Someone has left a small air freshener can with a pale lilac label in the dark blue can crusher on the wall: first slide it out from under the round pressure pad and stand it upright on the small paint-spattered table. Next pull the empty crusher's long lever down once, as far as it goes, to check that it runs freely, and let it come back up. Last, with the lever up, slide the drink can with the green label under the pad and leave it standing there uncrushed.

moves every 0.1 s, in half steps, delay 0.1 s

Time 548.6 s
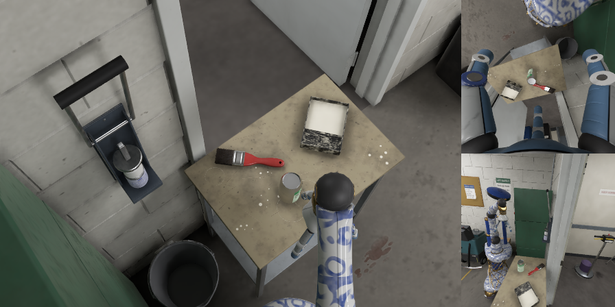C567 R545806332500600501402500521142t500418647i571541647m429541647e544784262

hold
R491504504502506500500t500506500i495497500m505497500
R476510510504516501500t500512500i490494500m510494500
R457518518509532502500t500511500i490494500m510494500
R438526526511546504500t500509499i491495499m509495499
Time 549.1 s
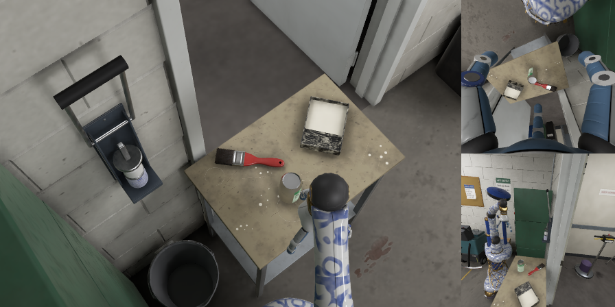C567 R541807334500600503404499529130t500427647i563536647m437537647e544784261

R425532529514554507500t500506500i491495500m509495500
R421534530517558511500t500505500i491495500m509495500
R423534530520560516500t500506500i496498500m504498500
R422532528520560518500t500507500i496498500m504498500
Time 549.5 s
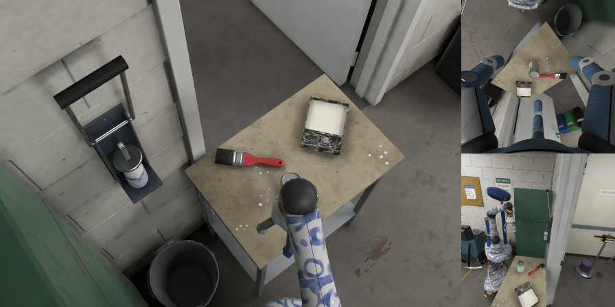C567 R526814341498599514424489564109t500435647i553531647m447531647e543784259

R426530527519558522500t500498500i497498500m503498500
R426528525520556526500t500503501i488493500m512493500
R428528525523554530500t500501500i499499500m501499500
R426528525524550532500t500505500i497498500m503498500
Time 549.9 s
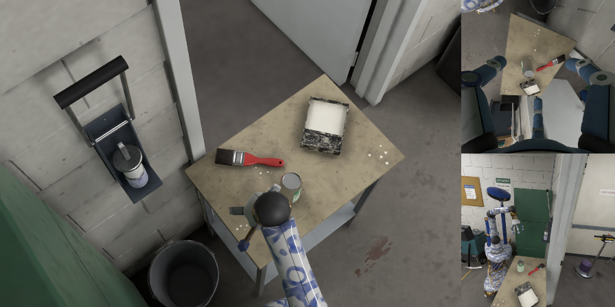C567 R509821347491595530459469586096t500438647i546527647m454527647e542785256

R424528526524546535500i505503500m495503500
R422528526524544542500
R420528526525540548500
R416530527526534550500
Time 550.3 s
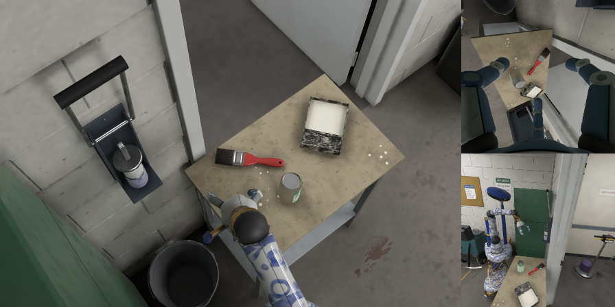C567 R493826353481584550500449586099t500442647i549528647m451528647e541785251

R412534528527526553500
R410536527525518558500
R411536524524512560500
R413536522522508561500
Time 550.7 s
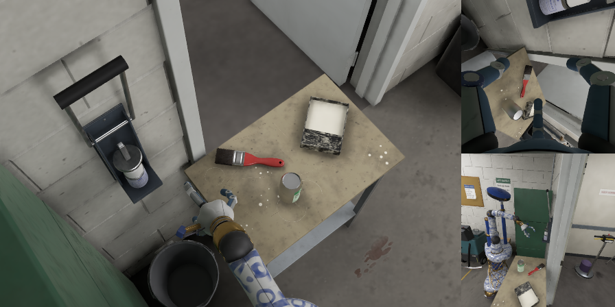C567 R473833359462563568537443573100t500442647i550529647m450529647e539786248

R419534521520504561500
R424530517517504564500
R431524514513504565500
R437520512506506564500
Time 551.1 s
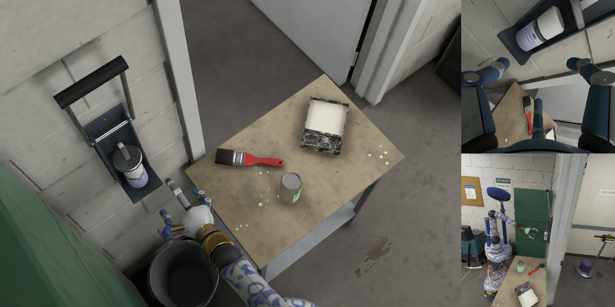C567 R456839364444532576563457565100t500442647i550529647m450529647e539785257

R447516510502506561500
R457514510497508560500
R469510507495506550500
R481506506496504536500
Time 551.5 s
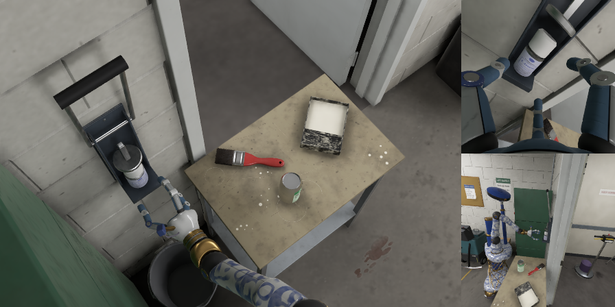C567 R445841366439506579578489561100t500442647i550529647m450529647e535785277

R490502502498502519500
R496502501500500508500
R500500500500500502500
hold
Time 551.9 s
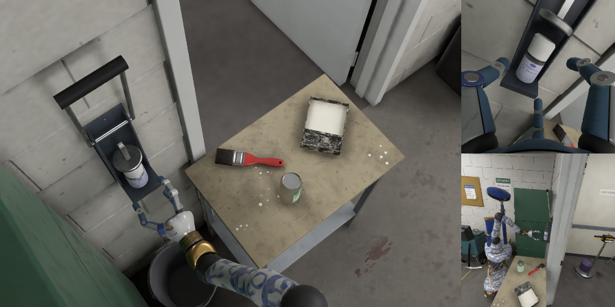C567 R443842366440500580580500560100t500442647i550529647m450529647e532787285

hold
R494500510
R483500524
R470500542e493516551
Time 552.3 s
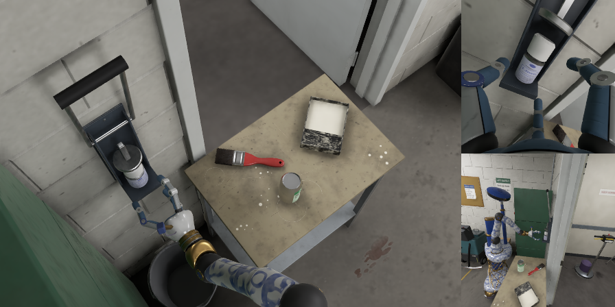C567 R442842368440500580580500560100t500442647i550529647m450529647e532787286

R461500556
R460500560
R464502549
R473502535
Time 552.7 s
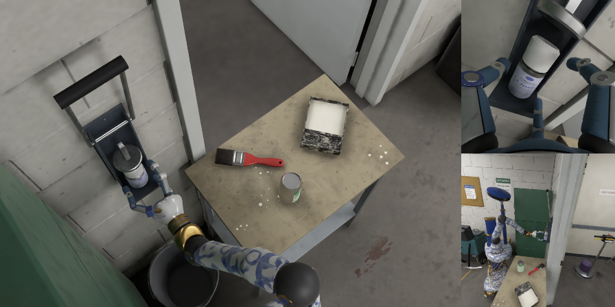C567 R434842379440500580580500560100t500442647i550529647m450529647e530792297

R481500525
R489500515
hold
hold
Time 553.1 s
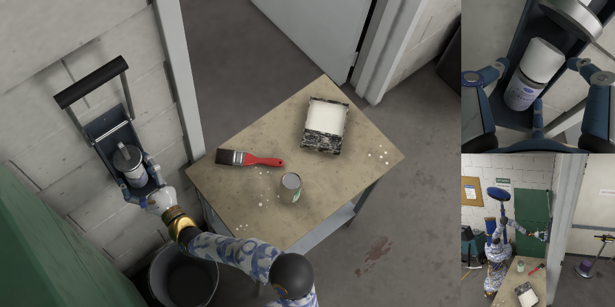C567 R431842384440500580580500560100t500442647i550529647m450529647e527795303

Rt500503500i499499500m501499500
Rt500517500i490494500m510494500
hold
Ri490494500m510494500
Rt500506499i491495500m509495500
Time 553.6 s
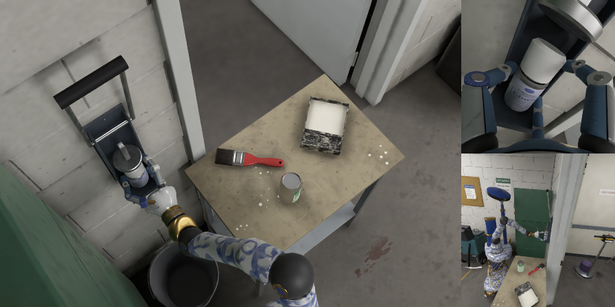C567 R431842384440500580580500560079t500456647i542525647m458525647e527795303

Rt500508498i490494499m510494499
Rt500510498i491493499m509493499
Rt500512497i492491498m508491498
Rt500513497i493489498m507489498
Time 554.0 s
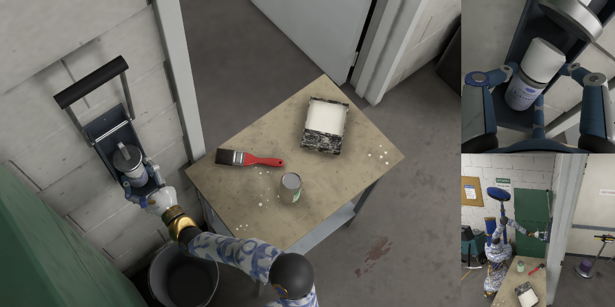C567 R431842384440500580580500560069t500456647i535523647m465523647e527795303

Rt500515497i494487498m506488498
Rt500516497m506487498
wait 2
R511498487
R523496476
R541494466
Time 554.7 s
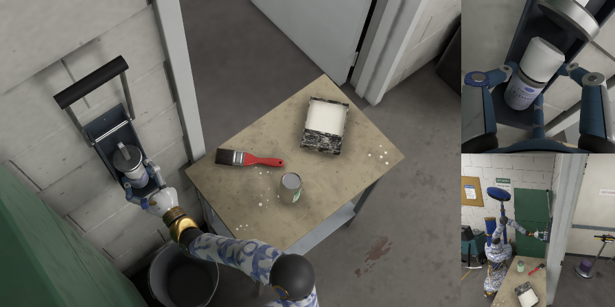C567 R432842382440500580580500560067t500456647i534521647m466521647e528794302

R559494462
R582498463
R598504470500498500500
R606520486500496500500
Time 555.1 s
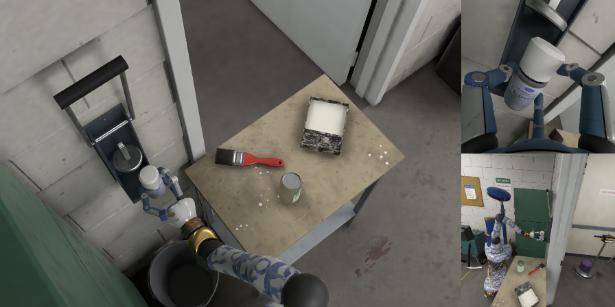C567 R446842374439500579579500561067t500456647i534521647m466521647e533789291

R605536501
R598550515498498500500
R589560523500496500500
R583570530500496500500
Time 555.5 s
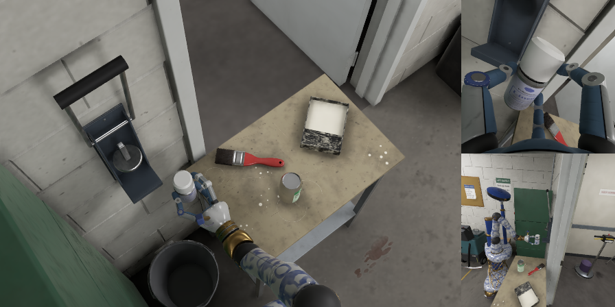C567 R467850375437500578578500563067t500456647i534521647m466521647e539787285

R579576531
R575576532500498502500
R571576533500496502500
R569580533
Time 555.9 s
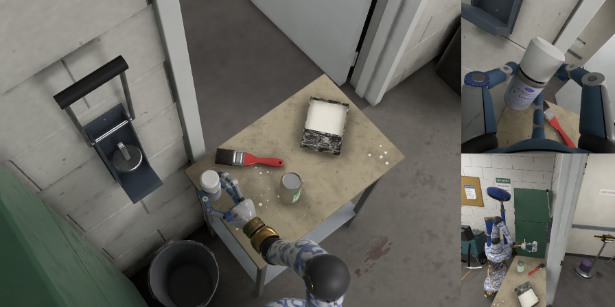C567 R484866381435500576576500565067t500456647i534521647m466521647e546792302

R566580530500498500500
R552574523
R539564518
R523550509
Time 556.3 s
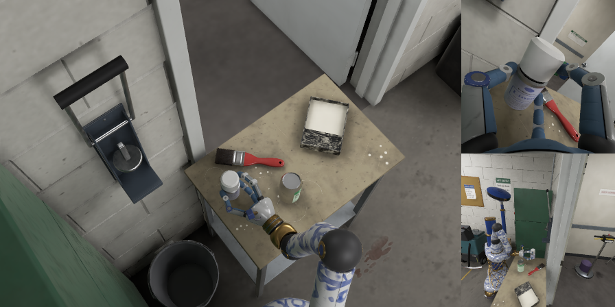C567 R496882387434500575575500566067t500456647i534521647m466521647e556805319

R512536506
R502518502
R500506500
hold
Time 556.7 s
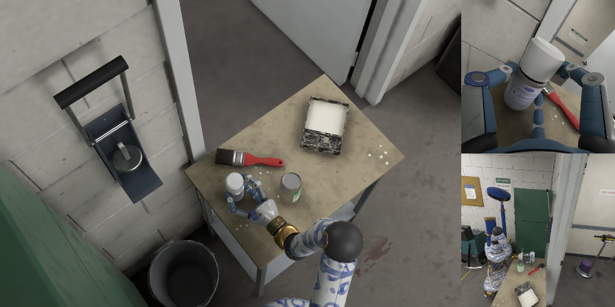C567 R499889388434500575575500566067t500456647i534521647m466521647e559812325

hold
R500502500
R500506500
R500510500500498500500
R500512500e496508509
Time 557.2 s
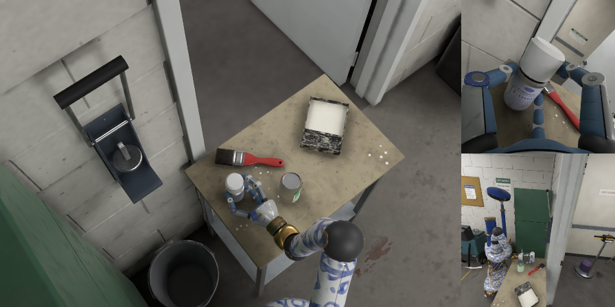C567 R499890388434500575575500566067t500456647i534521647m466521647e559812326

R500510500
R500510500
R502510500
R500512500
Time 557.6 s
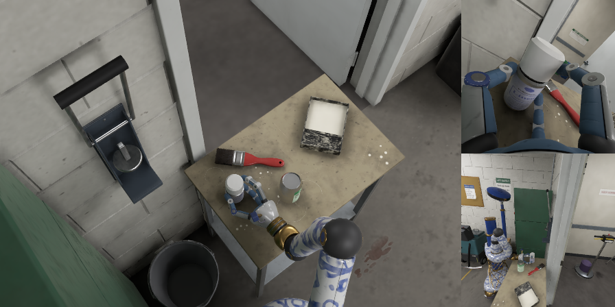C567 R499892388434500575575500566067t500456647i534521647m466521647e559814328

R500512500
R500496500t500504500i496497500
Rt500507499i493495499
Rt500511498i493494499
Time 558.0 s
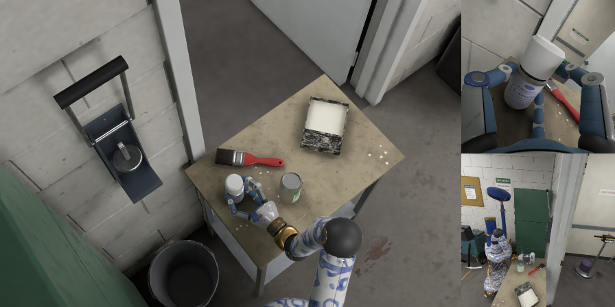C567 R499893388434500575575500566065t500454647i533520647m468519647e559815329

Rt500516497i494492499m504493499
R500500500t500518497i495490499m504495499
Rt500518496i496488498
Rt500510499i497494499m502497500
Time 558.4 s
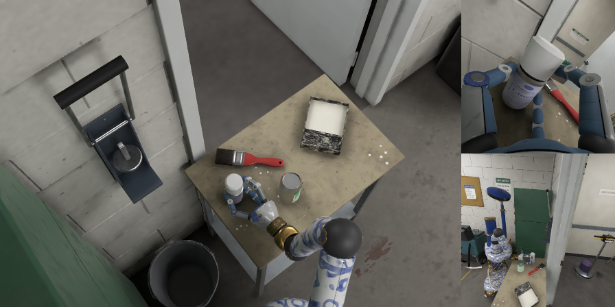C567 R499893388434500575575500566064t500455647i531520647m468519647e559815328

Rt500499500i499499500m500498500
Rt500498500i500500499m499499500
Rt500498500i501500500m498499500
Rt500498500i502501500m497500500
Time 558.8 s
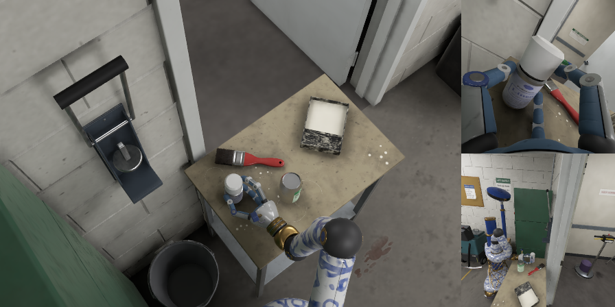C567 R499893388434500575575500566066t500452647i531521647m467519647e559815328

Rt500498500i503501500m497501500
R505496495t500492500i511505500m489506500
R513488487t500486499i516507499m486509499
R522476479i516507499m486508499
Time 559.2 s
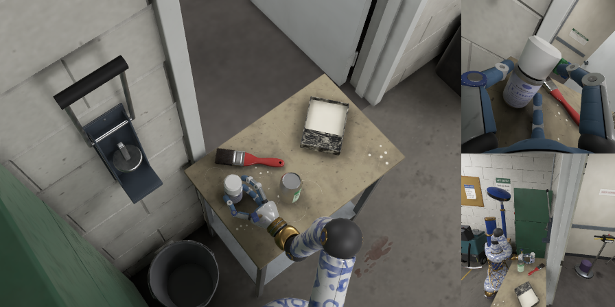C567 R499892387434500575575500566079t500447647i537524647m461522647e559814328

R529458475t500495499
R531438473t500502500m496503500
R527416475503498497500t500504500
R516400478509496494500
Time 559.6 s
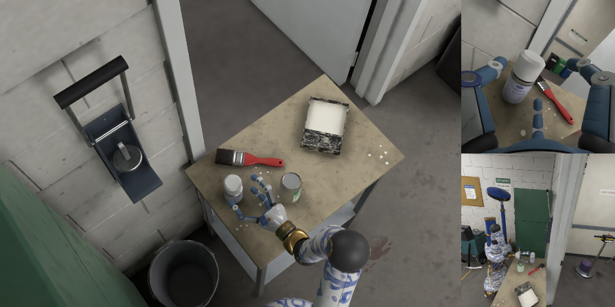C567 R505882382434500575575500566101t500440646i549529646m450529646e560806319

R502396481514494491500
R488394484520494489500
R478394486524494486500
R471396488529496483500
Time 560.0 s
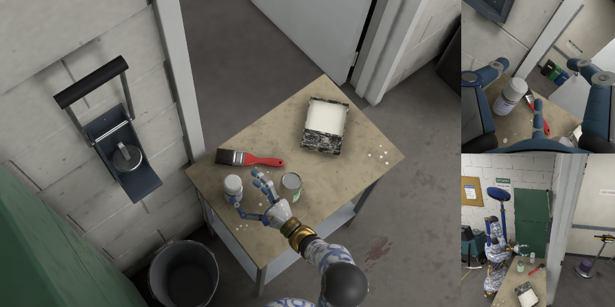C567 R505859378431497572572486569100t500442646i550529646m450529647e554791297

R464400488531498485500
R458402487533500484500
R456402485535504484500
R453404484535508484500
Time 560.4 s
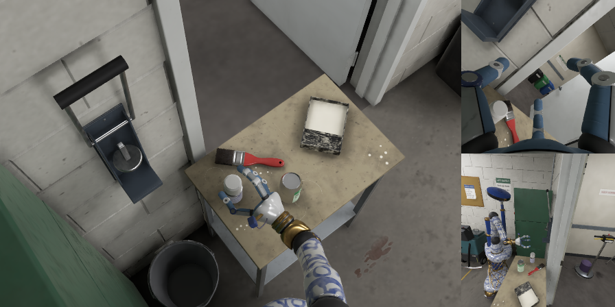C567 R497838375429490570568462563100t500442646i550529646m450529647e545785278

R451408484533510484500
R451408484531512485500
R451410484531512485500
R451412482531514485500
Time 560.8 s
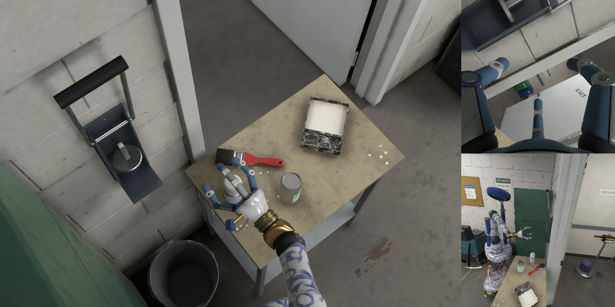C567 R486818372433481572566441546100t500442646i550529646m450529647e538784261

R453412484531516485500
R453412482531516485500
R455414484529516485500
R455416484529518483500
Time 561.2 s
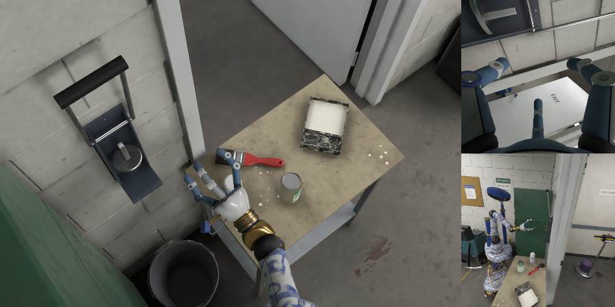C567 R476799368438472574562425524100t500442646i550529646m450529647e534786250

R456416485529518483500e473512469
R454414486529516483500e468512475
R454414488529516483500
R452414488529518481500
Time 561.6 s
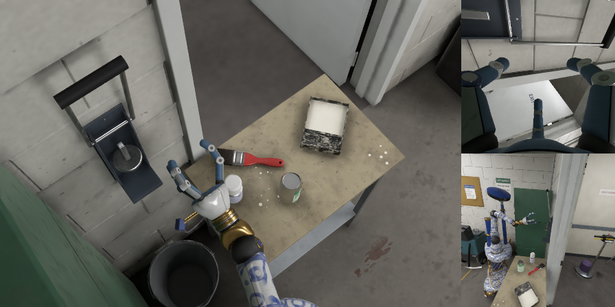C567 R467780365444464574553415499100t500442646i550529646m450529647e529788243

R453414490529518481500e480504501
R451412493529516481500e491498514
R450408495527512482500e496494526
R446406498523510484500e493494532
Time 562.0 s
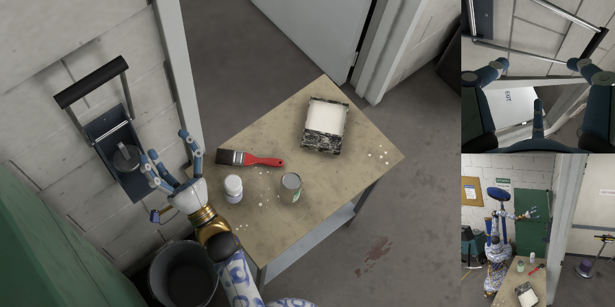C567 R456762363447456573540412476100t500442646i550529646m450529647e524789243

R449406501520508487500e488494540
R452406505514506491500
R457406508509504494500
R467418509
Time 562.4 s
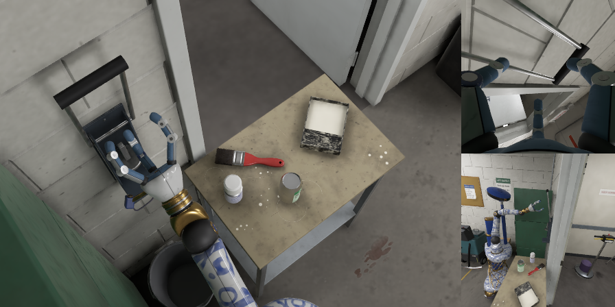C567 R445742363448452570530412463100t500442646i550529646m450529647e521788251

R482440510
R493462506
R498482502
hold
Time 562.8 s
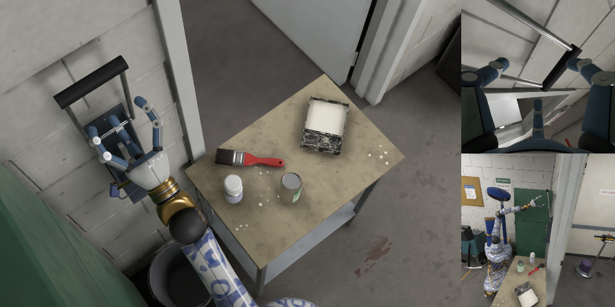C567 R441730365448452570529412462100t500442646i550529646m450529647e518788258

hold
hold
R500496500
R500484500e500484500
R500468500e500466500
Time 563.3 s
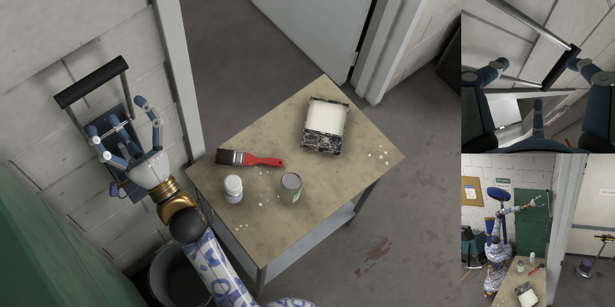C567 R441730365447452570529412462100t500442646i550529646m450529647e518788259

R502454500e500456502
R500446502e499458504
R500450502e499458504
R500456500e500458500
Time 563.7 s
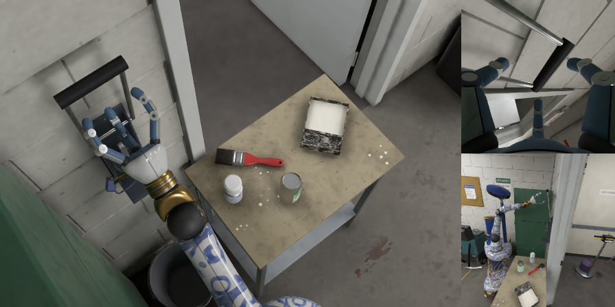C567 R441721365448452570529412462100t500442646i550529646m450529647e518780259

R502464498e502458498
R500474500e501460494
R500488500
hold
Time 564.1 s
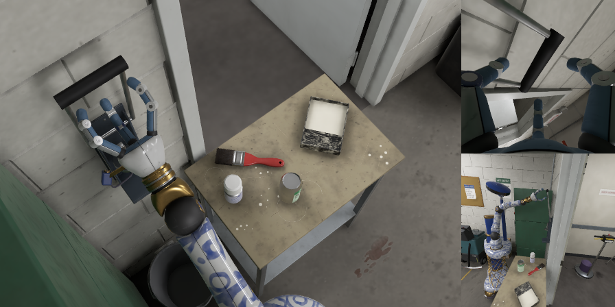C567 R441713365447452570529412462100t500442646i550529646m450529647e518771259

hold
hold
hold
R492490512t500504500i496497500m503498500
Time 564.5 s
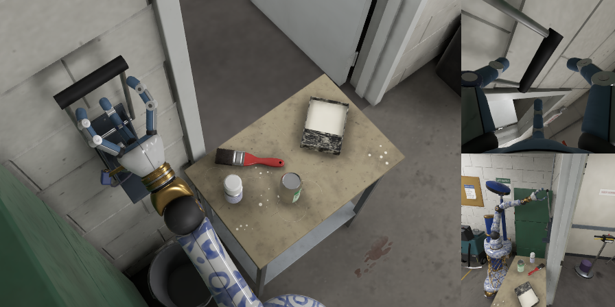C567 R441713365447452570529412462100t500442646i550529646m450529647e518771258

R483482522t500510500i491494500m508495500
R475476534502500500500t500512500i489493500m510494500
R470470538i489494500m510494500
R469468542t500506500i489494500m510494500
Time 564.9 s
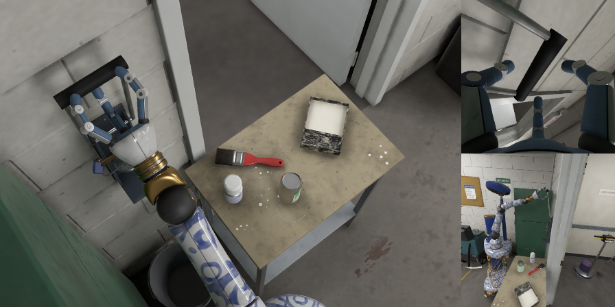C567 R437709370447451570529413461081t500452646i541524646m457525647e514772264

R469470542t500509500i490494500m510494500
R475474534t500511500i490494500m510494500
R481480525t500511500i490494500m510494500
R492488512t500511500i490494500m511494500
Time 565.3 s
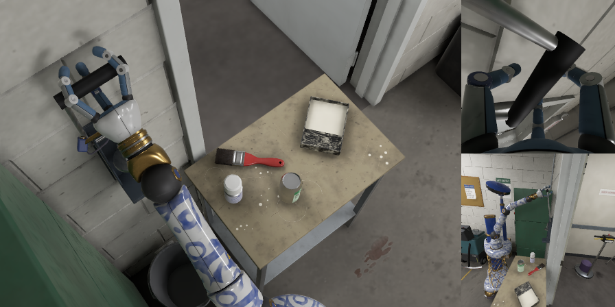C567 R431703378447452570529412461056t500462646i530517646m469518647e507776278

R499496504t500511500i490494500m510494500
Rt500511500i490494500m511494500
R500500500t500511500i491495500m510494500
Rt500510500i496498500m505497500
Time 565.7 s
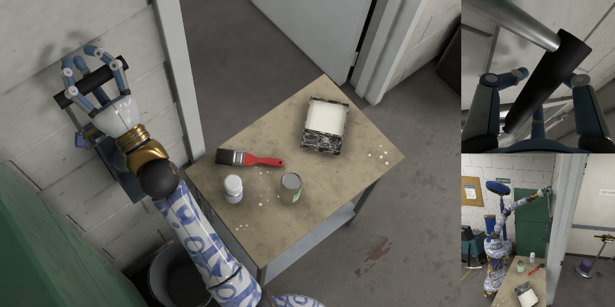C567 R430703379447451570529413461029t500476646i518510647m481511647e506777283

Rt500505500i496498500m505497500
Rt500501500i498499500m502499499
R505502493t500508496i488493494m513493494
R514506480497500497500t500501500i498499499m503499499
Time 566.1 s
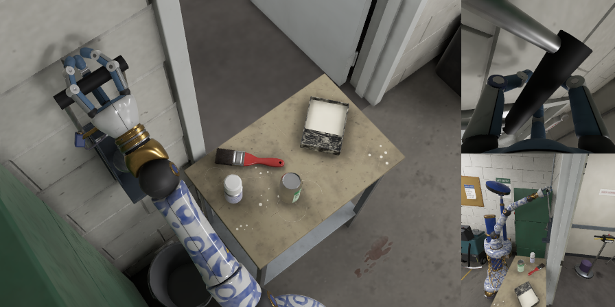C567 R430703379447451570529413461017t500482646i514508647m486508646e506777283

R526510463493500495500t500508497i491495495m510494495
R537520448490500492500t500497502i505503503m495503503
R542528441488500491500
R543532445488500491500t500497502
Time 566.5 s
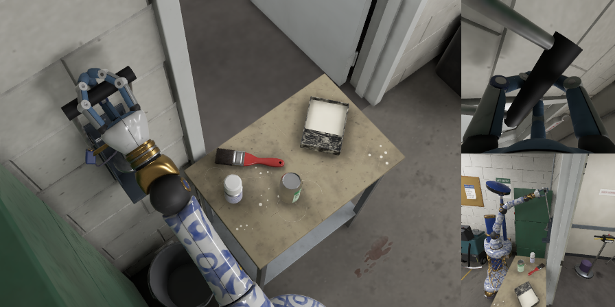C567 R436706371445457572525410465007t500486646i509505644m492505645e513773272

R538534450488500492500t500499501
R534536453488500492500
R536538449488500492500t500502500m499500500
R536548449488500491500i501498500
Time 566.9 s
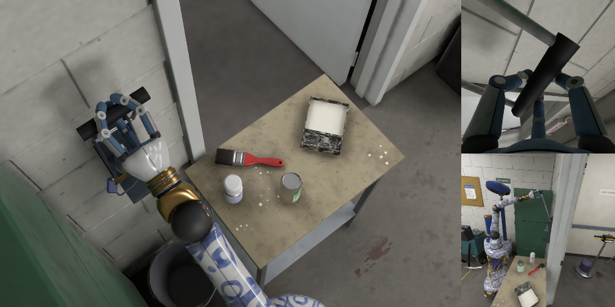C567 R444714361443466575520406473017t500483647i513510647m487510647e525769258

R537558446485500489500t500501499m499496499
R539568444482500486500
R539580446480498484500i500494499m501493499
R539584446478496484500i500493499m501493499
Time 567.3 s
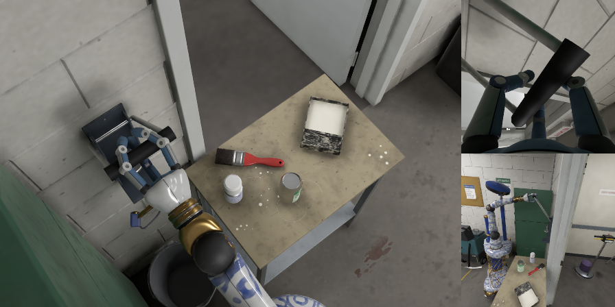C567 R453727349440480577512402484018t500484647i514510647m486510647e537769245

R539586446478496484500i499494499
R534590449480498482500m500496499
R529596455480498482500i499498499
R526598459480496484500
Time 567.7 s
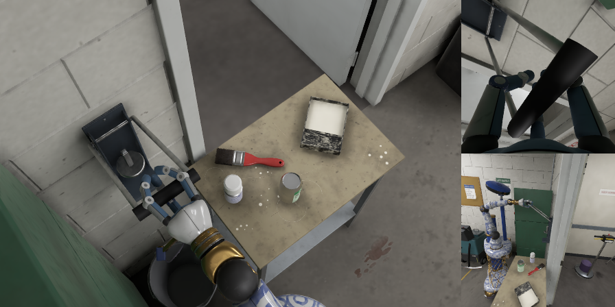C567 R460747339437499578501400499014t500484646i513505646m487505646e551773235

R523600464480496484500m501500500
R518602471482498486500i500501500m500501500
R514606478484500485500
R509608486485500487500m500501500
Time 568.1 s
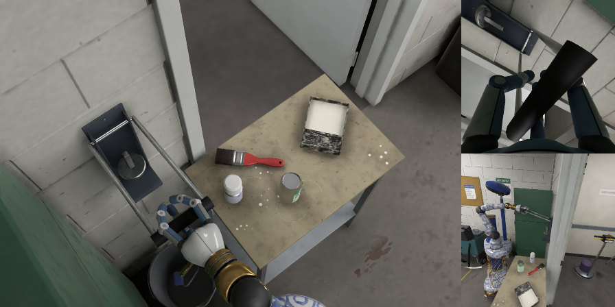C567 R465769332436515575490401512013t500484646i513506646m487506646e560777229

R506608492485500487500i501501500m500501500
R502610498487500489500m500502501
R498610502490502490500
R494608510490504492500
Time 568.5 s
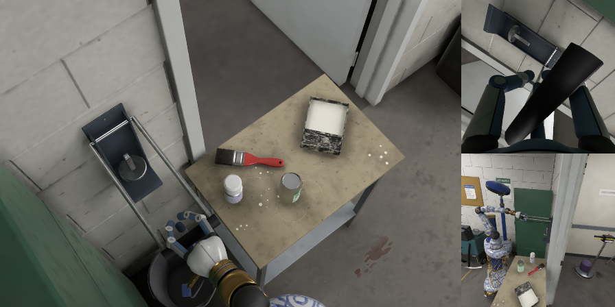C567 R466793331438527573482404521015t500484646i514507646m487507646e562778227

R491608516490504494500i500500501
R486608522492504494500
R482606529495506495500
R477602534495506495500
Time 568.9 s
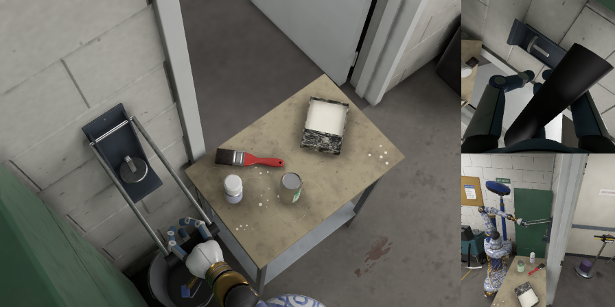C567 R464816335442535573479406527016t500484646i514508647m487508647e553776228

R474600541495506495500
R471598545493506495500i499499500
R466594547493504495500
R466584547493502495500i499499499
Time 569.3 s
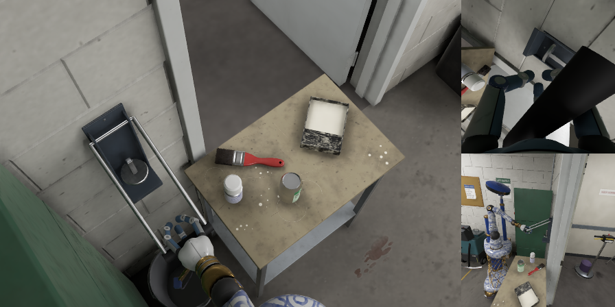C567 R458837343447540574476408532016t500484646i514508647m487508647e534772237

R469570542493500495500m500499500
R472558537493498497500
R472552537493498497500
R472546537495498497500m499498499
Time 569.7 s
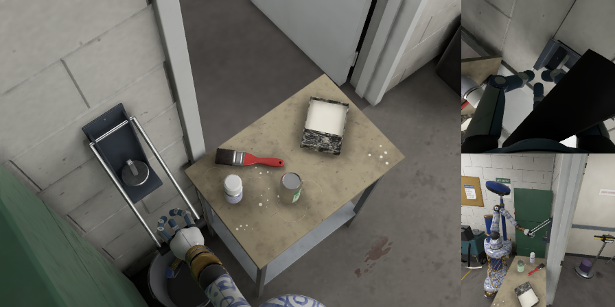C567 R451852352449546573474411537015t500484646i513507646m487508647e520771254

R474540531495498497500i501500500e456512543
R479530525495498497500e469510536
R484524522i501501500e475510526
R488520517498500498500e476510520
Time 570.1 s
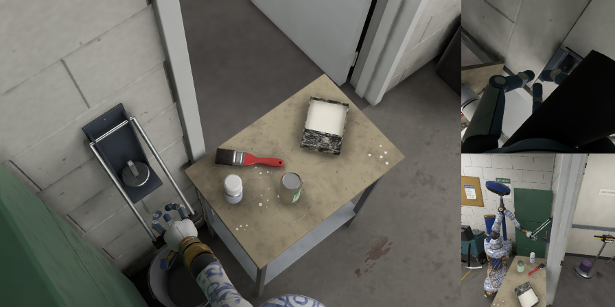C567 R447860358450550571471413540015t500484646i513507646m486507646e511773263

R489516515m501500500e481508517
R491512512498500498500
R494508508
Rm501501501
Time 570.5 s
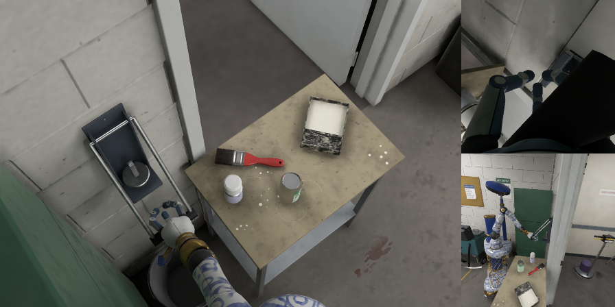C567 R445863361450551570470414542015t500484646i514508646m486507646e507775266

R498500502m500501501
hold
R500496500
R508486490502500502500
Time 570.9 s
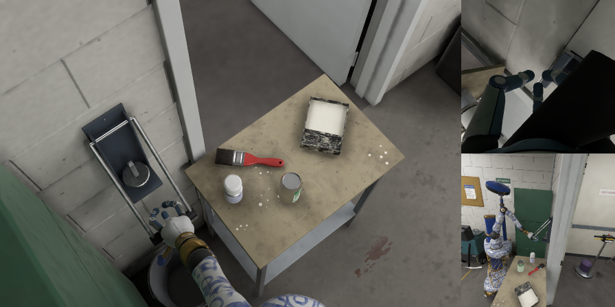C567 R445863361450552570470414542016t500484646i514508646m487508647e507775267

R517470478505500503500
R528450463508500506500
R533440456510500506500
R530448460507500505500
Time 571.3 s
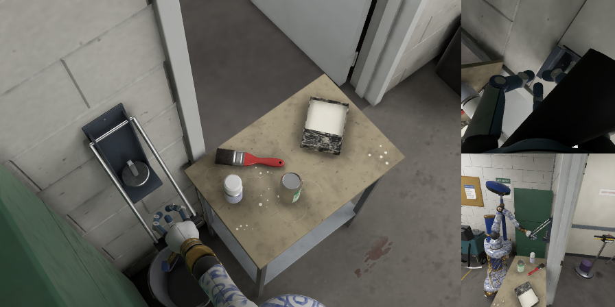C567 R449855355448547571472412538016t500484646i514508646m487508647e515772262

R523460468505502503500
R525456468507502505500e536500432
R531438458510500506500m500499499e538508405
R534420453510498508500
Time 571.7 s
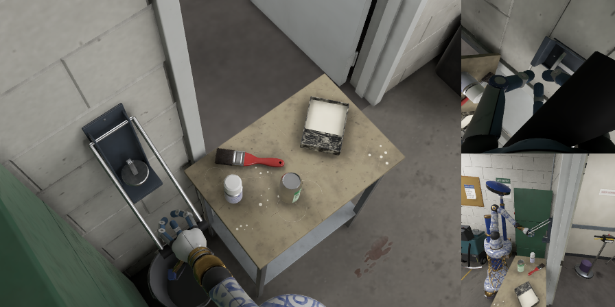C567 R454844348447544573474410535016t500484646i514508646m487509647e528769253

R536410451510498508500i500499500
R534404453510498508500i499498501
R531400456508496506500
R526396461508494506500m499498500
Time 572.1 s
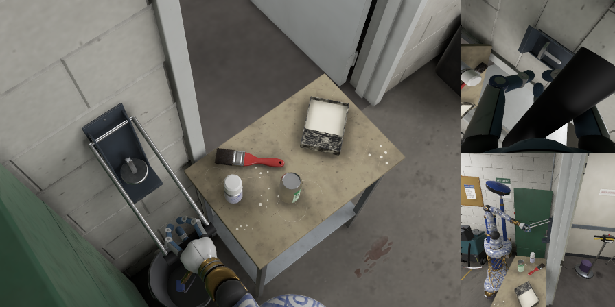C567 R461825338444538574477407530015t500484646i514508647m487508646e542772234

R523392468508494506500
R519390473508494506500
R512390483508496508500i500499499
R508388490510498510500m500500501
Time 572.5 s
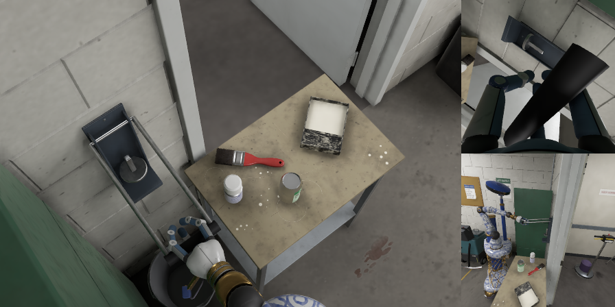C567 R465802332439532572479405525015t500484646i513508647m486507646e557777227

R503386495512498509500i501499499m500501501
R500386500515498511500
R495388507515500511500m501501500
R492388512515500513500
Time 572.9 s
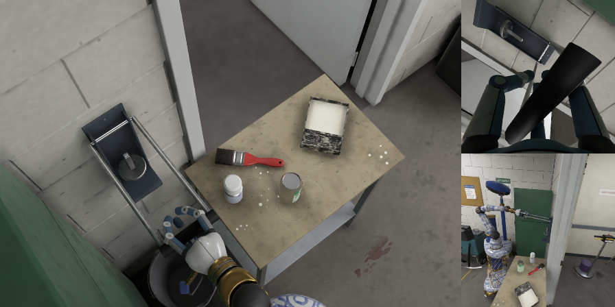C567 R466779331437522574485402517015t500484646i513507646m486508647e560778226

R488390519516500515500
R483392526518502516500
R478394532518504516500
R474396537520504518500
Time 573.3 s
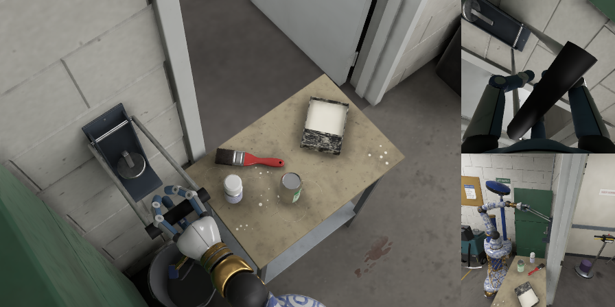C567 R463756335436508577495400506015t500484646i514507646m486508647e556775230

R473400543523504519500
R468404548523504519500
R464406551522504517500m500499499
R459410556522502517500
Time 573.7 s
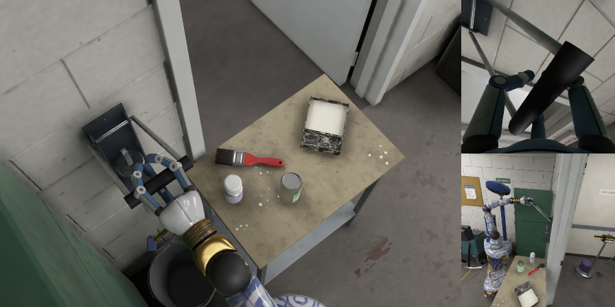C567 R456735344439489578507401491015t500484646i514507646m487508647e545771237

R456416561522502517500
R459426563520502518500
R464440557518500514500
R466450551515500511500
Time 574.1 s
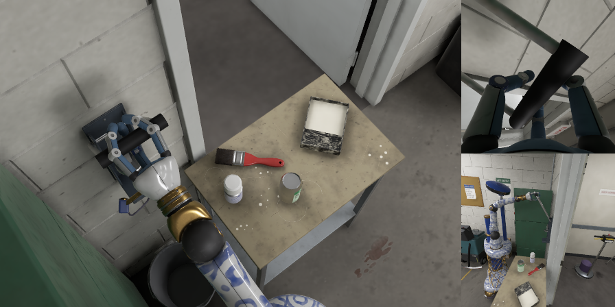C567 R447718357443472577517404478015t500484646i514507646m487508646e531769249

R467454546514500509500
R465460545512500509500i500500501m500500501
R466464547512498509500
R467464546512498509500
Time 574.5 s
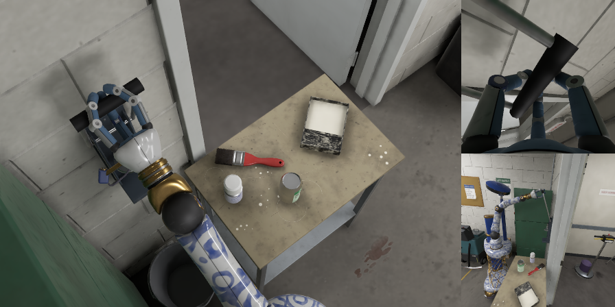C567 R439709367445462574523408469017t500482647i514507647m486508647e520770262

R473470543510498508500t500504499i499500500
R477476534508500506500
R485480524507500505500t500507498i500500499
R488484517507500505500t500508498
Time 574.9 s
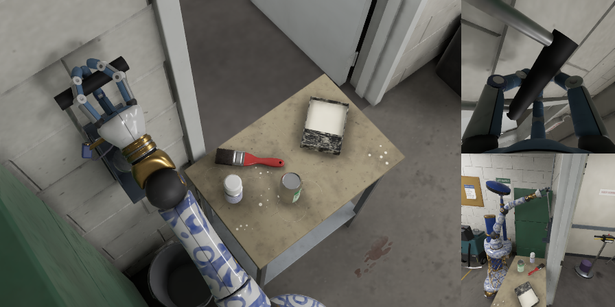C567 R433705376447455572527411464017t500481648i513507647m486508647e511774275

R489488515
R489492513502498502500
Rt500499500
R498500502502500502500t500497500
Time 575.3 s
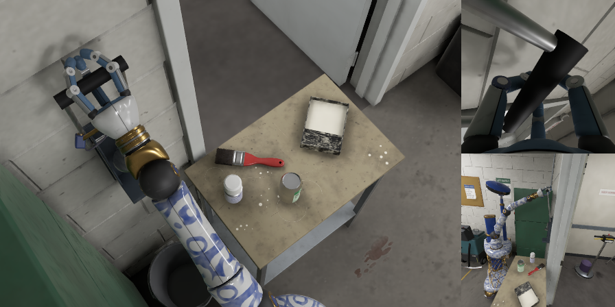C567 R430702379447452570529412462013t500488646i514507646m486508647e507777282

R500500498
R500500500500500500500
R502498502
hold
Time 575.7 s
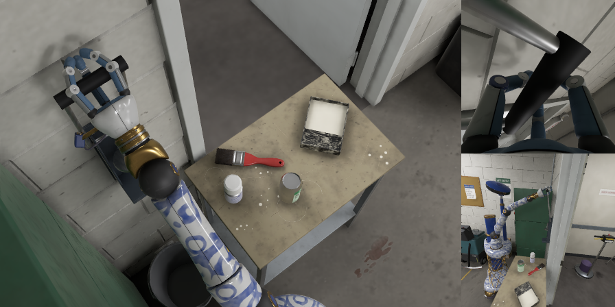C567 R430703379447451570529413461015t500485646i514507646m486508647e507777282

Rt500487500i509506500m490506499
Rt500479502i511507500
Rt500468505i511507500m490506499
Rt500468502i513508500m487507500
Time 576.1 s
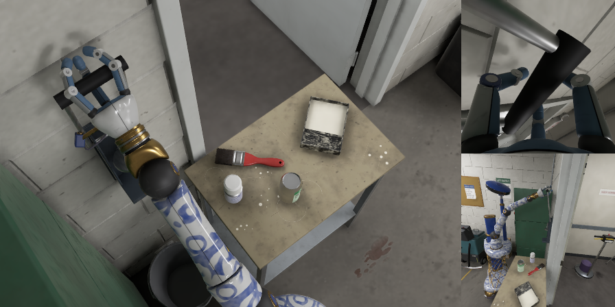C567 R430702379447451570529413461037t500470647i521512646m479512646e507777283

Rt500468499i512507501m488507501
Rt500473497
Rt500481497i505502500m495503500
Rt500488499
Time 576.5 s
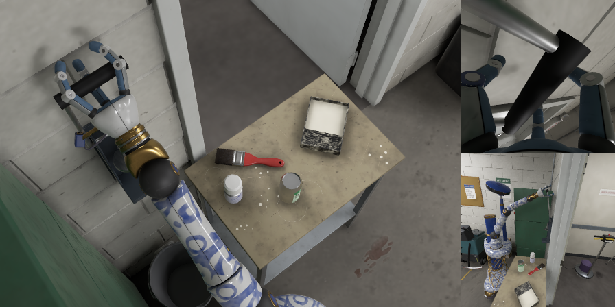C567 R430702379447451570529413461081t500431648i533519647m467519647e507777283

Rt500494499
hold
hold
R511506487t500498500
R524514472
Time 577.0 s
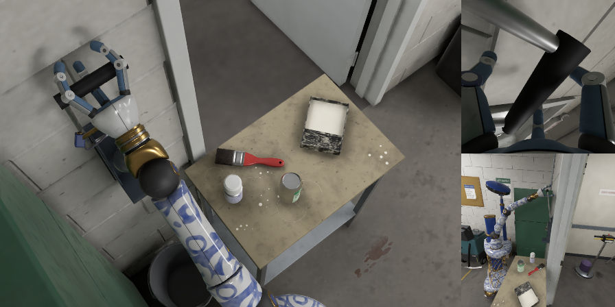C567 R430702379447451570529413461088t500423647i534519647m466520647e507777283

R545520453
R558528450
R559530462e580472445
R550528474498500500500e573480469
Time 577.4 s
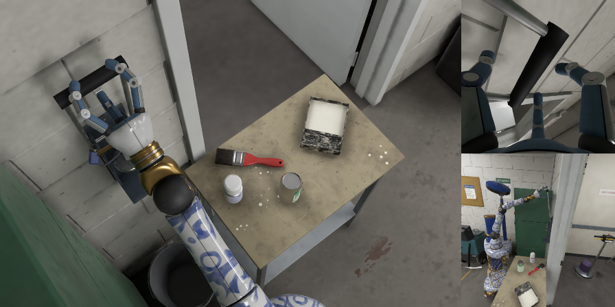C567 R438707371447451569530413461089t500421647i534519647m466520647e516771268

R541528482496500501500e557488473
R539528481e539494462
R550536478497498503500e526498445
R566544475494498508500e523504429
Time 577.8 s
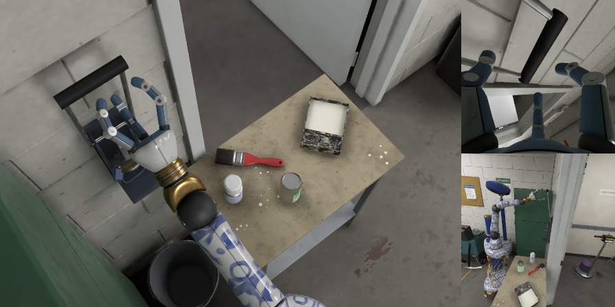C567 R448713366447452570530412462089t500421647i534519647m466520647e529768261

R578552474490498510500e526508424
R581562477487496513500e529510430
R580570484483492514500e531510440
R577576489481490517500
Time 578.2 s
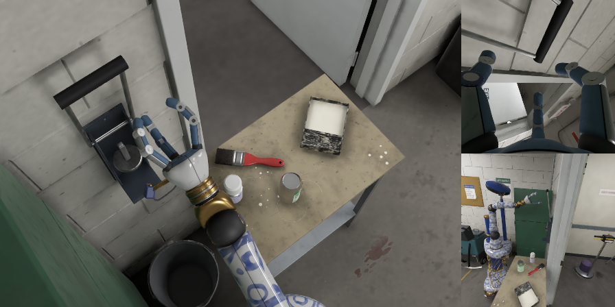C567 R463724362448453572537412469089t500421647i534519647m466520647e535769247

R572580492480488519500
R569582497480486519500
R566584499477484517500
R564584502477484516500
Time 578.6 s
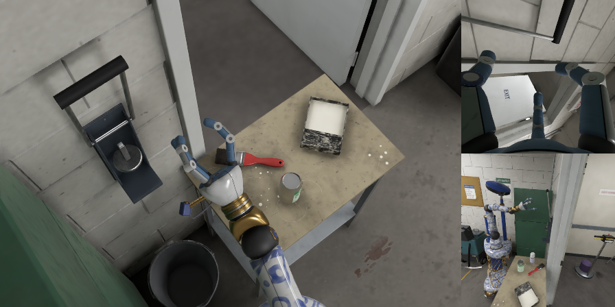C567 R479742360447457573550414486089t500421647i535519647m466520647e542771239

R562586504477482516500
R561588509477482516500
R560588511477482516500
R560588511475482516500
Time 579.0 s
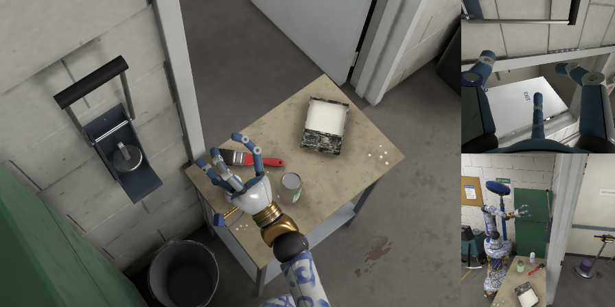C567 R492761361442463573560420507089t500421647i535519647m466520647e549771238

R560588513474484514500
R561588515474484514500
R559586517474484514500
R559586517476486512500
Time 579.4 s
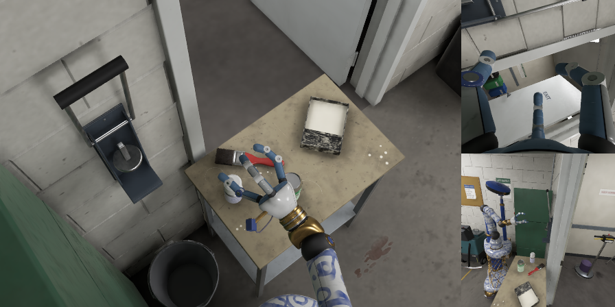C567 R505780364437469571566431529089t500421647i535519647m466520647e552770243

R559586517476488512500
R561588517474488512500
R562588519474490510500
R562586519474492510500
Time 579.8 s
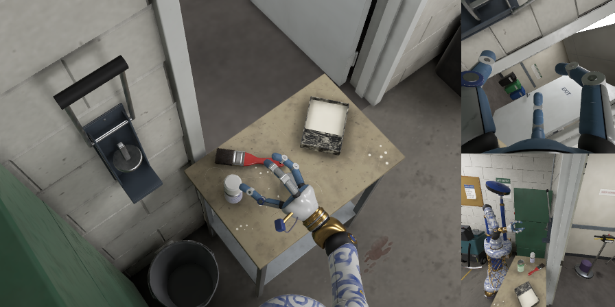C567 R518799367432476570568444547089t500421647i535519647m466520647e549767257

R561586517476496512500
R561588515476498512500
R561590515476502510500
R558590513474504510500
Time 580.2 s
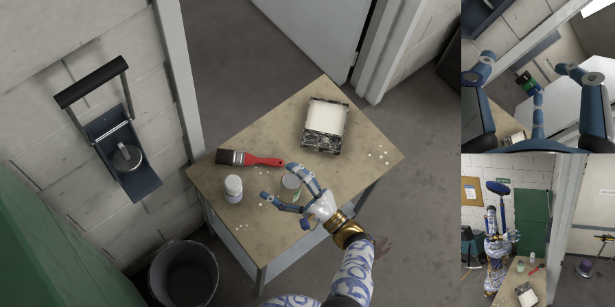C567 R530818370431484570570460559089t500421647i535519647m466520647e547768279

R555590508474508512500
R554592504474512514500
R551594501476514514500
R545596498478516513500
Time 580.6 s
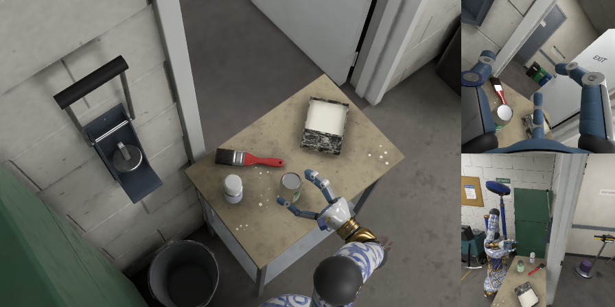C567 R543838372436491576576478562089t500421647i535519647m466520647e549774299

R540600495482518510500
R535602492484520510500e551556570
R527604492486516509500e573560557
R521604491489514507500e587568548
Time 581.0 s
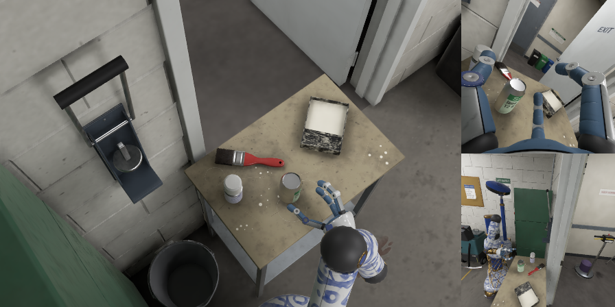C567 R552859371446497584584493553089t500421647i535519647m466520647e556785316

R511602495493510504500e591576541
R504598499495506503500e591580531
R498580502e576570518
R494556508e547550510
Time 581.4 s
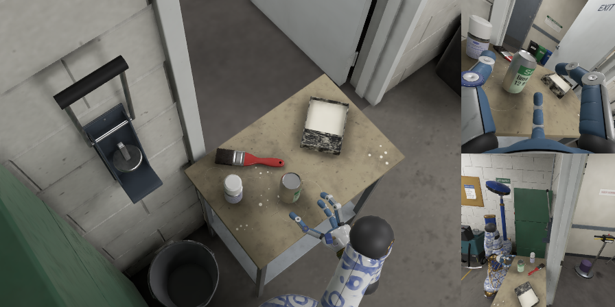C567 R555881370453499588588500547089t500421647i535519647m466520647e575802326

R494530508
R497512503
hold
hold
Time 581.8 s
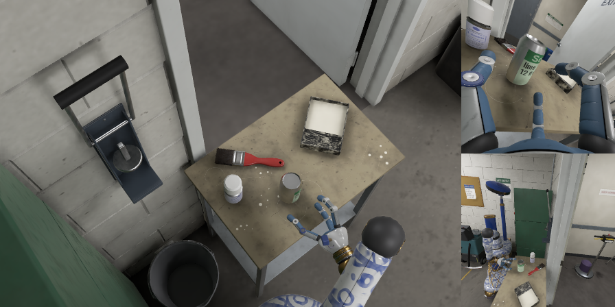C567 R554889372453500588588500547089t500421647i535519647m466520647e582809327

R498500502
R493504516
R483510533
R470514550
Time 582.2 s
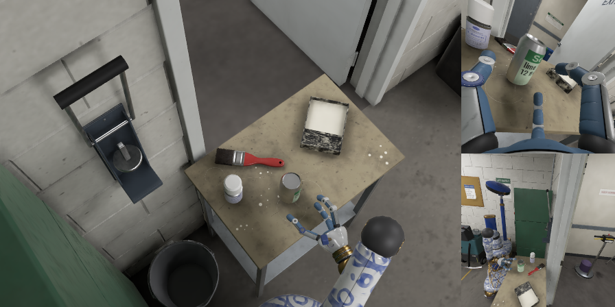C567 R553890373453500588588500547089t500421647i535519647m466520647e581809328

R464516559
R466512557
R471508545
R478506532
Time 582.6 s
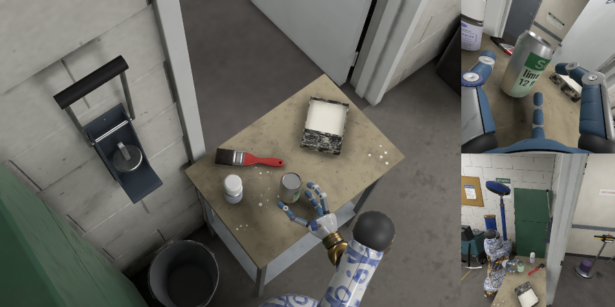C567 R547892384453500588588500547089t500421647i535519647m466520647e577812332

R487504523
R492502512
hold
hold
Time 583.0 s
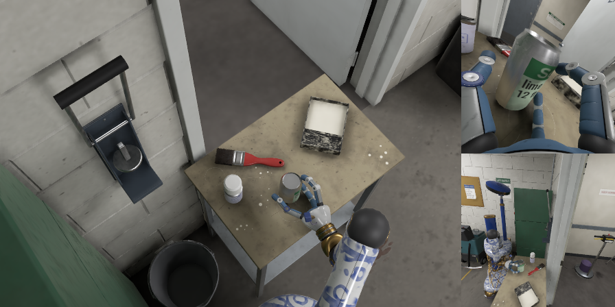C567 R543893390453500588588500547089t500421647i535519647m466520647e574812333

R500498500
Rt500509500
Rt500510501
Rt500511501
Rt500512500
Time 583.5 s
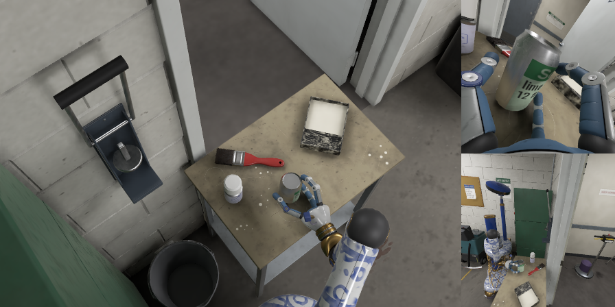C567 R543893390453500588588500547085t500428647i535519647m466520647e574812333

Rt500511500
Rt500510499
Rt500507499
Rt500508499
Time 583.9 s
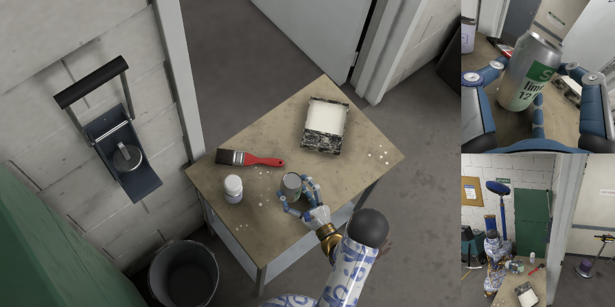C567 R543893390453500588588500547076t500441647i535519647m466520647e574812333

Rt500510498i499500500m500499500
Rt500511498i499499500m500497500
Rt500511499i499497500m500495500
Rt500511500i499495500m500493500
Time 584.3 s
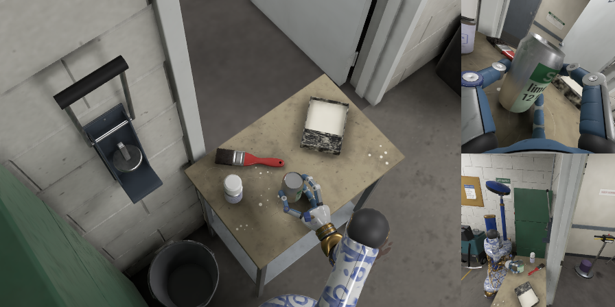C567 R543893390453500588588500547075t500446646i534522647m466522647e574812333

Rt500510501i499492499m501490499
R500498500t500509502i499490499m501488499
R499486496
R498468492e487468487
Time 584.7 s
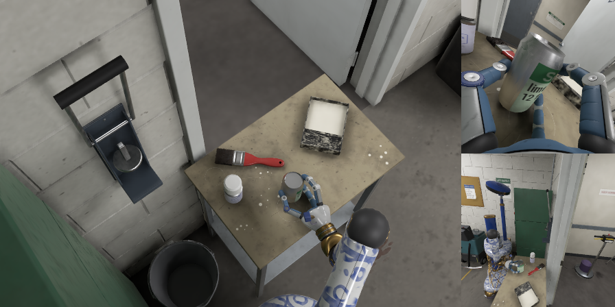C567 R543893390453500588588500547074t500445647i534521647m465520647e574812333

R489448486
R474436485500498500500
R457424481500494500500
R444416480500488500500
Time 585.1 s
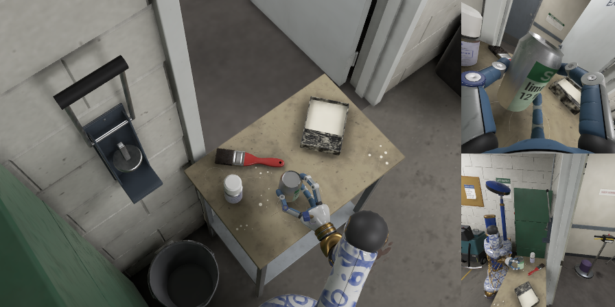C567 R540883387453500588588500547074t500444648i534519647m465518647e570802328

R434414478500482500500
R430420479502480500500
R422426481502478500500
R416430482500478500500
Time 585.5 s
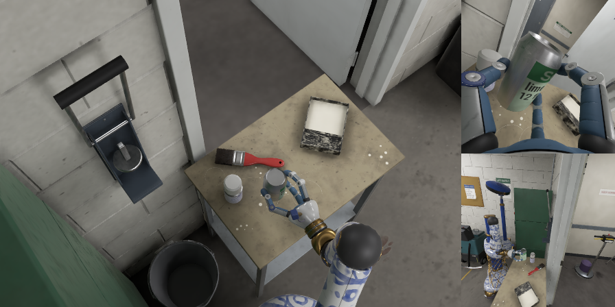C567 R527866383444500583583500556074t500444648i534519647m465518647e562786315

R410438484500478502500
R407446486500482502500
R403454487500484500500
R398460486500488500500
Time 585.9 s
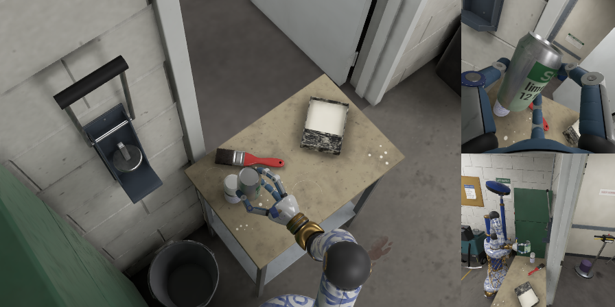C567 R508853379432500574574500568074t500444648i534519647m465518647e553777304

R396468485500494500500
R394474483
R392478477500504500500
R393482471500510500500
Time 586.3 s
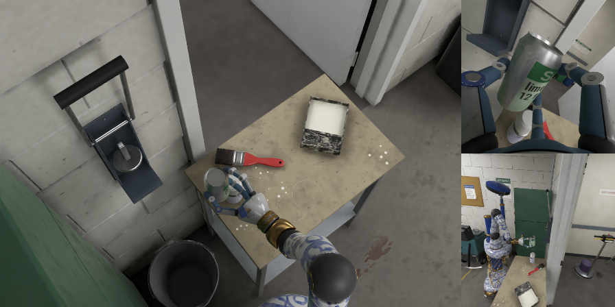C567 R485845376428500570570500572074t500444648i534519647m465518647e544773297

R395484464502516500500
R397484462502518498500
R401486463500516498500
R409486467500512500500
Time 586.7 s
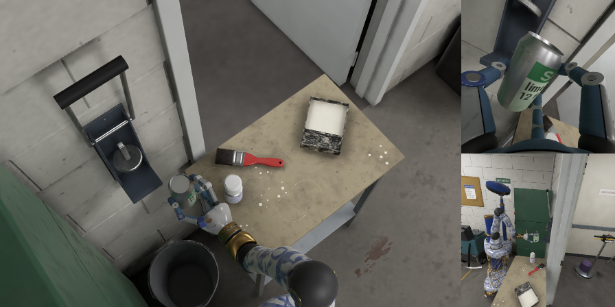C567 R463842369436500576576499564074t500444648i534519647m465518647e535772294

R428490480
R451492493e476506501
R477496499e485502499
R492498500500500500500
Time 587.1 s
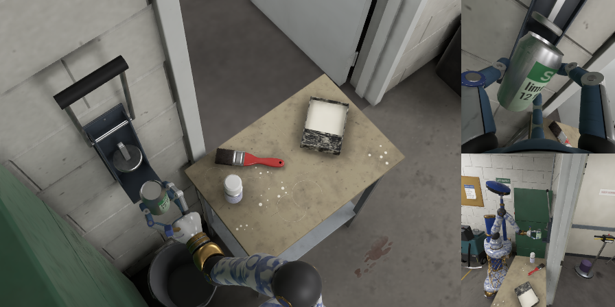C567 R447839365440500580580500560074t500444648i534519647m465518647e528774294

hold
hold
R491502516
R481506533
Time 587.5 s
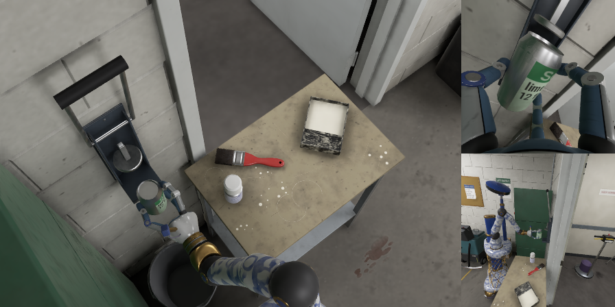C567 R446839365440500580580500560074t500444648i534519647m465518647e527774294

R470508548
R464506551
R464506551
R466506549
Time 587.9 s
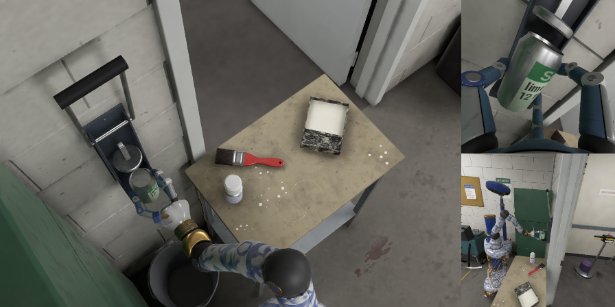C567 R439840375440500580580500560074t500444648i534519647m465518647e524777301

R472506539
R478504530
R484504522
R489504517
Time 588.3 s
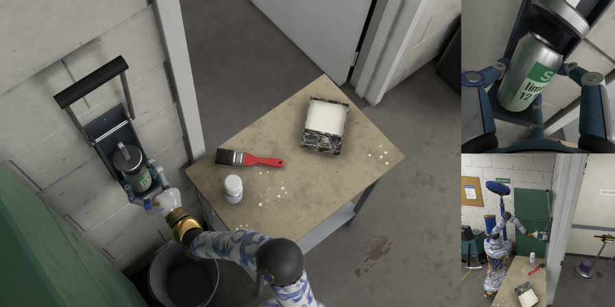C567 R433842383440500580580500560074t500444648i534519647m465518647e521782308

R496504509
hold
hold
Rt500489499i509505500m492504500
Rt500484498i511507500m489506500
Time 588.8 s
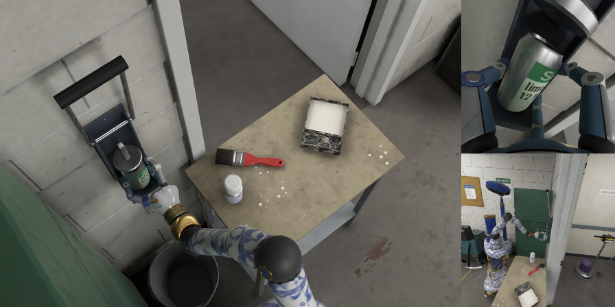C567 R432842385440500580580500560074t500444648i534519647m465518647e520783310

Rt500480496i512507500m488507500
Rt500487498m493505500
Rt500495500i501501500m500502500
Rt500502502i498499500m503500500
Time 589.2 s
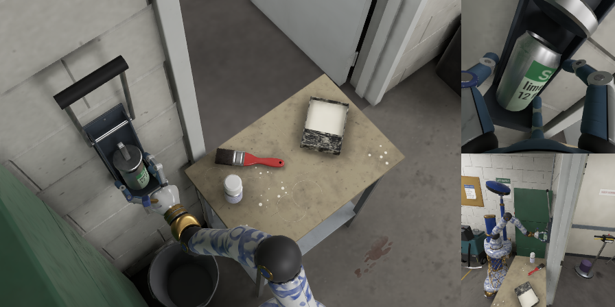C567 R432842385440500580580500560104t500424645i545526647m454524647e520783310

Rt500505502i497499500m504499500
hold
Rt500503501
Rt500502500i499499500
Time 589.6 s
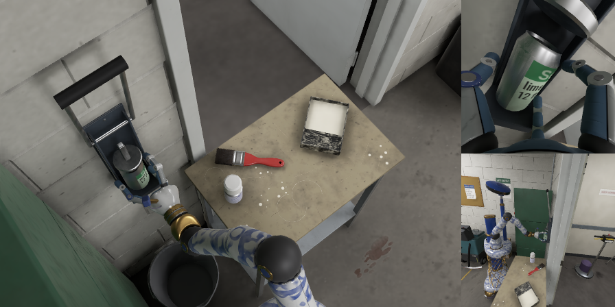C567 R432842385440500580580500560098t500428647i543525647m457524647e520783310

hold
hold
R511498485
R524496470
R538492452
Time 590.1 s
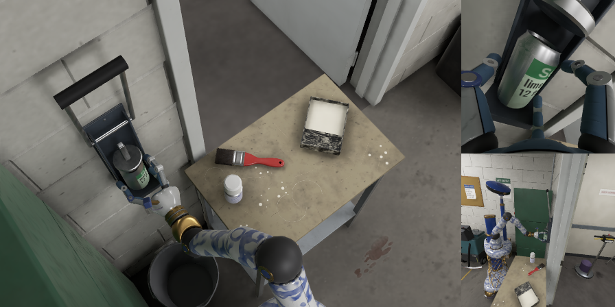C567 R434842383440500580580500560096t500429647i542524647m457524647e520783309

R548492440t500499500
R556488430
R559484427
R548486440
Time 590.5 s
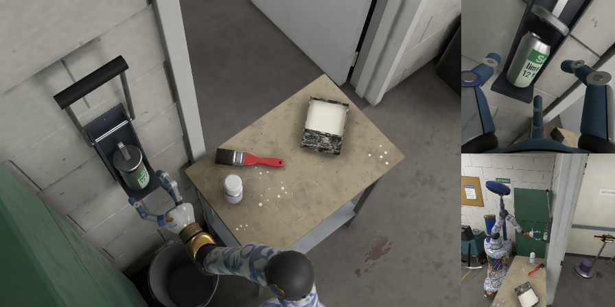C567 R445840369440500580580500560097t500429647i542524647m457524647e525776300

R531490458
R516496480
hold
hold
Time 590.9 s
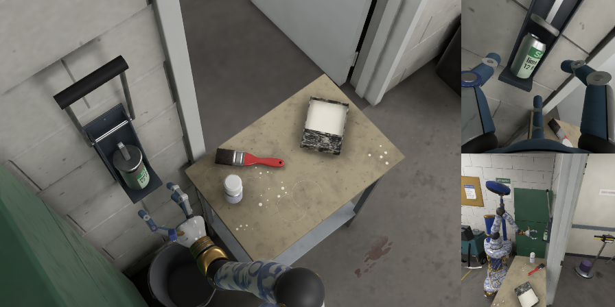C567 R450839362440500580580500560097t500428647i542524647m457524647e529772291

hold
hold
hold
hold
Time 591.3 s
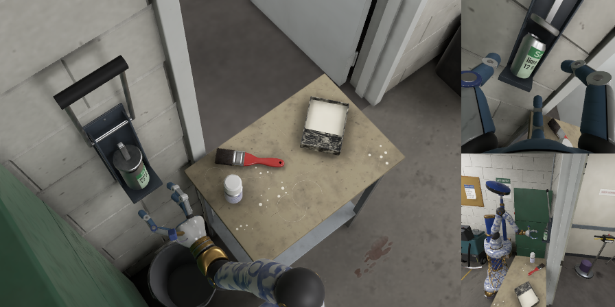C567 R450839362440500580580500560097t500428647i542524647m457524647e529772290

hold
hold
hold
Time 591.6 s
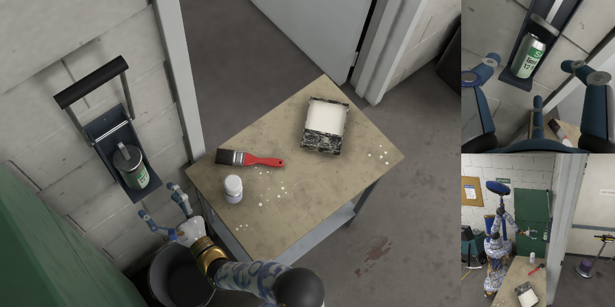C567 R450839362440500580580500560097t500428647i542524647m457524647e529772291

hold
hold
hold
hold
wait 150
done
